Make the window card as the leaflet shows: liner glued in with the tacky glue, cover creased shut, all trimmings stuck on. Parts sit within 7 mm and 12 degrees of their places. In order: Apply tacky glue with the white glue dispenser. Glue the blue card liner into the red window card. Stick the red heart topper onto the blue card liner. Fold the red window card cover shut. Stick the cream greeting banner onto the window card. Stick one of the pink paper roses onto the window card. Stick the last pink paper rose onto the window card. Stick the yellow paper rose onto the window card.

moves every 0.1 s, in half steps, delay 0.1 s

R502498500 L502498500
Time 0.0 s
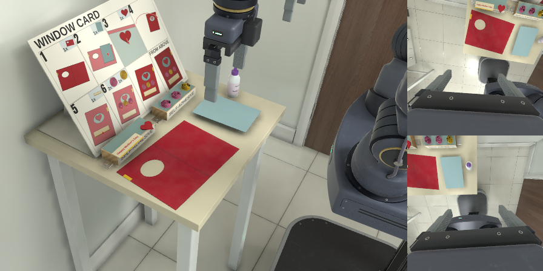C541 R562607493500600500545500589110e638541511 L514602404500600500545500589110e586542373

B499503500
B495513500
B489525500
B484537500
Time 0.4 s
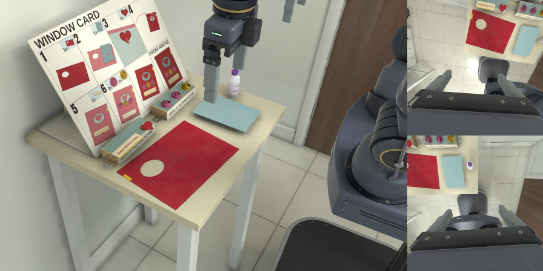C541 R562607490500600500545500589110e638541509 L514601401500600499545500589110e586542370

B480547500
B478554499
B476558499
B476560500
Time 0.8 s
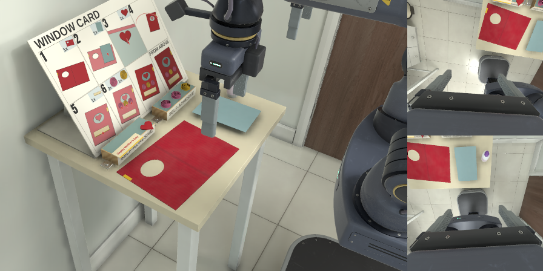C541 R561606468500600500545500589110e637541489 L512601378500600500545500589110e585542350

B476559500
B478552500
B480547499
R504500501 B486535500
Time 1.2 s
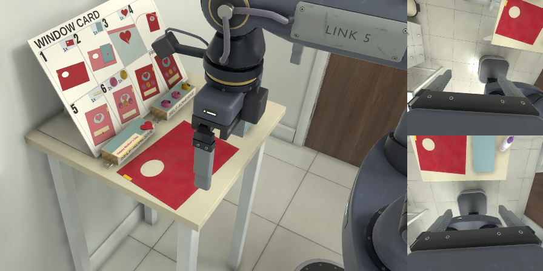C541 R558606442500600500545500589110e634541463 L510602353500600500545500589110e582542325

B491523500
B495511500
hold
hold
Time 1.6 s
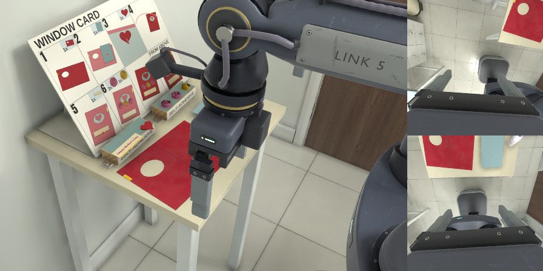C541 R558607433500600500546500589110e634541451 L510602344500600500545500589110e581542313

hold
hold
hold
hold
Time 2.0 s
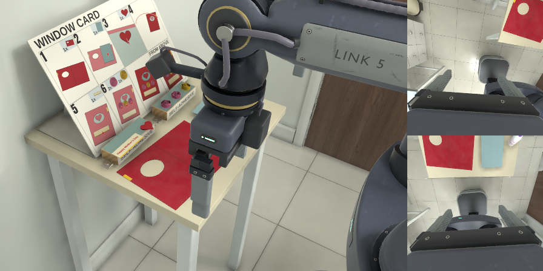C541 R558607434500600500545500589110e634541451 L510602344500600500545500589110e581542313

hold
R497516519498496511485
R491534540496492523464
R489546555493492532500
R488550559493490534462
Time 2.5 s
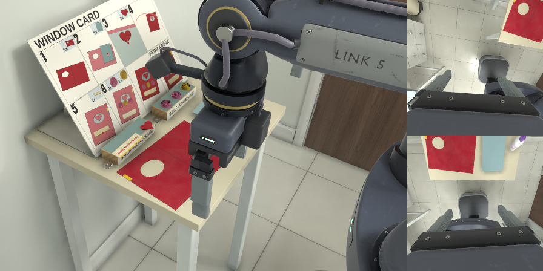C541 R557610437493600498543504590100e637541453 L510602344500600500545500589110e582542313

R484554563492488536500
R484552562492488536500
R484552563494492536500
R484554563496496535500
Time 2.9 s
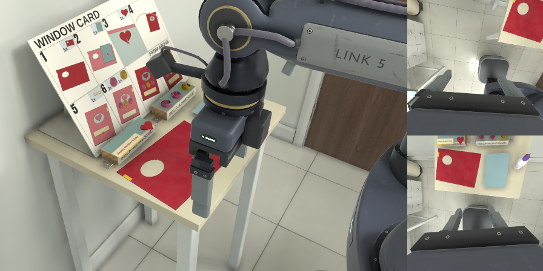C541 R553621450469595491533519593062e646541455 L510602344500600500545500589110e581542313

R481560570499508533500
R480564576501520530500
R479568581501526528500
R481568578503526528500
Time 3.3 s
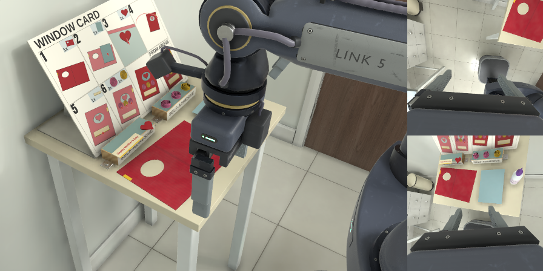C541 R549634465448585492531528591062e645542457 L510601344500600500545500589110e581542313

R482564572508524525500
R485558565514522520500
R487548557521520517500
R488542551527516514500
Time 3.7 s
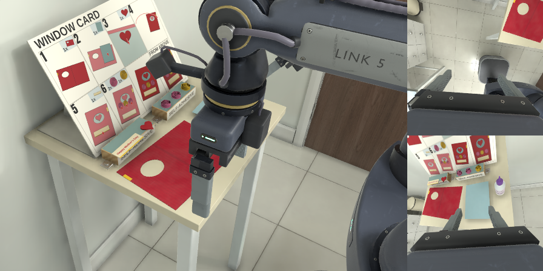C541 R545647480434574506541529586062e637547468 L510602344500600500545500589110e582542313

R487536543533514513500
R489536540533514513500
R489536542535516512500e441548546
R489534540532516511500
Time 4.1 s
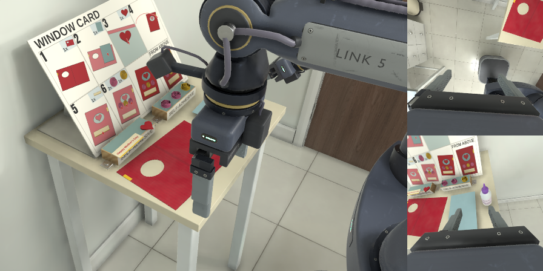C541 R542656490429564529549515586062e629554478 L510601344500600500545500589110e582542313

R492530534528514509500
R494522525522510509500
R498510514513504506500
hold
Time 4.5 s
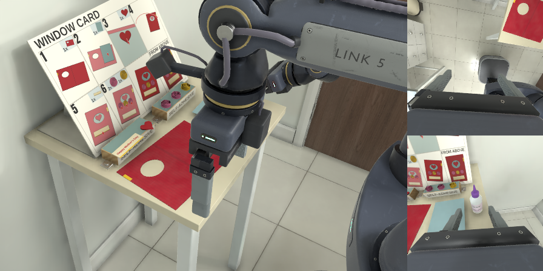C541 R540662498429552547556502583062e618564485 L510602344500600500545500589110e582542313

hold
hold
hold
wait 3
R487508508500502500500
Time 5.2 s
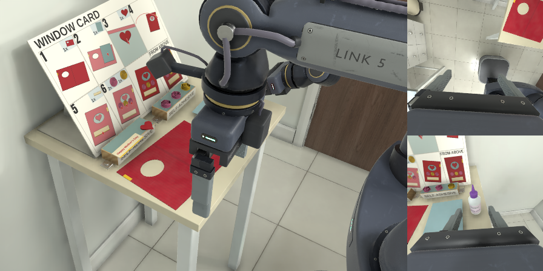C541 R540663498428550549556500583062e617565486 L510601344500600500545500589110e582542313

R473518519
R466524524
R466522524
R467520522
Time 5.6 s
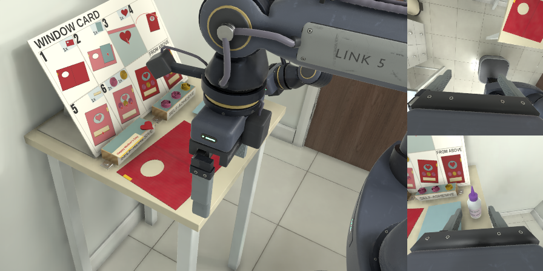C541 R535666502429550549557500582062e613569488 L510602344500600500545500589110e582542313

R472518517
R485512509
hold
hold
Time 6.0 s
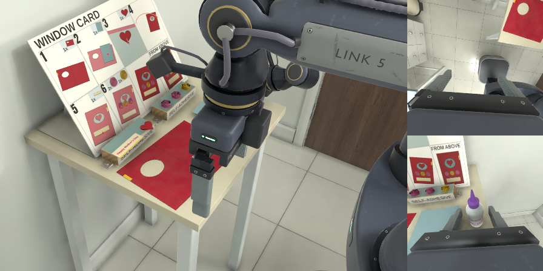C541 R529670505429550549557500582062e609573489 L510602344500600500545500589110e582542313

R502498502500500500469
hold
hold
hold
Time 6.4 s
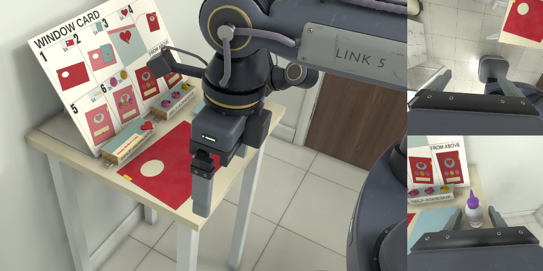C541 R529670506429550549557500582062e609573489 L510601344500600500545500589110e582542313

hold
hold
hold
hold
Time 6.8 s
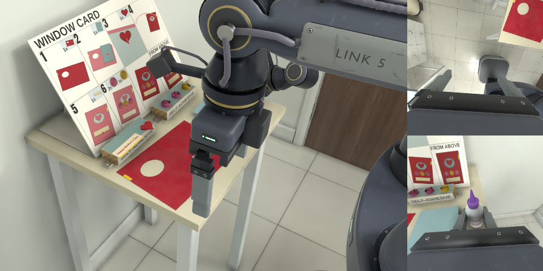C541 R529670506429550549557500582033e609573489 L510601344500600500545500589110e582542313

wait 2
R502488498
R499476496
R492456489493506505500
R484446478486510511500
R471460460478510514500
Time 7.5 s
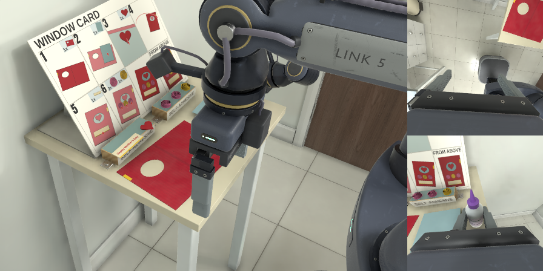C541 R529666505429550549558502581033e610570487 L510601344500600500545500589110e582542313

R459482448472508515500
R451496439468508516500e478514500
R449500438468508516500e474522504
R448502434468508516500
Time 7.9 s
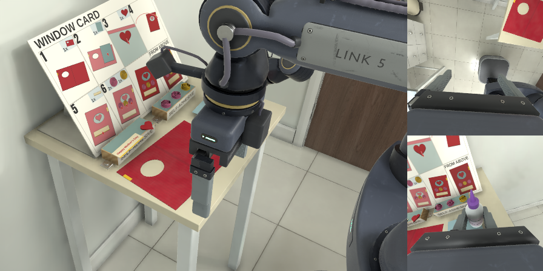C541 R521661495427552545562523575033e609568485 L510602344500600500545500589110e582542313

R449502436468508516500
R449502436468508516500
R451502437468506516500
R450502433468506516500
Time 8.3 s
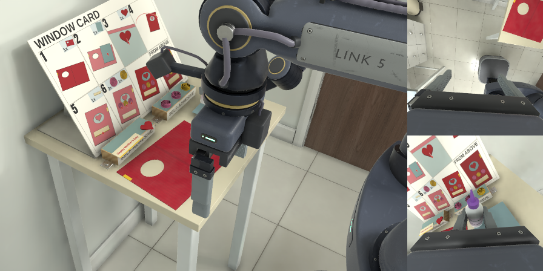C541 R509662482424553537563546563033e602573485 L510601344500600500545500589110e582542313

R449502436468508516500
R449502436470508515500e464542502
R451500437470506515500
R458500446474506513500
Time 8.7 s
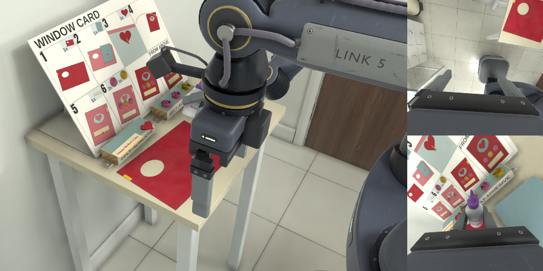C541 R498662468420552529560565546033e594581485 L510602344500600500545500589110e582542313

R471498460476508512500
R484498476458522515500
R497498494437538521500
R502500502425544523500e513564542
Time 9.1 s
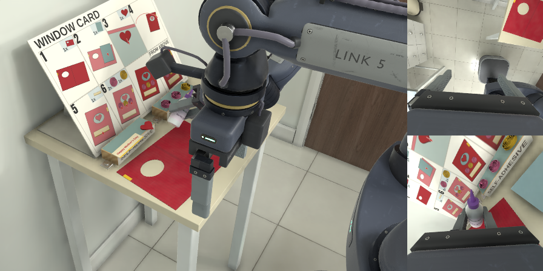C541 R491663459417550525556580524033e590588485 L510602344500600500545500589110e582542313

R502500502421546525500
R502498502419548526500
R502498500423548523500
R502498500421548523500e510580525
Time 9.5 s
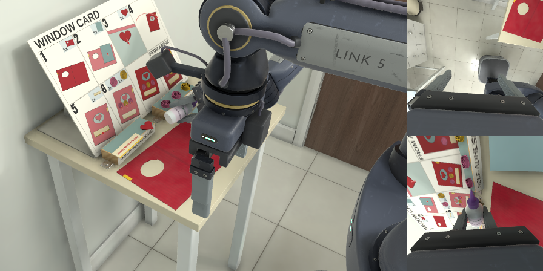C541 R491663460417550525538583460033e593601493 L510601344500600500545500589110e582542313

R502498500421548523500
R502500500421548525500
R502498500421548525500
R502498500421548525500e509592503
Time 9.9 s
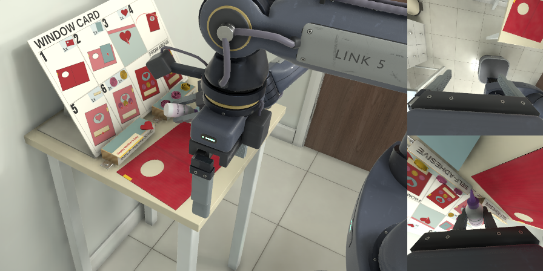C541 R491663460417550525504549413033e595617498 L510601344500600500545500589110e582542313

R502498500427544524500
R500500500455526522500
R500502500488510522500
R498502500504502526500
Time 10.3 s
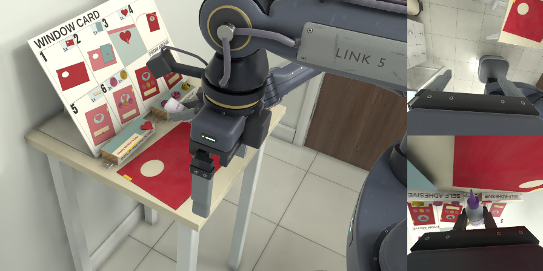C541 R491663460416548525472501404033e598634499 L510602344500600500545500589110e582542313

R498504500509500529500
R498504500509500529500
R500504500509500527500
R502502500508500523500
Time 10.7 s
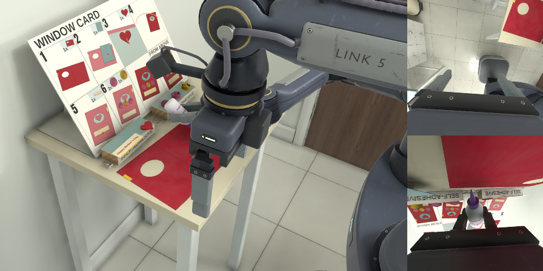C541 R491664460409531527471500404033e601644498 L510602344500600500545500589110e582542313

R502500500507500517500
R502502500504500510500
R502506500
R502506500
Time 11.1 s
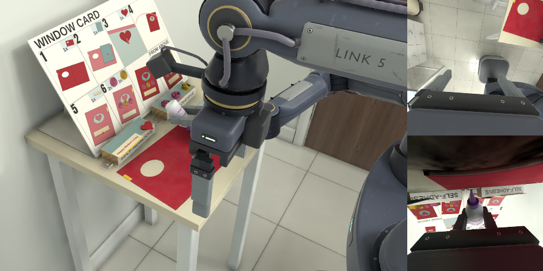C541 R490664460406518528471500404033e603650497 L510601344500600500545500589110e582542313

hold
hold
R502498500
R506496497
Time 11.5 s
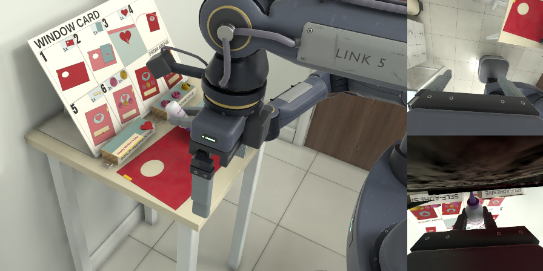C541 R490665460406517529471500404033e603651496 L510602344500600500545500589110e582542313

R524496484
R543496468
R554496458
R557498454
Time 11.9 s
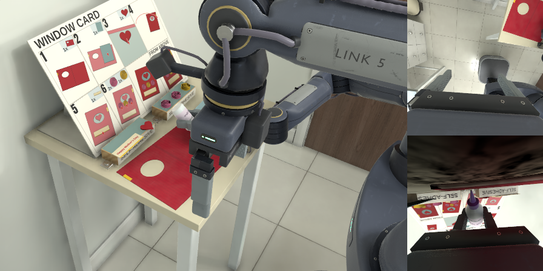C541 R496665456406518528471500404033e604652497 L510602344500600500545500589110e582542313

R551500453
R540498449
R509498444
R478500443e438488468
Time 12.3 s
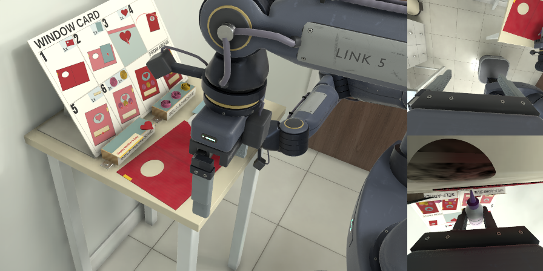C541 R505665445406518528471500404033e604655495 L510601344500600500545500589110e582542313

R457500450e434478467
R449498462
R446496493
R445498523
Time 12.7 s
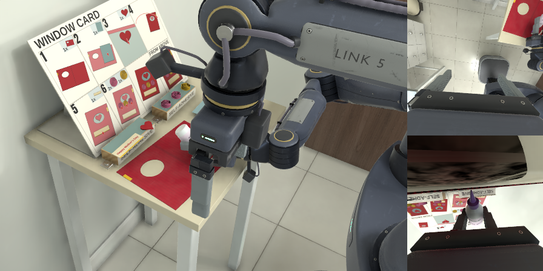C541 R496665436406518529471500404033e592653488 L510602344500600500545500589110e582542313

R446498544
R446498544
R446496544
R453496544
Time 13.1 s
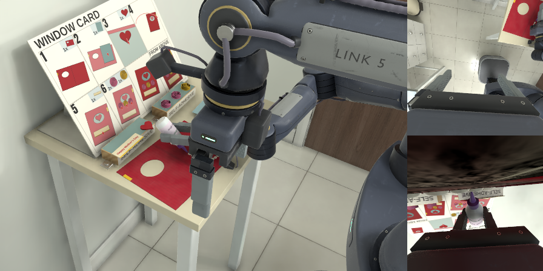C541 R484665444406518529471500404033e590651487 L510602344500600500545500589110e582542313

R476498553
R504498560
R527498562
R539498552
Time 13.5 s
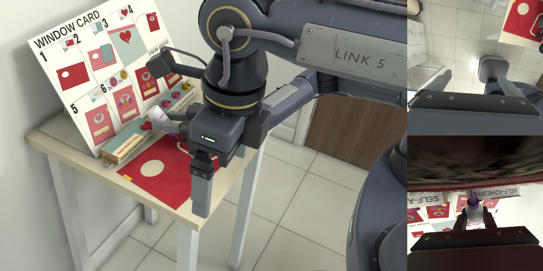C541 R480665456406518529471500404033e592648491 L510602344500600500545500589110e582542313

R548498530
R548496506
R535484492
R523474490
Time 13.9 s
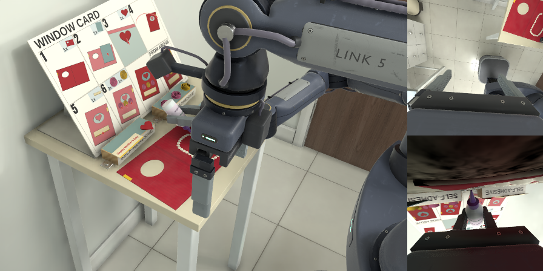C541 R490664461406518528471500404033e601648497 L510601344500600500545500589110e582542313

R511480492
R503490495
hold
R502498500
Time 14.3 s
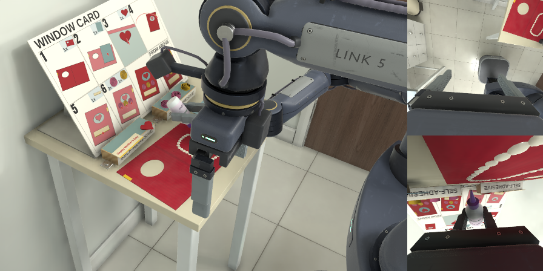C541 R491661459406518528471500404033e602646498 L510602344500600500545500589110e582542313

hold
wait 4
R507500505497500492500
R514500512495498485500
R517498517494498477500
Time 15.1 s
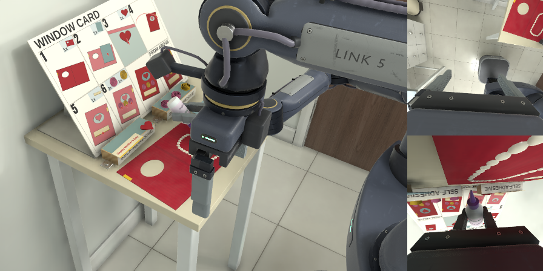C541 R492662460406521528471500404033e602645498 L510602344500600500545500589110e582542313

R519500519491500473500
R519500519491500471500
R519502517491500473500 L503502504502498500466
R516500513494500477500 L500522526506490499500
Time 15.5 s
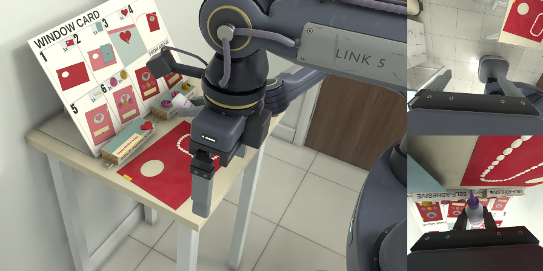C541 R496662464412540526472500404033e604635502 L510602344500600500545500589110e582542313

R514500510501496482500 L499544553510482498460
R507498505530480483500 L498560571514476498460
R505498503559464480500 L500568583518470497460
R502498500575456477500 L500568583520468497460
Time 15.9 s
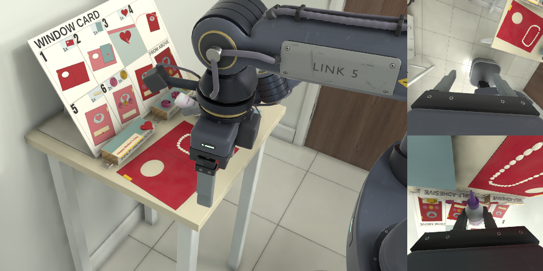C541 R498662466416549524481515403033e605625504 L509611356501600508533492594082e578542315

R502498500581452476500e483414483 L500570585520468499460
R502498500579452477500 L501564581522472500460
R502498500579452477500 L506560582525472502468
R502496500578454479500 L509552578527474506500
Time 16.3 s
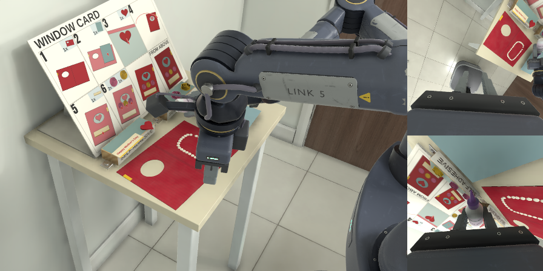C541 R498662466417550524519566428033e602607501 L509626374499597523511478597024e572543319

R502498500580452478500 L511550577530478509500
R502498500579452477500e482438465 L511546575533480513500
R502498500579452477500 L511546575533478513500
R502498500579454477500 L512544573532478511500
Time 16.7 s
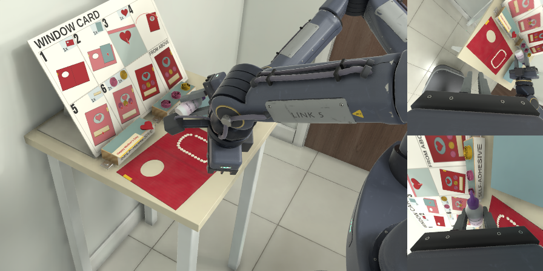C541 R498662466417550524547587485033e598592494 L511637390488590541498458591014e569544321

R504498501575456477500 L512544573532478511500
R514496514556470482500 L514542571532478511500
R528498532536486486500 L516540570530478511500
R538498546528492487500 L521538574530478511500
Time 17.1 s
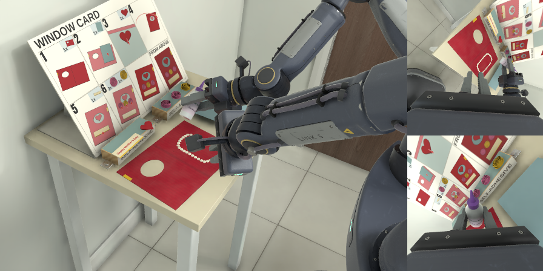C541 R499662468417550525556573539033e596581486 L513646405475578558488438578014e562545324

R543496552530492485500 L527536577531480513500
R546496555532492484500 L536536583530478511500
R545496553530494485500 L543530586530478511500
R546498557532494484500e526478498 L550530591528478511500
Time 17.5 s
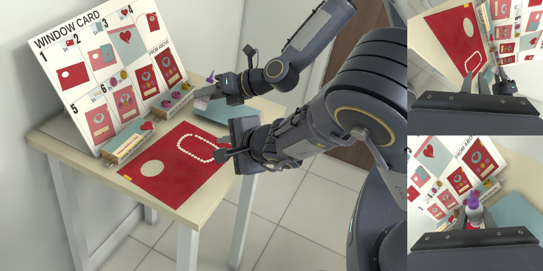C541 R508662479421552532560557556033e601574484 L519654422460562567482423561014e545554332

R545496553532492484500e524482500 L553526586528480511500
R546496555532492484500e522480496 L555526588528480511500
R543494554532492486500 L553524584528480509500
R543496554532492486500 L553526584526480510500
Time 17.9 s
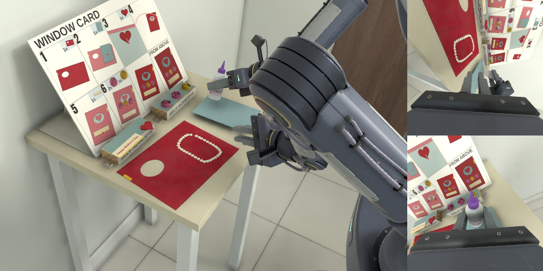C541 R517661491425553540562535570033e606569484 L530660441446545571481411541014e531571357

R545496553532492484500 L552526582526478512500
R543502552532492484500 L555526584528478511500
R538510546530492485500 L552524580528480509500
R528530534522492488500 L546522569524482508500
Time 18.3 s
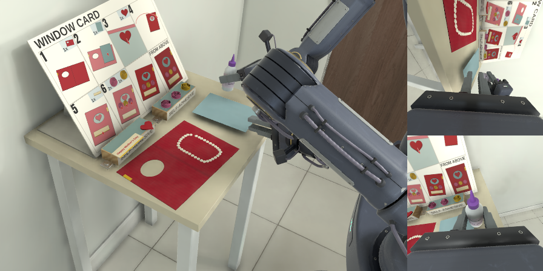C541 R526662502428551547560511580033e610566483 L541666458432527569482404521014e534590386

R517544519515492491500 L537516551517486507500
R509540507 L521508527511492504500
R504526499504498499525
R499512496
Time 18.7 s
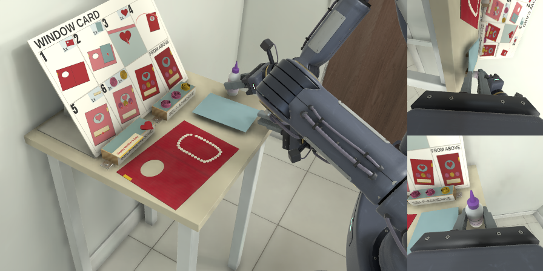C541 R530670506428550548556501583033e608570486 L547669468426517565485402509014e543603401

hold
hold
hold
hold
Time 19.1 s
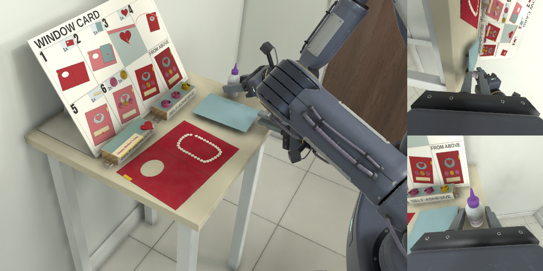C541 R529671506428550549556500583053e607572487 L547669468426517565485402509014e543604402

hold
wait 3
R499496496
hold
hold
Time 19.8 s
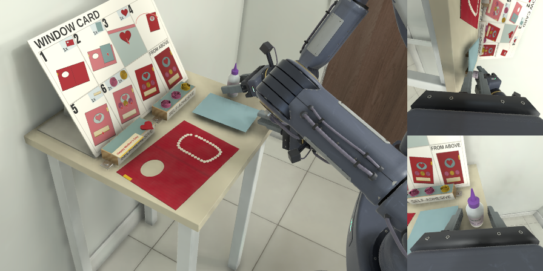C541 R529670506428550549556500583058e607572487 L547669468426517565485402509014e543604402

hold
R505466493499500496500 L499514496
R511434490497502494500 L497530496
R514408487497502494500 L492524499
R516406487495500493500 L483508507
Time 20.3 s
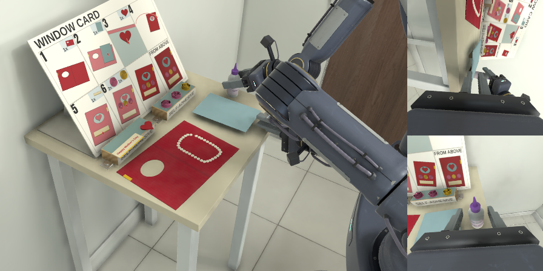C541 R530664505429551548556500583058e610566483 L547672468426517565485402508014e543606402

R514412487497500494500 L472498513
R512432490497500494500 L470498515
R505462495 L479498510
R502484498
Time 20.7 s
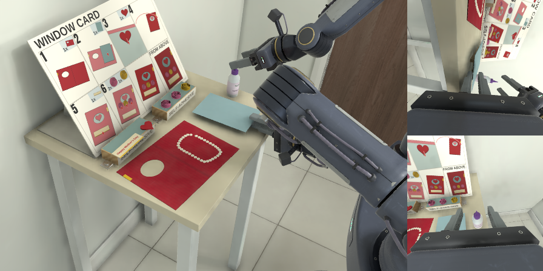C541 R533647503432556547557500582058e621552472 L542673470426517565485402508014e542606401

hold
L502498498500500500487
L502498498
hold
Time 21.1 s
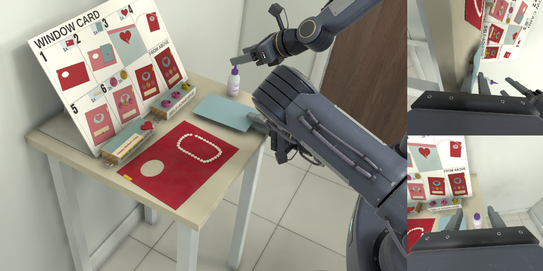C541 R533645503432556547557500582058e622551470 L541673471426517565485402509014e541606401

hold
hold
hold
R487500484498490502474 L502492498
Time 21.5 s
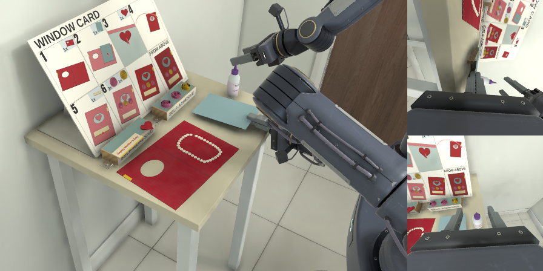C541 R533645503432556547557500582058e622551470 L541672471426515565486401508001e542606401

R472500466495478505460 L499476494
R462502456493468507460 L491460481
R457502450491464508460 L480450463
R457506446489464506465 L466464441500504498500
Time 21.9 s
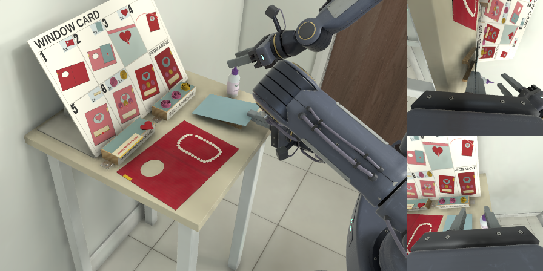C541 R528646497425555536545504589035e623553474 L540668469426516565486401508000e541602399

R458506446487468504500 L453488425500508500500
R465510447481478495500 L445506416502510502500
R469512450473486484500 L448512418502512502500
R471516450470490479500 L450516417500512502500
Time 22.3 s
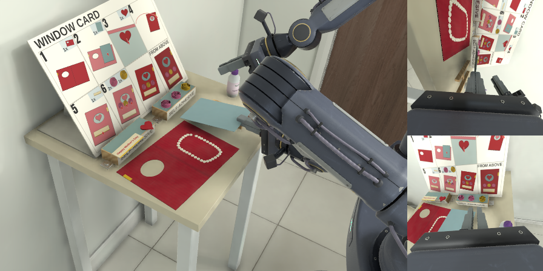C541 R519648487419557513525514596001e623559482 L531664455429516569486401509000e532594386

R471516450470492477500 L448518418500510502500
R471518450470492477500 L455516428500508500500
R474516452470494479500 L466510445502508500500
R474518454468494477500 L483506468
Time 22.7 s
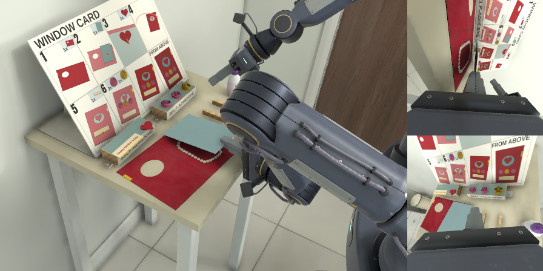C541 R513652477429570494522531592000e615560479 L520668439434516574487401509000e524593372

R472518454470494477500
R469522461484498474500 L502498500
R470524465500504474500
R466524465513510471500
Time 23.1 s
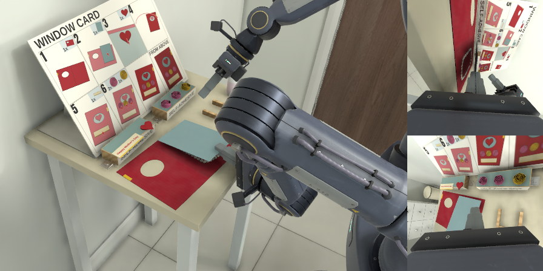C541 R507656468442578477527544586000e604563476 L518669436436515575487401509000e523593368

R466524469520514472500e417498390
R465524471522514472500
R463524476521512470500
R464524478521512470500
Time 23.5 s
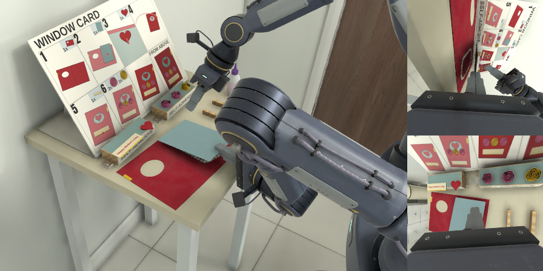C541 R499662462459591491541528587000e587563456 L518669435436515575487401509000e523593368

R465524475522512472500
R472520478520512476500
R481514483515508481500
R490506491509504490500
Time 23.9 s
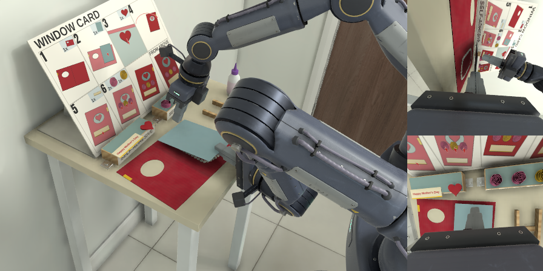C541 R492667457478597507552505585000e574573439 L518669435436515575487401509000e523593368

hold
hold
hold
hold
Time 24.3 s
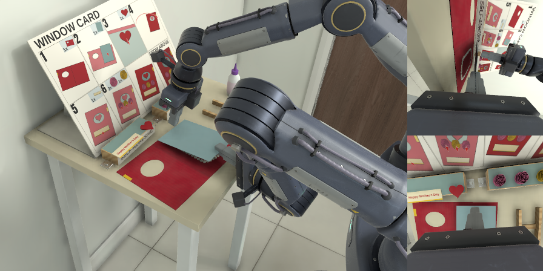C541 R491668456482598511553500585000e571577436 L518669435436515575487401509000e523593368

hold
R502500502
R503500504 L502500502
hold
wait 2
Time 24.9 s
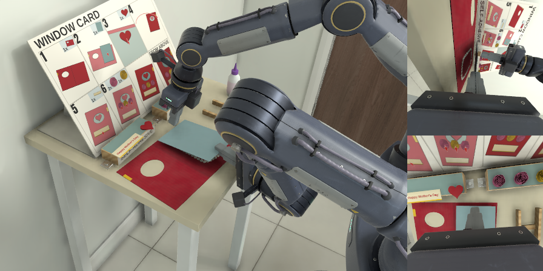C541 R491668457482598511553500585000e571577436 L518669436436515575487401509000e523593369

R504514497 L502508500498500502500
R504528497 L502518498
R504536497 L502516498
R504532497498502498500 L502506500500498500500
R504524497
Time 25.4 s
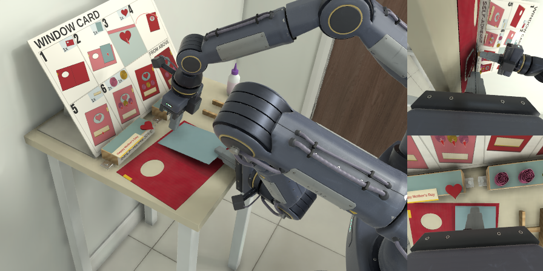C541 R491673456482598511553500585000e570579436 L518672435436515575488401510000e522595370

R502516500500500500500 L502498500500500500514
L502500500
L502502500
L502504500
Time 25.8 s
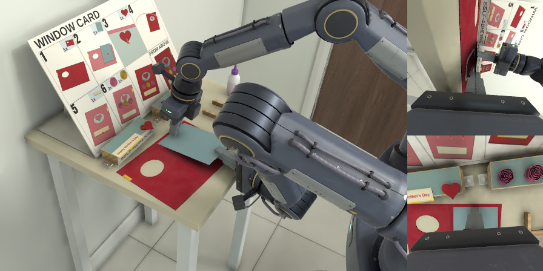C541 R491676456483598511554500584000e569581436 L518672436436515575488401510005e522596370

hold
hold
R502502500 L504500497
R502504500 L514500489
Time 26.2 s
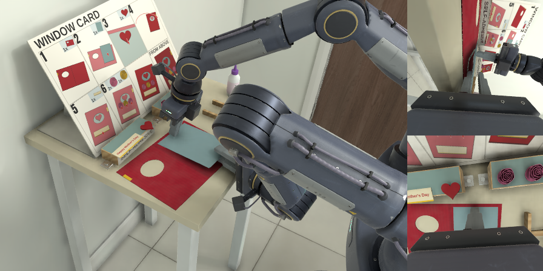C541 R491677456483598511554500584000e569581436 L518672436436515575488401510014e522596370

R502506500 L525500482e501504508
R504508499 L529500479
R504510499 L527498481
R502508500 L516498489
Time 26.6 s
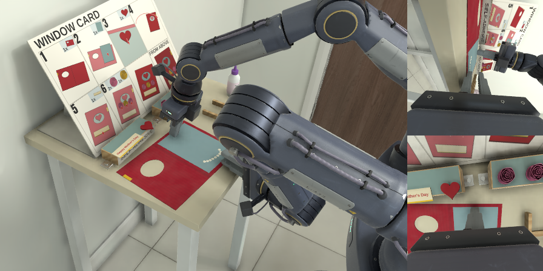C541 R491677456483598511554500584000e568581436 L523673432436515575488401510014e522597371

L507498495
hold
hold
R504494499 L483498470498504498496
R511482494 L463498439496508499493
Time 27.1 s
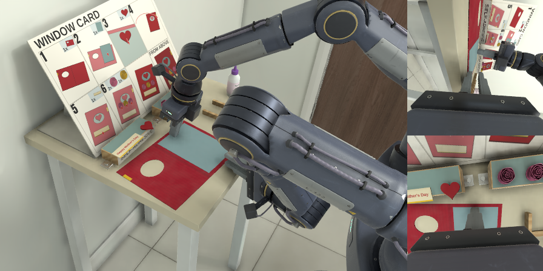C541 R491677456483598511554500584000e568581436 L524673431436515575488401510014e522598372

R531480477 L449498415494512499500
R550486461 L446498410493514497486e495448412
R557494456 L441498404493514497500e501446411
R551498463 L442498406491514497500e508452415
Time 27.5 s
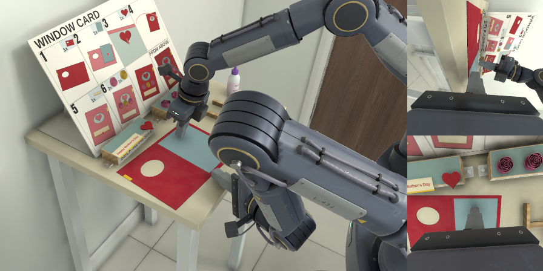C541 R497675452483598511554500584000e572575433 L514673416442519579487402514000e520590356

R533506476 L439500403491514497500e512456417
R514512489 L443500402491514497500e516466424
R502516500 L447508403e508484438
R502514502 L453516413498504500500e496508454
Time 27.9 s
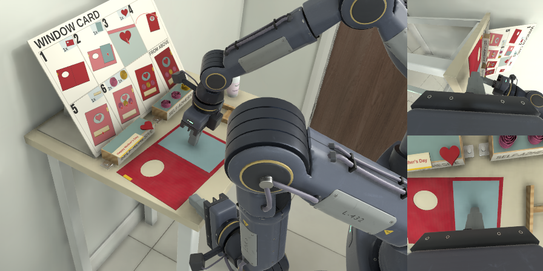C541 R503676446483598511554500584000e575570430 L502673396450525583487403521000e522581339

L461546448
R502506498 L465568486
R494506487 L461552521500500500500
R485506472 L455520534
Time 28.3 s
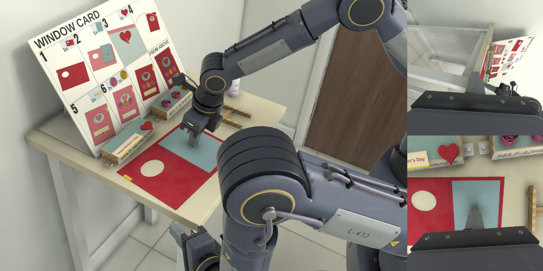C541 R503677446483598511554500584000e574571430 L493681384452525584488403522000e519588333

R482506465 L470498527
R484506464
R484506464
R484506468
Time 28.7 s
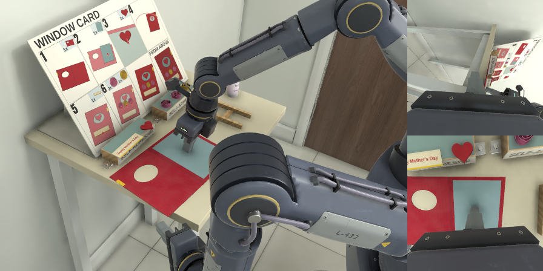C541 R499677440483598511554500584000e573573426 L486684389452526584487403522000e517591336

R491506481
hold
hold
R502490498
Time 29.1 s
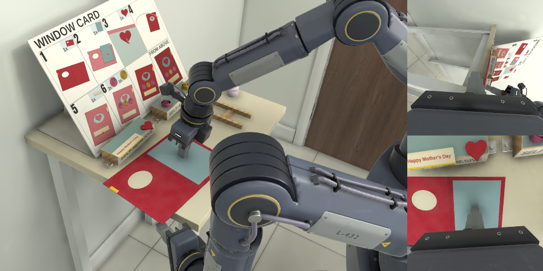C541 R497677436483598511554500584000e572575424 L486684389452526584487403522000e518591336

R500474500500500500527
R482460515501500504500
R465456532501500504540
R447452547503498504540
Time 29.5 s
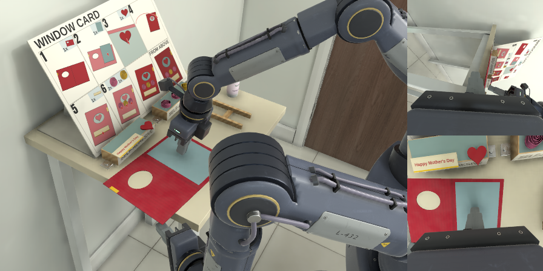C541 R495673437482598511554500584000e572574424 L486684389452526584487403522000e518591336

R440454551503498506540
R430464556503498506527
R432480556503498506500
R440492551
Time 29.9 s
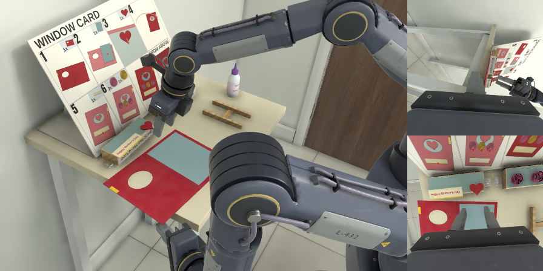C541 R483664447479597513553500585046e568580431 L486684389452526584487403522000e518591336

R454498540503500504500
R475500522
R491500508
hold
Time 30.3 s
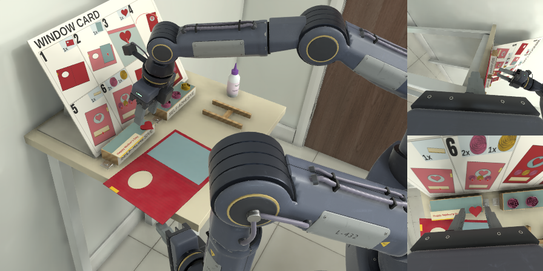C541 R473664456478596514553500585046e563593436 L486684389452526584487403522000e518591336

hold
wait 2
R504496501
R506496501
hold
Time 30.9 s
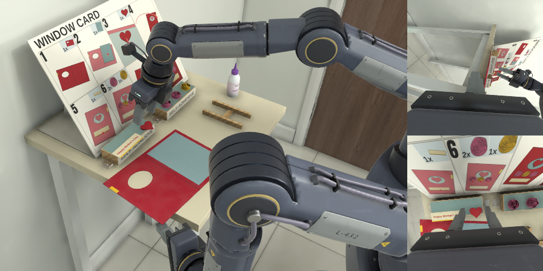C541 R472663455477596514553500585046e563594436 L486684389452526584487403522000e518591336

hold
hold
R498512502498498498500
R495524505495496497500
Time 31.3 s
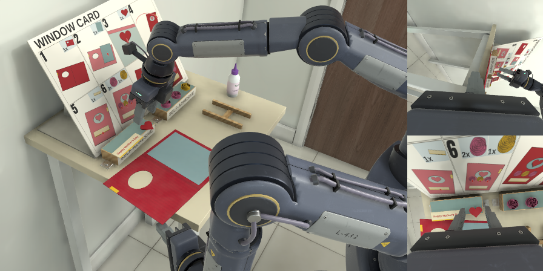C541 R473663455477596514553500585046e563593436 L486684389452526584487403522000e518591336

R497534507
R501530504
R504520499500500500500
hold
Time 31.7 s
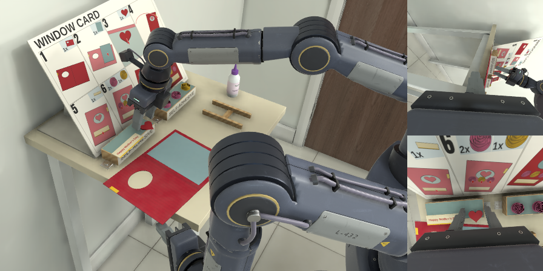C541 R471669456479597512551501586046e561600437 L486684389452526584487403522000e518591336

hold
R504502501500500500487
hold
hold
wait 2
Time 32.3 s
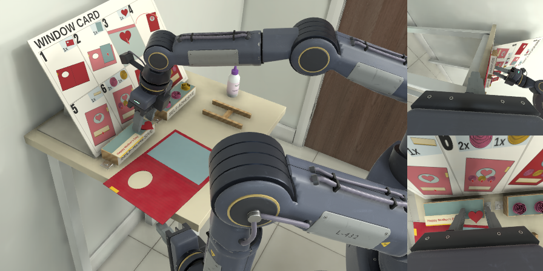C541 R472670456479597512551501586042e561600437 L486684389452526584487403522000e518591336

L500498500
R502502498
hold
hold
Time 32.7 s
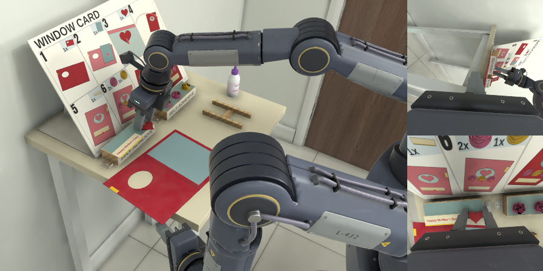C541 R471670456479597512551500586035e561600437 L486684389452526584487403522000e518591336

hold
R502490502
R506480499
R526474485500504500500
R549482467500510500500
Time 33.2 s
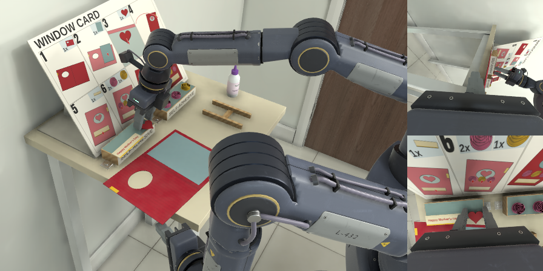C541 R471668456479597512551500586035e561599437 L486684389452526584487403522000e518591336

R567506454500512502500
R571532452500512502500
R562538459500510500500
R550530469500508500500
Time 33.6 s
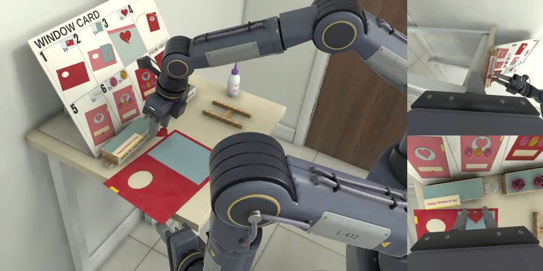C541 R483670448479597514557501582035e567582430 L486684388452526584487403522000e518591336

R528516483498506500500
hold
hold
R502498502
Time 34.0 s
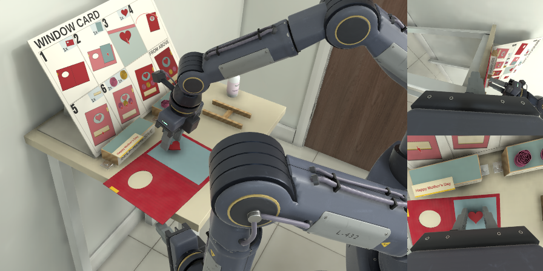C541 R489674443479597514561501579035e569578427 L486684389452526584487403522000e518591336

hold
R504508499502496498500
R502518500502492498508
R502516500
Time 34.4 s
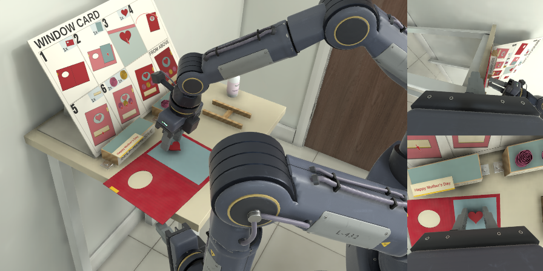C541 R489675443480597515559500580035e569579427 L486684389452526584487403522000e518591336

hold
hold
hold
R502490502
R502482502500500500471
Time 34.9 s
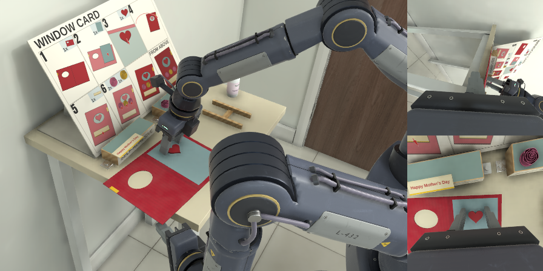C541 R489677443480597514558500581043e569580427 L486684389452526584487403522000e518591336

R502484500
hold
hold
hold
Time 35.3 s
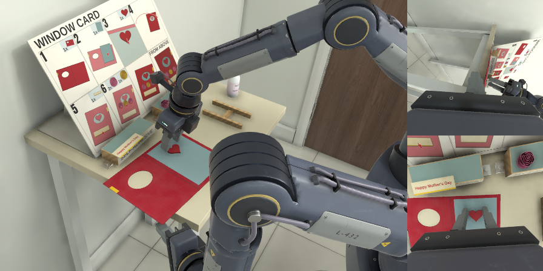C541 R489674443480597514558500581027e569579427 L486684389452526584487403522000e518591336

hold
R502500502
R502506502
R502512502
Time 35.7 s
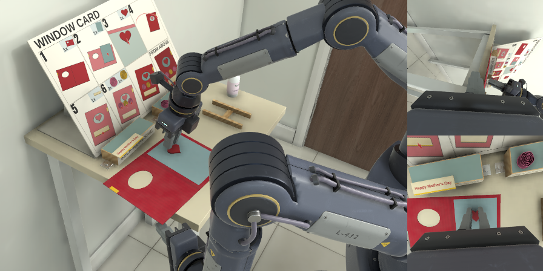C541 R489675443480597514558500581014e569579427 L486684389452526584487403522000e518591336

R504514499
R504510499
hold
hold
R504494499 L500498502500502500500
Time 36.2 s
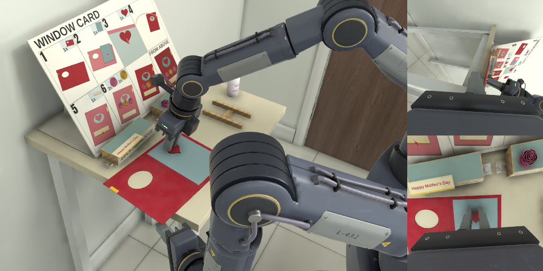C541 R489676443480597515558500581014e569580427 L486684389452526584487403522000e518591336

R506486501498500500496 L499498504
R514484500488498502500
R528492499476498504493
R540498499468500505500
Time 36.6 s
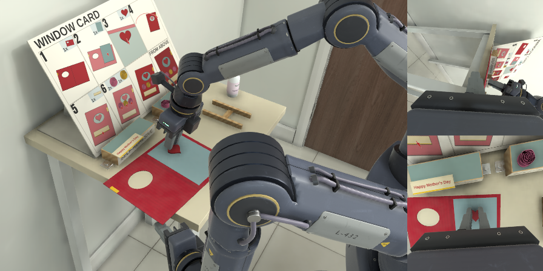C541 R490675443480597511558502582014e570578429 L486684389453526584487403522000e518591336

R546498496463500506493e529470574
R546498496461498507500
R546498496461498507500
R546498496463498506500
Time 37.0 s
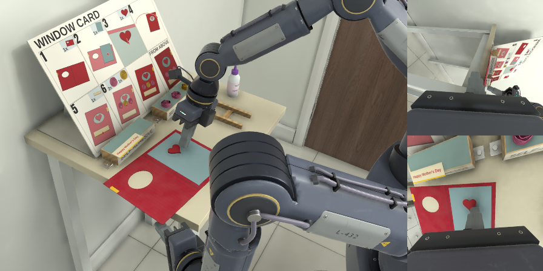C541 R499674442475596487557525579000e576571443 L486684389453526584488403522000e518591336

R542498497466498506500 L502496500
R530506499474500504500 L502480500
R518516499484500503500 L504462501
R510514496 L510448511
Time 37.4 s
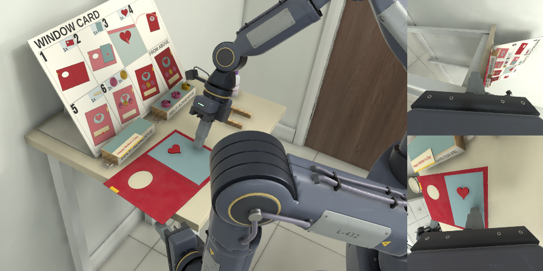C541 R506675442472590466555545571000e582571460 L486683389453526584487403522000e518590336

R504506499 L518444523
L529438540e532440521
L537432553500498500500
L540432556
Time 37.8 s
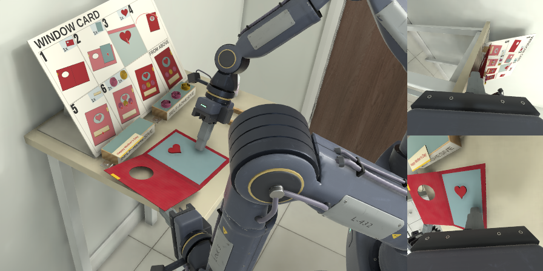C541 R507676442471588463554547570000e583572462 L489672393452526584487403522000e523579337

L539438550500498500500
L543450552500498500500
L548462559500496500500
L551476564500496500500
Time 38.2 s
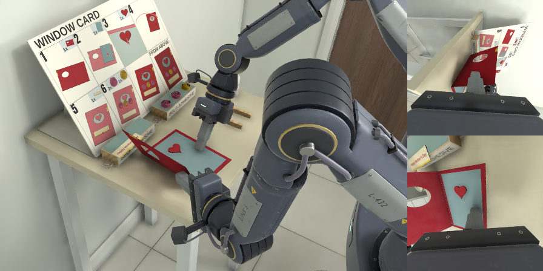C541 R507676442471588463554547570000e583572462 L497659404451526583487403523000e532567341

L554494566500496500500e508498559
L551512562e497516567
R504500501 L546524557e489530569
R510488511 L536530545500498500500
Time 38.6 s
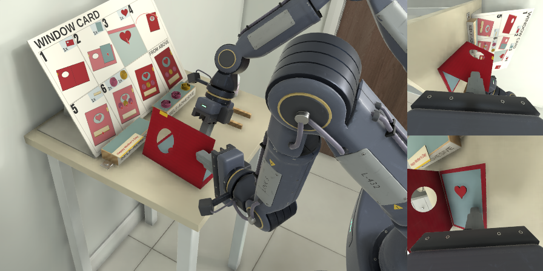C541 R507676442471588463554547570000e583572462 L508657418449526582486403522000e534566352

R520474523 L528530532500496500500
R536454545 L523536527
R542444558 L520540523
R513444553 L517542519
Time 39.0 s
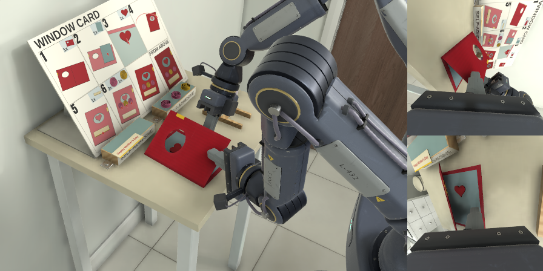C541 R511672446471588463554547570000e587568464 L514665426448526581485404522000e531574363

R475452531504500497500 L513542514
R449476498513500494500 L506536509
R442498471525500490500 L503528506
R442510455532502486500 L503516504
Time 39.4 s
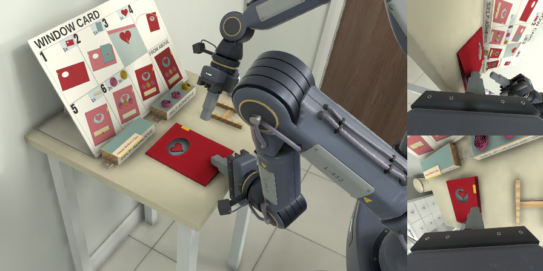C541 R509663454473590466555543571000e589566463 L516673429447526581486404522000e528583369

R441512451534502486500
R443514451534502486500
R443516451532502486500 L502502500
R444522443533502488500
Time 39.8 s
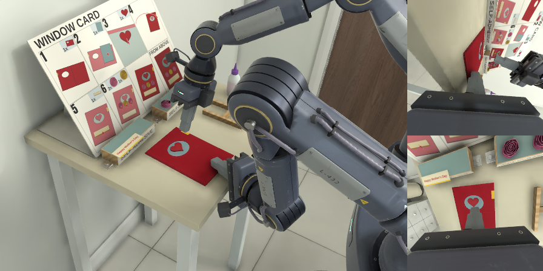C541 R496665444483598488559520578000e576571444 L516675430447526581486403521000e527585370

R448526442529502489500
R456524446523502492500
R467520459517502493500
R484512474510500496500
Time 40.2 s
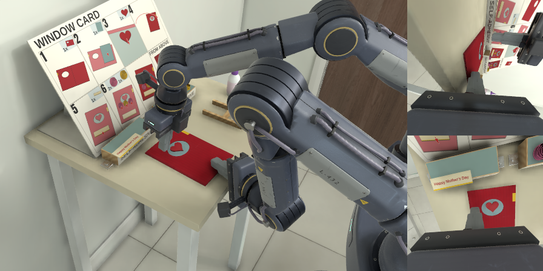C541 R485670433491599508561499579000e565587426 L516675430447526581486403521000e527585370

R497504492
hold
R502498502
R502500502
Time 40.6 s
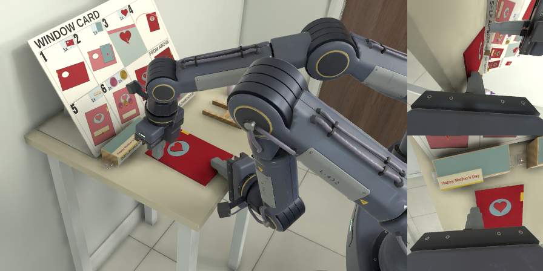C541 R482672430493599513561494579000e563593423 L516675430447526581486403521000e527585370

R509504505500494502500
R514510510500490502500
R513516508500492502500
R507526505
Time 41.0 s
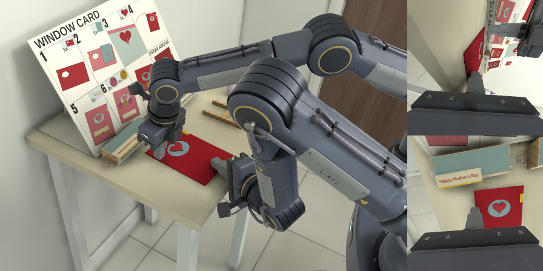C541 R484673431492599513558495581000e563591423 L516675430447525581486403521000e527585370

R504530501
R502530500
R502530500
R502536500
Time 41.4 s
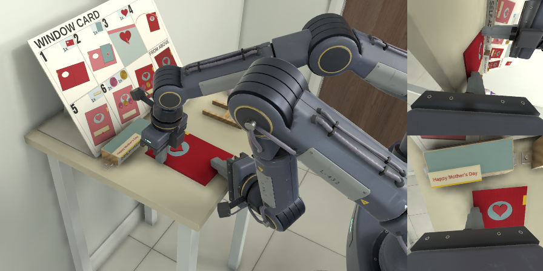C541 R484677431491599513557495582000e563592423 L516675430447526581486403521000e527585370

hold
hold
L502502500
hold
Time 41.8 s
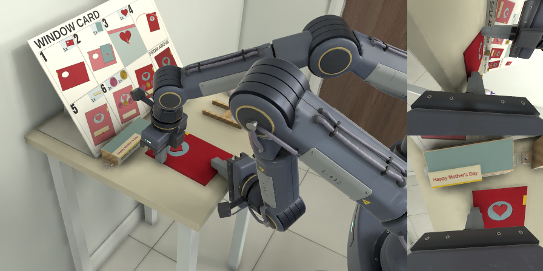C541 R484677431491599513557495582000e563592423 L516675430447525581486403521000e527586370

hold
hold
hold
hold
R504536501
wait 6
R504514501 L502486500
R502492502 L502472498498500498527
R495470507 L492466491488500500500e530440485
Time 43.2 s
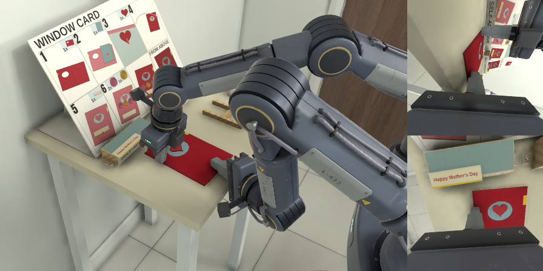C541 R484677431491599512557495582000e563592424 L516674430447526581486403522000e527585370

R489452516500500502515 L487468482476502502540
R495454541501496504500 L480468475466502502540
R505470564501492506533 L475470472462502500540
R513474587502490510500 L471468472460502501540
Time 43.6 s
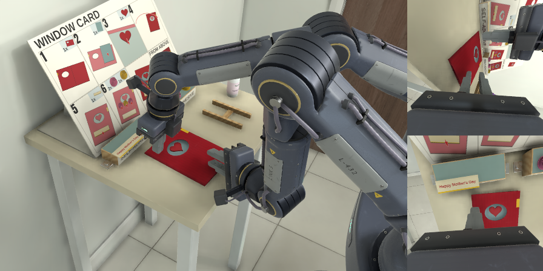C541 R482670435491599512556495583000e564591426 L513668426448537577487408536025e535570365

R516474597502488510540 L471470472458502501540
R515472601502486510500 L469472475458502501540
R515476603502488510500 L468474477460504501534
R515482601502488510500 L467478485462506502500
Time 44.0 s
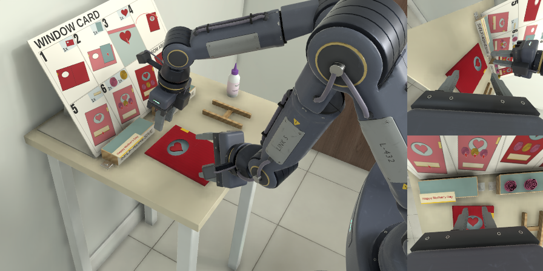C541 R485665454483598512549498587039e568581437 L506662421449558563488422561082e548555358

R515488599504488510500 L464480492464510502500
R515494603504488510500 L458480503466518504500
R516500597501490508500 L455484510470524503500
R514500585501492506500 L450490517472528503500
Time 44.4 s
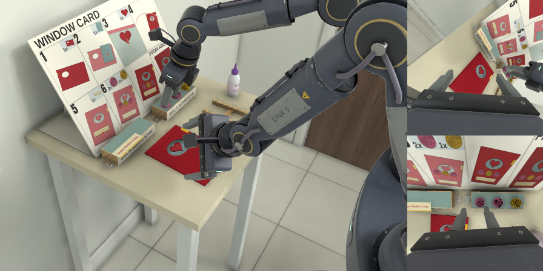C541 R487662475475596512541499591040e573578449 L498657419452572551495440580102e556550357

R511502563501494506500 L447494523474530504500
R506500537 L443496526472530505500
L444496530472530505500
L448502531474530502500
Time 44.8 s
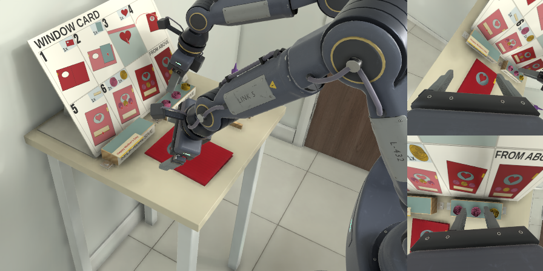C541 R490663490471595511537500593040e576579458 L487656424460580544515458589102e549554356

L448506527474528502500
L451512524472526501500
L456516526469524499500
L458520525467524499500
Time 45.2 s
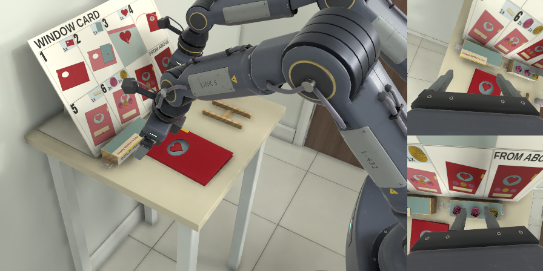C541 R489663490471595511537500593040e576579458 L476657430467588535534476591102e539563360

L457522523469522499500
L465520520473518498500
L472516515480514499500
L485506509490510500500
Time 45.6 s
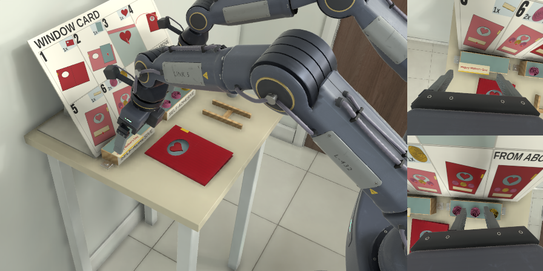C541 R489663490471595511537500593040e576579458 L467662435473594519548496588102e533576371

L496500501496504501500
L502498498
hold
hold
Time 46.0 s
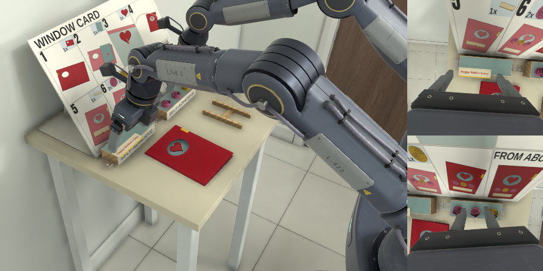C541 R489663489471595511537500593040e576579458 L465663436474595516552500585102e532580374

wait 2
R500500498
hold
R502498498
hold
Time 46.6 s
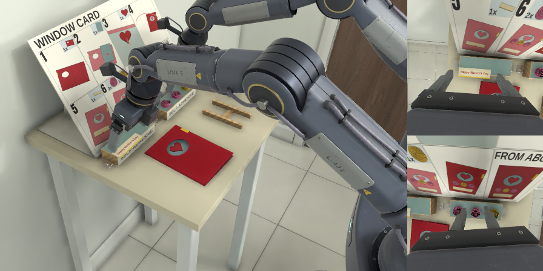C541 R489663489471595511537500593040e575579458 L465663436474595516552500586102e532580374

hold
R502510498 L500514500
R504522497 L498528500
R504528499 L498534500
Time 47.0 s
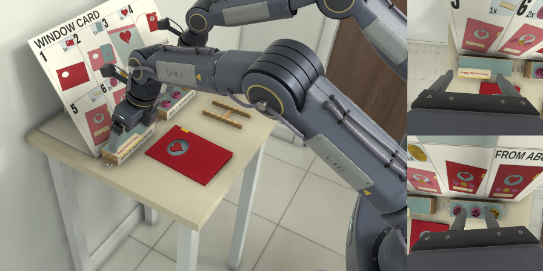C541 R489664489471595511537500593040e575579458 L465665436474595516552500586102e532580374

R504524499 L498530500
R504514497 L500516500
hold
hold
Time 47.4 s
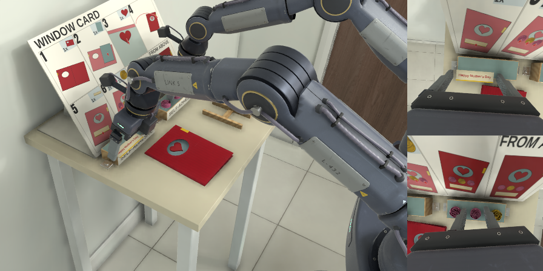C541 R490669489471595511537500593040e575581458 L464670436474595516552500586102e531584375

R502498500500498500482 L502500500500500500484
hold
hold
hold
L502500498
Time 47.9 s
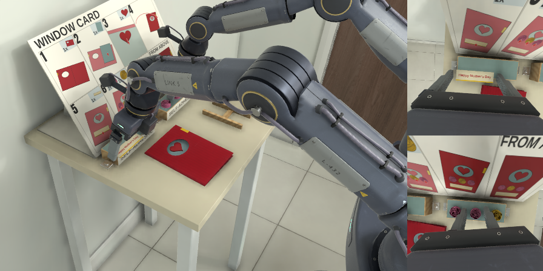C541 R490668489471595511537500593032e575581458 L464670436474595516552500586100e531584375

hold
hold
hold
R502486500 L502488500
R505472503 L508478499
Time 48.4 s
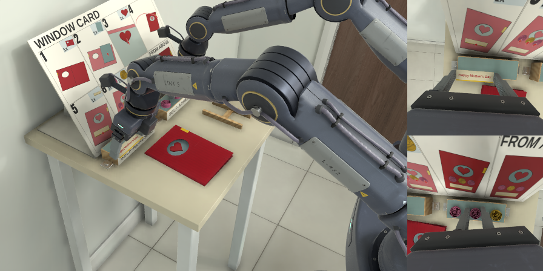C541 R490668489471595511537500593025e575581458 L464670436474595516552500586089e530584375

R513460518 L535472494
R524460536 L567476491502502500500
R530462546 L593486486500504500500
R529466542 L605500484500504500500e537440482
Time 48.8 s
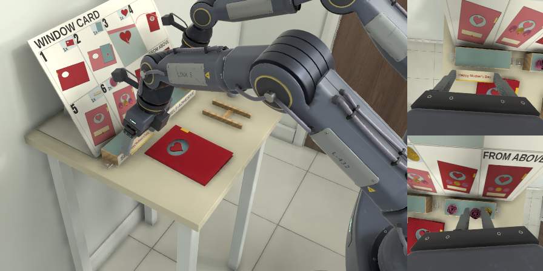C541 R493661494471595511537500593025e578577460 L473665435474595517553499585089e534576373

R518478525 L611514483500504500500
R508490509 L609520484500504500500
L609522486500504498500
L605522484500504498500
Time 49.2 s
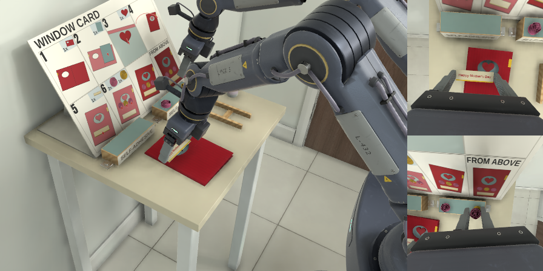C541 R496658499471595511537500593025e581575463 L495668432474595518555500583089e543564371

L591520485
L573516490500504500500
L539508493
L515502495
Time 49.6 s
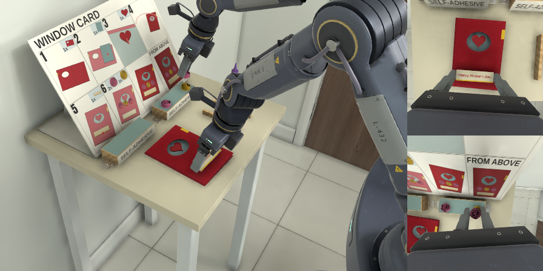C541 R496658499471595511537500593025e581575463 L512672430475595518557500582089e552558373

hold
hold
L502506500
L502512500
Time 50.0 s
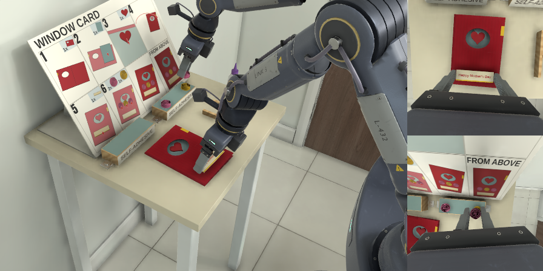C541 R495658499471595511537500593025e581575463 L513673429475595518557499582089e553558373

L500516498
L500516498498500498510
L500510498498500498509
L502502500500500500500
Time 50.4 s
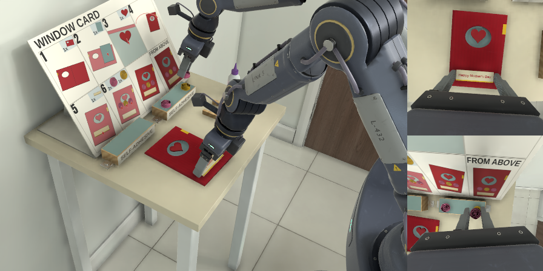C541 R495658499471595511537500593025e581575463 L513676429476595517557500582089e552559375

hold
L502498498
hold
hold
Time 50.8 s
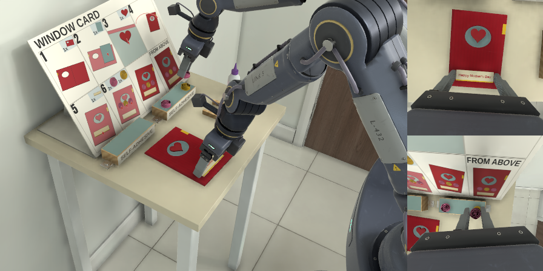C541 R496658499471595511537500593025e581575463 L513676429475595518557500582093e552560375

hold
L502496500
L502488500
L502480500
L502484498
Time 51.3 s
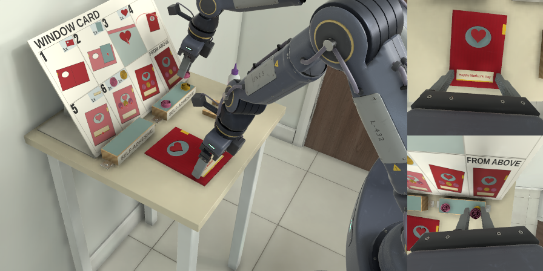C541 R495658499471595511537500593025e581575463 L513675429475595518557500582098e552559375

L502492498
hold
L500498500500500500464
hold
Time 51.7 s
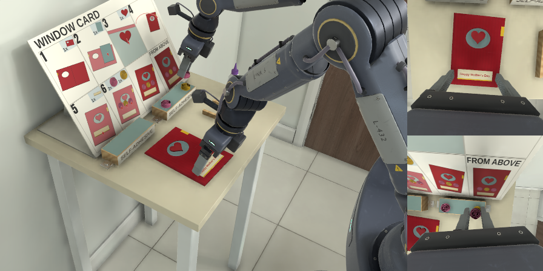C541 R495658499471595511537500593025e581575463 L513673429475595518557500582098e553558374

hold
hold
hold
hold
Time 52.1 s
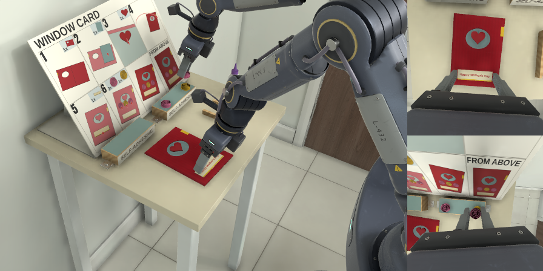C541 R495658499471595511537500593025e581575463 L513673429476595517557500582077e552558374

hold
hold
L502500500
L496508503
L491516506
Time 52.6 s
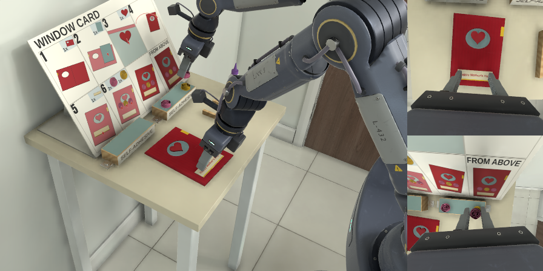C541 R496658499471595511537500593025e581575463 L513674430476595517557500582062e552558374

L492518503
L498512500
L502506498
hold
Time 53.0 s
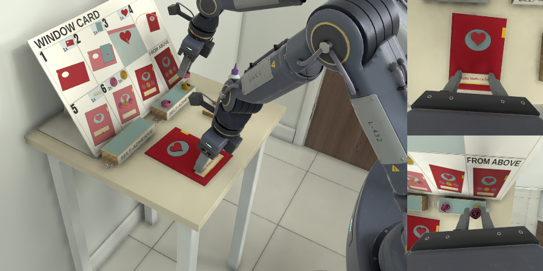C541 R496657499471595511537500593025e581575463 L511676430475595518557500582062e551560376

hold
L502490498
L499474494
L486456476
R503498493 L470446452
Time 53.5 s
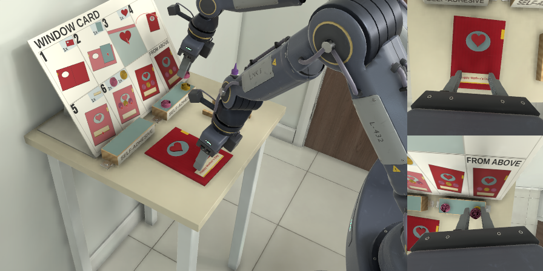C541 R495658499471595511537500593025e581575463 L511673430475595517557500582062e551559374

R508500466 L453442435
R515502433 L439442427500500500503
R521502407 L430450424
R525504398 L424456424500500500506
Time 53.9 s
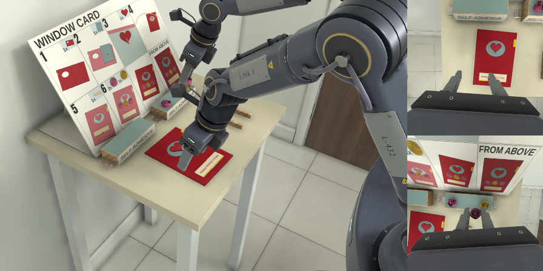C541 R497658490471595511537500593025e582571459 L500661417475595518557500582062e549554360

R527506394 L420460422
R525508394 L420460424
R525514394 L418460425
R524522401 L421460426
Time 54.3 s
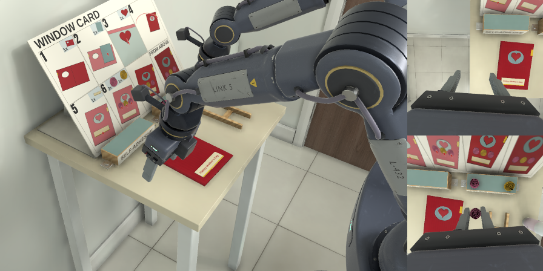C541 R502660468471595511537500593025e584563448 L483653401476595518557500582068e546554346

R524536401 L420460424
R523546407 L423460426
R521544421 L432466436
R517534442 L452476453
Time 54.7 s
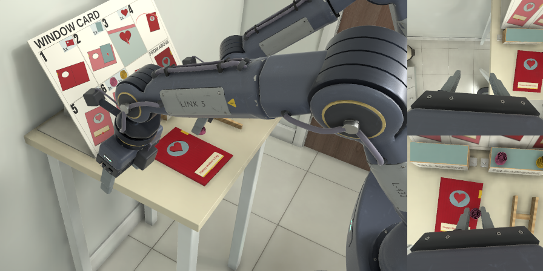C541 R507668448471595511537500593025e583561436 L466645385476595518557500582068e542557337

R509520470 L473486474
R504508489500500500500
hold
hold
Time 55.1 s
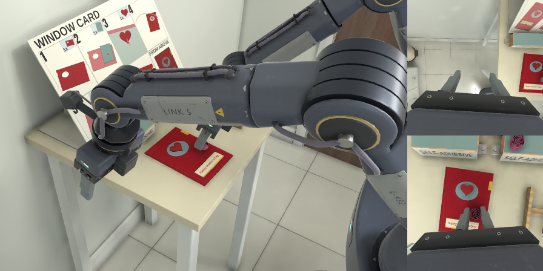C541 R508672442471595512537500593025e582562430 L461643380476595518557500582068e540558335

hold
R502498502
hold
R503498504
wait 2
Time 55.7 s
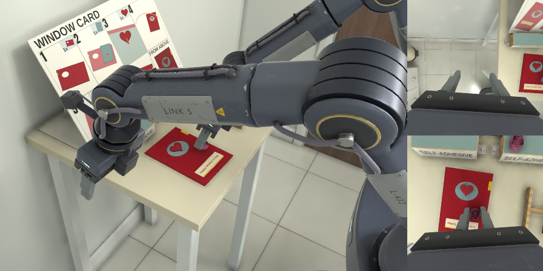C541 R508672442471595512537500593025e582562431 L461643380475595517557500582068e540558335

hold
R504510499
R506520499
R504522499
R502514502
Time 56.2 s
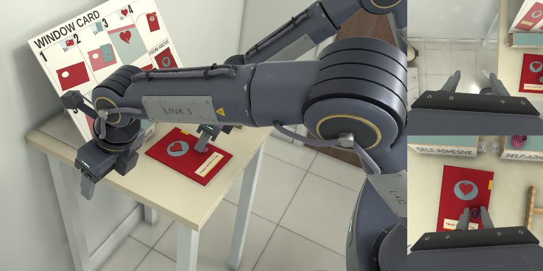C541 R508675442471595512537500593025e581563430 L461643380475595517557500582068e540558335

R502506500
hold
hold
R504504499500500500507
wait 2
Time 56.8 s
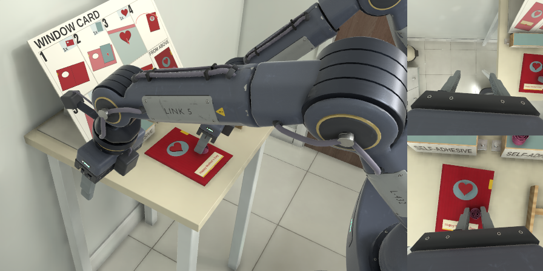C541 R508675442471595512537500593025e580564430 L461643380475595517557500582068e540558335

R502502502
R502488502
R502470502
R494460513500500500504
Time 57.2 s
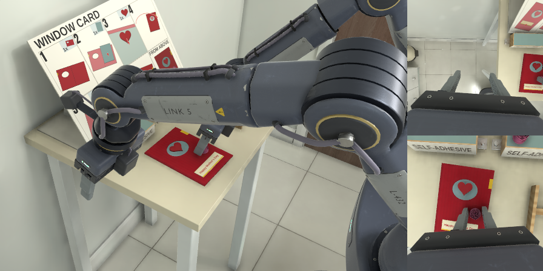C541 R508676442471595512537500593032e580564430 L461643380475595517557500582068e540558335

R478464536500498500500
R461468557500498500504e492512538
R451466571500496500500e487520545
R450466575500496500500e484526549
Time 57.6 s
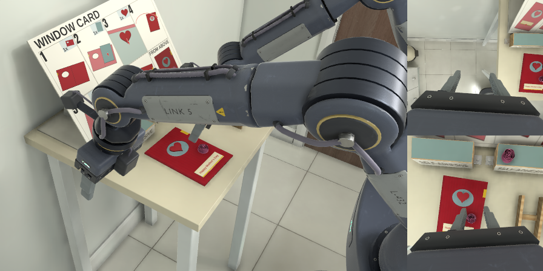C541 R504668449471595512536500593040e581563435 L461643380475595517557500582068e540558335

R449468580500496500500e480534552
R449478580500496500500e476544549
R447490580500496502500e470556548
R450498575500496502500e469562544
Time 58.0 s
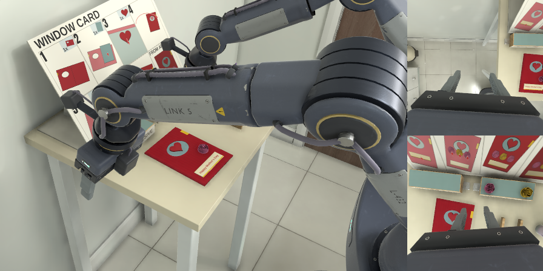C541 R493662465471595510533500594040e578569445 L461643380475595517557500582068e540558335

R460502562e471558533
R474500541500498500500
R489500518
hold
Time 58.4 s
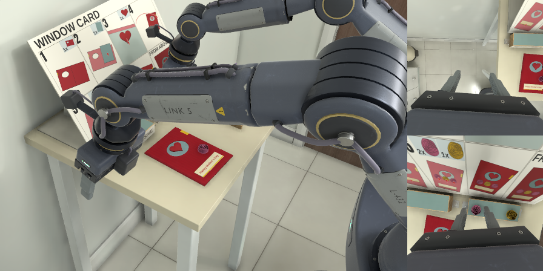C541 R484662478471595510531500595040e572580453 L461643380475595517557500582068e540558335

R502498500500500502500
R502498500
hold
R502506500
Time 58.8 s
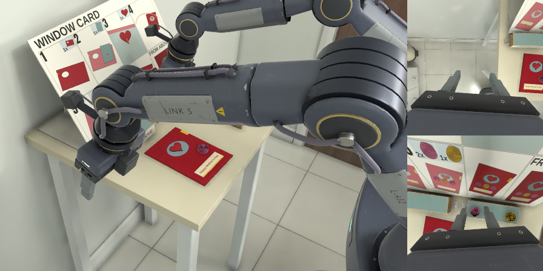C541 R483662479471595510531500595040e572581453 L461643380475595517557500582068e540558335

R502518500
R502526500
R502528498500498500500
R502520500
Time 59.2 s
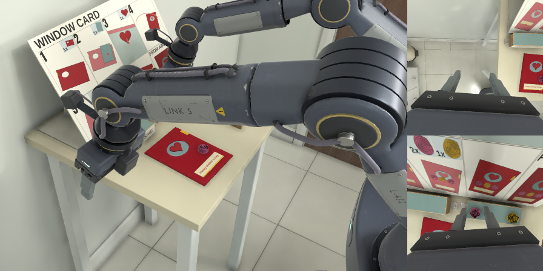C541 R483666479471595510531500595040e571582453 L461643380475595517557500582068e540558335

hold
R504500499
R504498499500500502482
R502498500
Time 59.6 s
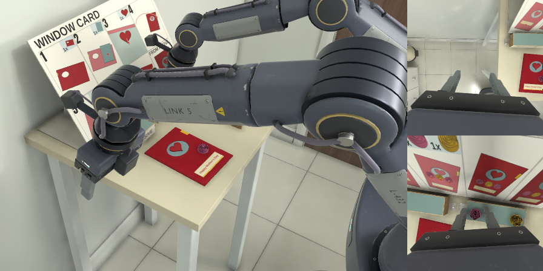C541 R483669478470595509530500595040e571583453 L461643380475595517557500582068e540558335

R502498500500500500500
hold
hold
hold
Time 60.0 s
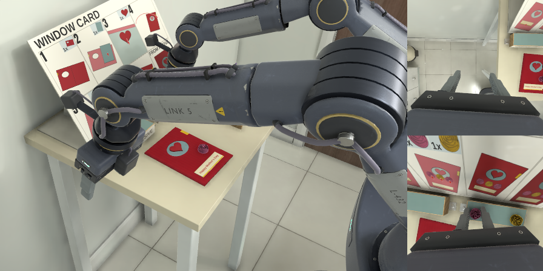C541 R483669478470595510530500595025e571583453 L461643380475595517557500582068e540558335

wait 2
R502484500
R505472495
R512470465
R523484433
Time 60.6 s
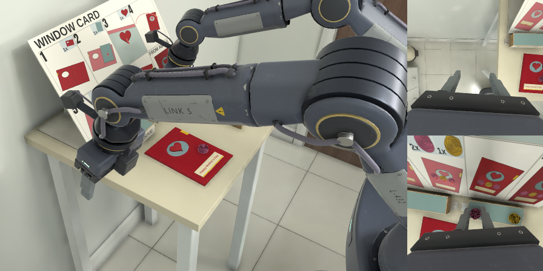C541 R484665477470595509530500595025e572582453 L461643380475595517557500582068e540558335

R531496406
R535506395
R537514392
R537520392
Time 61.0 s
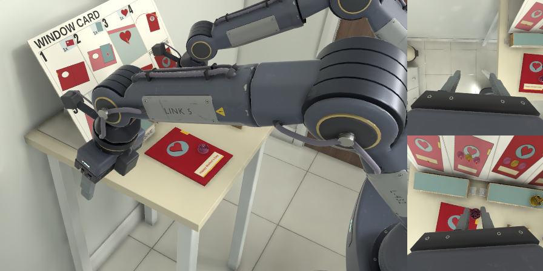C541 R489665458470595510530500595025e575572443 L461643380475595517557500582068e540558335

R537522392
R535522397
R531518410
R525514429
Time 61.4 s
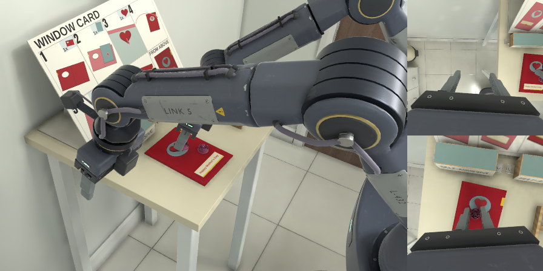C541 R496670436470595510530500595025e577568430 L461643380475595517557500582068e540558335

R514506461
hold
R504500499
R502500502
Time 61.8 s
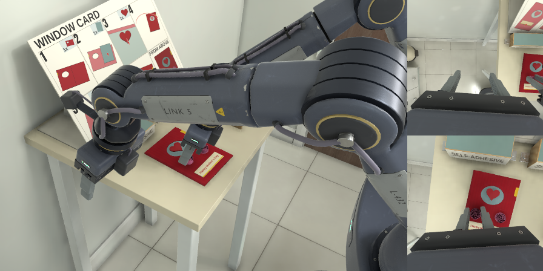C541 R499672428470595510530500595025e578567423 L461643380475595517557500582068e540558335

R502500502
R502510502
R502522502
R502524502
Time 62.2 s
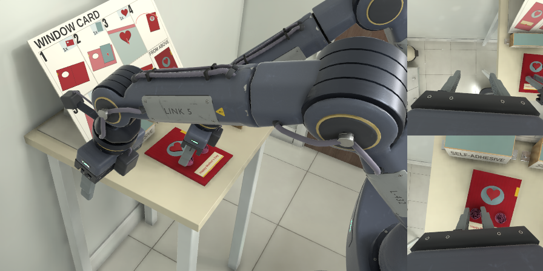C541 R499673428470595510530500595025e577567423 L461643380475595517557500582068e540558335

R500514502
R502506500
hold
hold
R502506500500500500510
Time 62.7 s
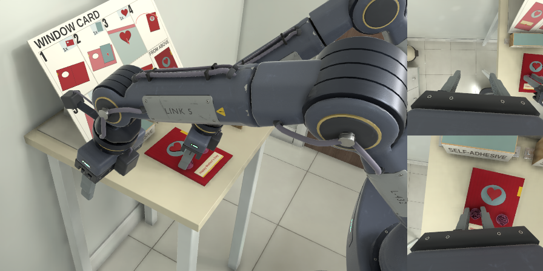C541 R498675429470595510530500595025e576569423 L461643380475595517557500582068e540558335

R502506500500500500507
hold
hold
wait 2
R504488501
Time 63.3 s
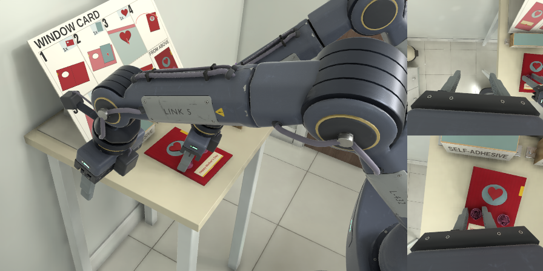C541 R498676428470595510530500595032e576569423 L461643380476595517557500582068e540558335

R504472501
R501462518500498502500
R500468551500496502500
R500476583500494500506
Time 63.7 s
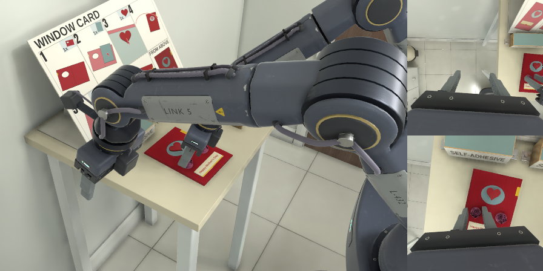C541 R498672429470595510530500596032e578567424 L461643380475595517557500582068e540558335

R500476597498492498500
R499474604498492500508
R497474604500492500500
R499476604500492500500
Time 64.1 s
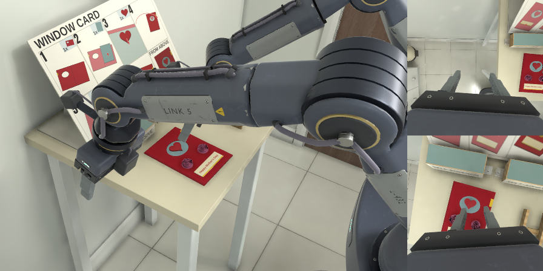C541 R498667449469595507525500597040e580565439 L461643380475595517557500582068e540558335

R498476608500492500500
R498482608500492500500
R498488610500492500500
R500496609500492500500
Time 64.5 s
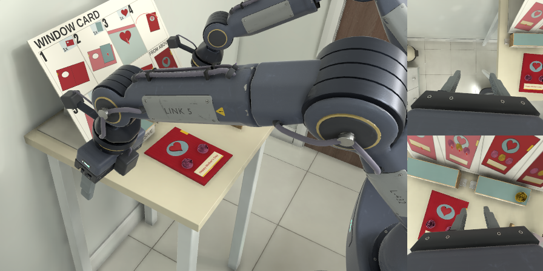C541 R497663470469595506519500598040e582568453 L461643380475595517557500582068e540558335

R500502608500494502500
R498504596500494502500
R499502581500494500500
R499500555
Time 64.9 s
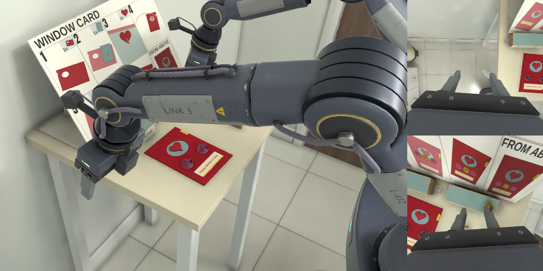C541 R497663492469595504514500599040e583575466 L461643380475595517557500582068e540558335

R502498526
hold
R502498498
hold
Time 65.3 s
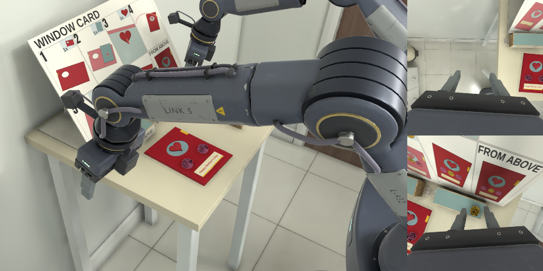C541 R497663500469595503512501599040e583578470 L461643380475595517557500582068e540558335

R502506500
R502516498
R502526498502500500500
R502526498 L502498500
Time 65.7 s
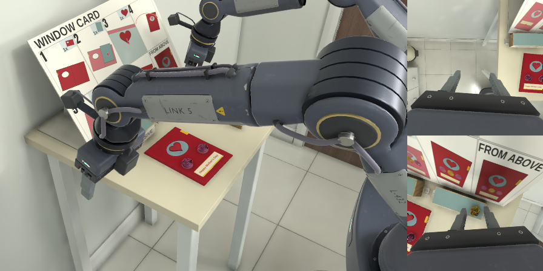C541 R496665500469595503512501599040e582579470 L461643380475595517557500582068e540558335

R504520497
hold
hold
hold
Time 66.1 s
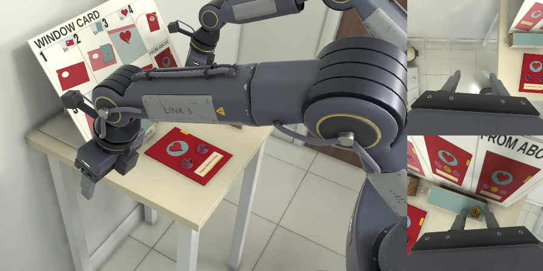C541 R497669499469595504512500599040e581581470 L461643380475595517557500582068e540558335

R502498500500500502482
hold
R502498500500500500500
hold
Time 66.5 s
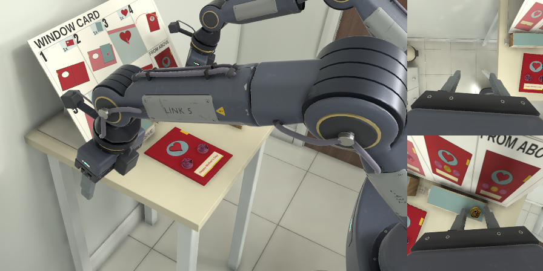C541 R497669499469595504512500599040e581580470 L461643380475595517557500582068e540558335

hold
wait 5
R502498498
hold
hold
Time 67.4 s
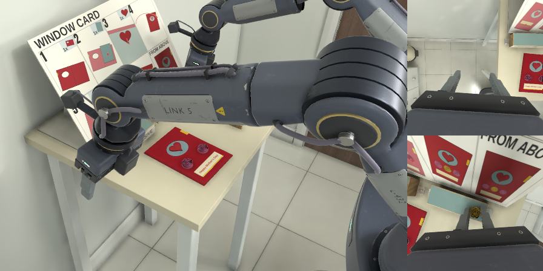C541 R497669499469595504512500599025e581580470 L461643380475595517557500582068e540558335

hold
R502484500
R503470495
R505466471500490500500
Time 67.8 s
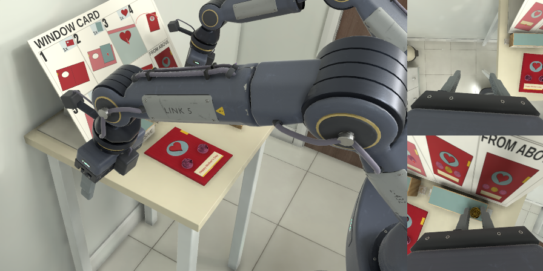C541 R496667499469595504512500599025e581580470 L461643380475595517557500582068e540558335

R508474442500480500500
R510480417500474500500
R512484403500470500500
R513496398500468500500
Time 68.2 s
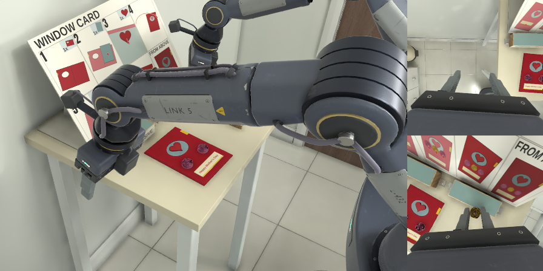C541 R498662486469595500498499600025e584574467 L461643380475595517557500582068e540558335

R514508402500468500500
R514516400500466500500
R514520400500466500500
R514522400500466500500
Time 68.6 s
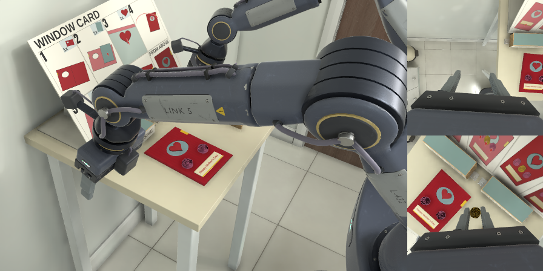C541 R500664465469595493474499597025e586569463 L461643380475595517557500582068e540558335

R512522401500468500500
R514522400500468500500
R513520407498470500500
R513518421498474500500
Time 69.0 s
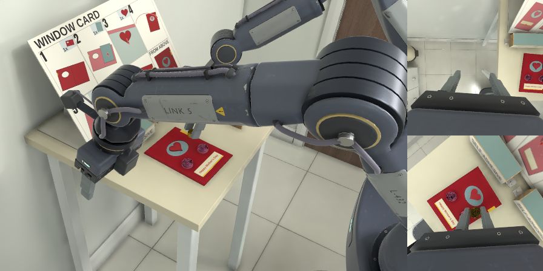C541 R503669444472595486452499588025e584568458 L461643380475595517557500582068e540558335

R510512438500478500500
R506506464
R504500487500496500500
hold
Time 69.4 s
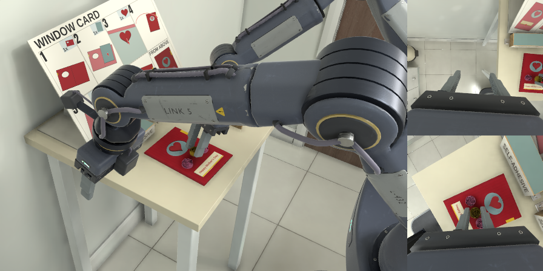C541 R504672434474595483442499581025e581569455 L461643380475595517557500582068e540558335

R502498502
hold
hold
R503514504
R501526504
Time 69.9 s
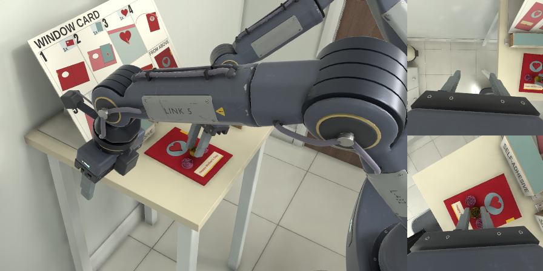C541 R504672434474595482442499581025e581569455 L461643380475595517557500582068e540558335

R501526504
R502514502
R504506501
hold
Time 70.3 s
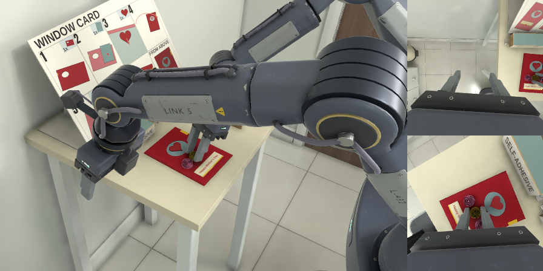C541 R504676434474595482442499581025e580571456 L461643380475595517557500582068e540558335

hold
R504506501500500498510
R504506501500500498507
hold
hold
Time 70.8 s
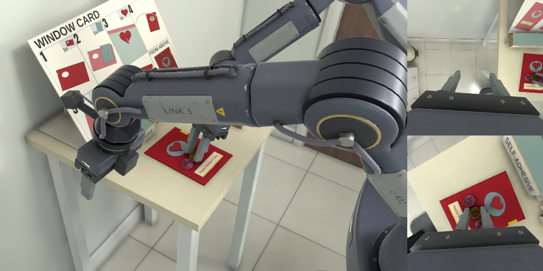C541 R504676434474595482441500581030e580572456 L461643380475595517557500582068e540558335

R502490502
R502472502
R502448500
R502432500
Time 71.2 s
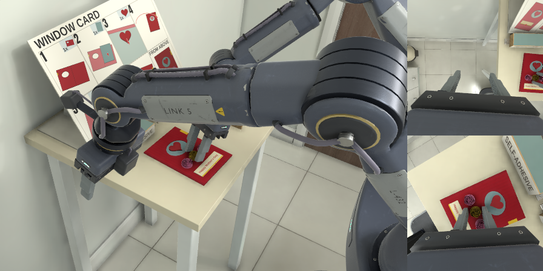C541 R504674435475595482442500581032e580571456 L461643380475595517557500582068e540558335

R513424506500506500510e535458488
R531424513500518498500e546450486
R548430522501526496522
R558438529501532494500
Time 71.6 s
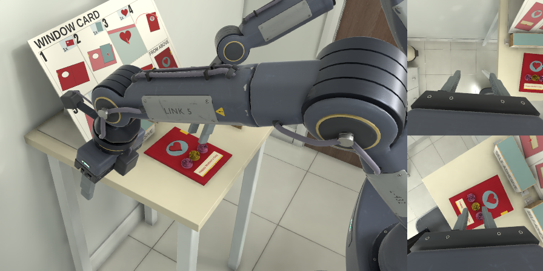C541 R506660436474595484446500584032e588562454 L461643380476595517557500582068e540558335

R564442532501536494515
R564446530501536494500
R557452527501532494500
R549460524501528494500
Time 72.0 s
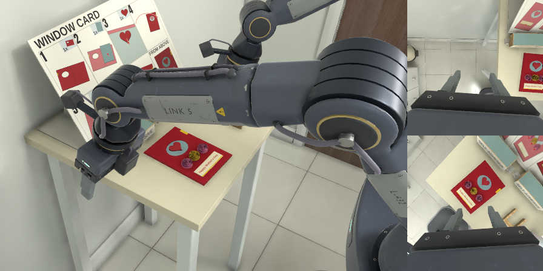C541 R519647442474596491468501595060e601551452 L461643380475595517557500582068e540559335

R533472517499518496500
R517486507500508498500
hold
hold
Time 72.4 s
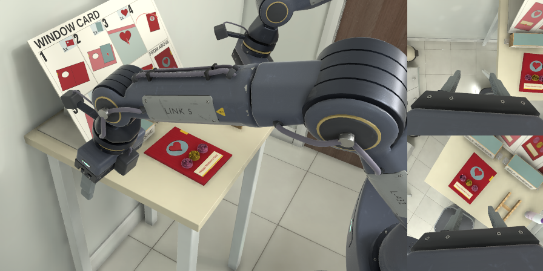C541 R526641445476597494482502598060e609547451 L461643380475595517557500582068e540559335

hold
hold
hold
hold
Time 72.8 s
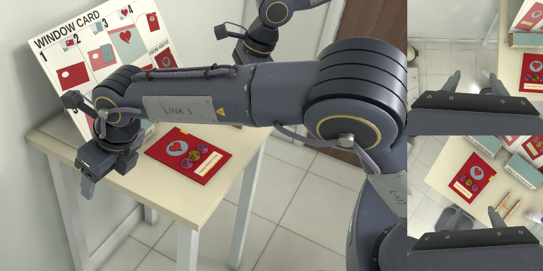C541 R526642445476597494482502598060e609547451 L461643380475595517557500582068e540559335

hold
hold
hold
hold
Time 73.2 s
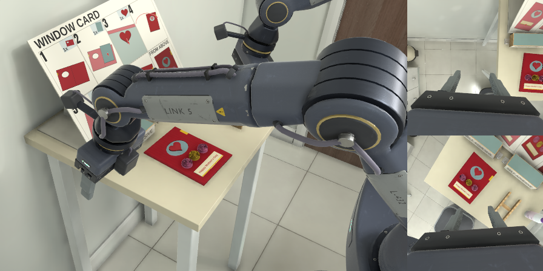C541 R526642445476597494482501598060e609547451 L461643380475595517557500582068e540559335

done
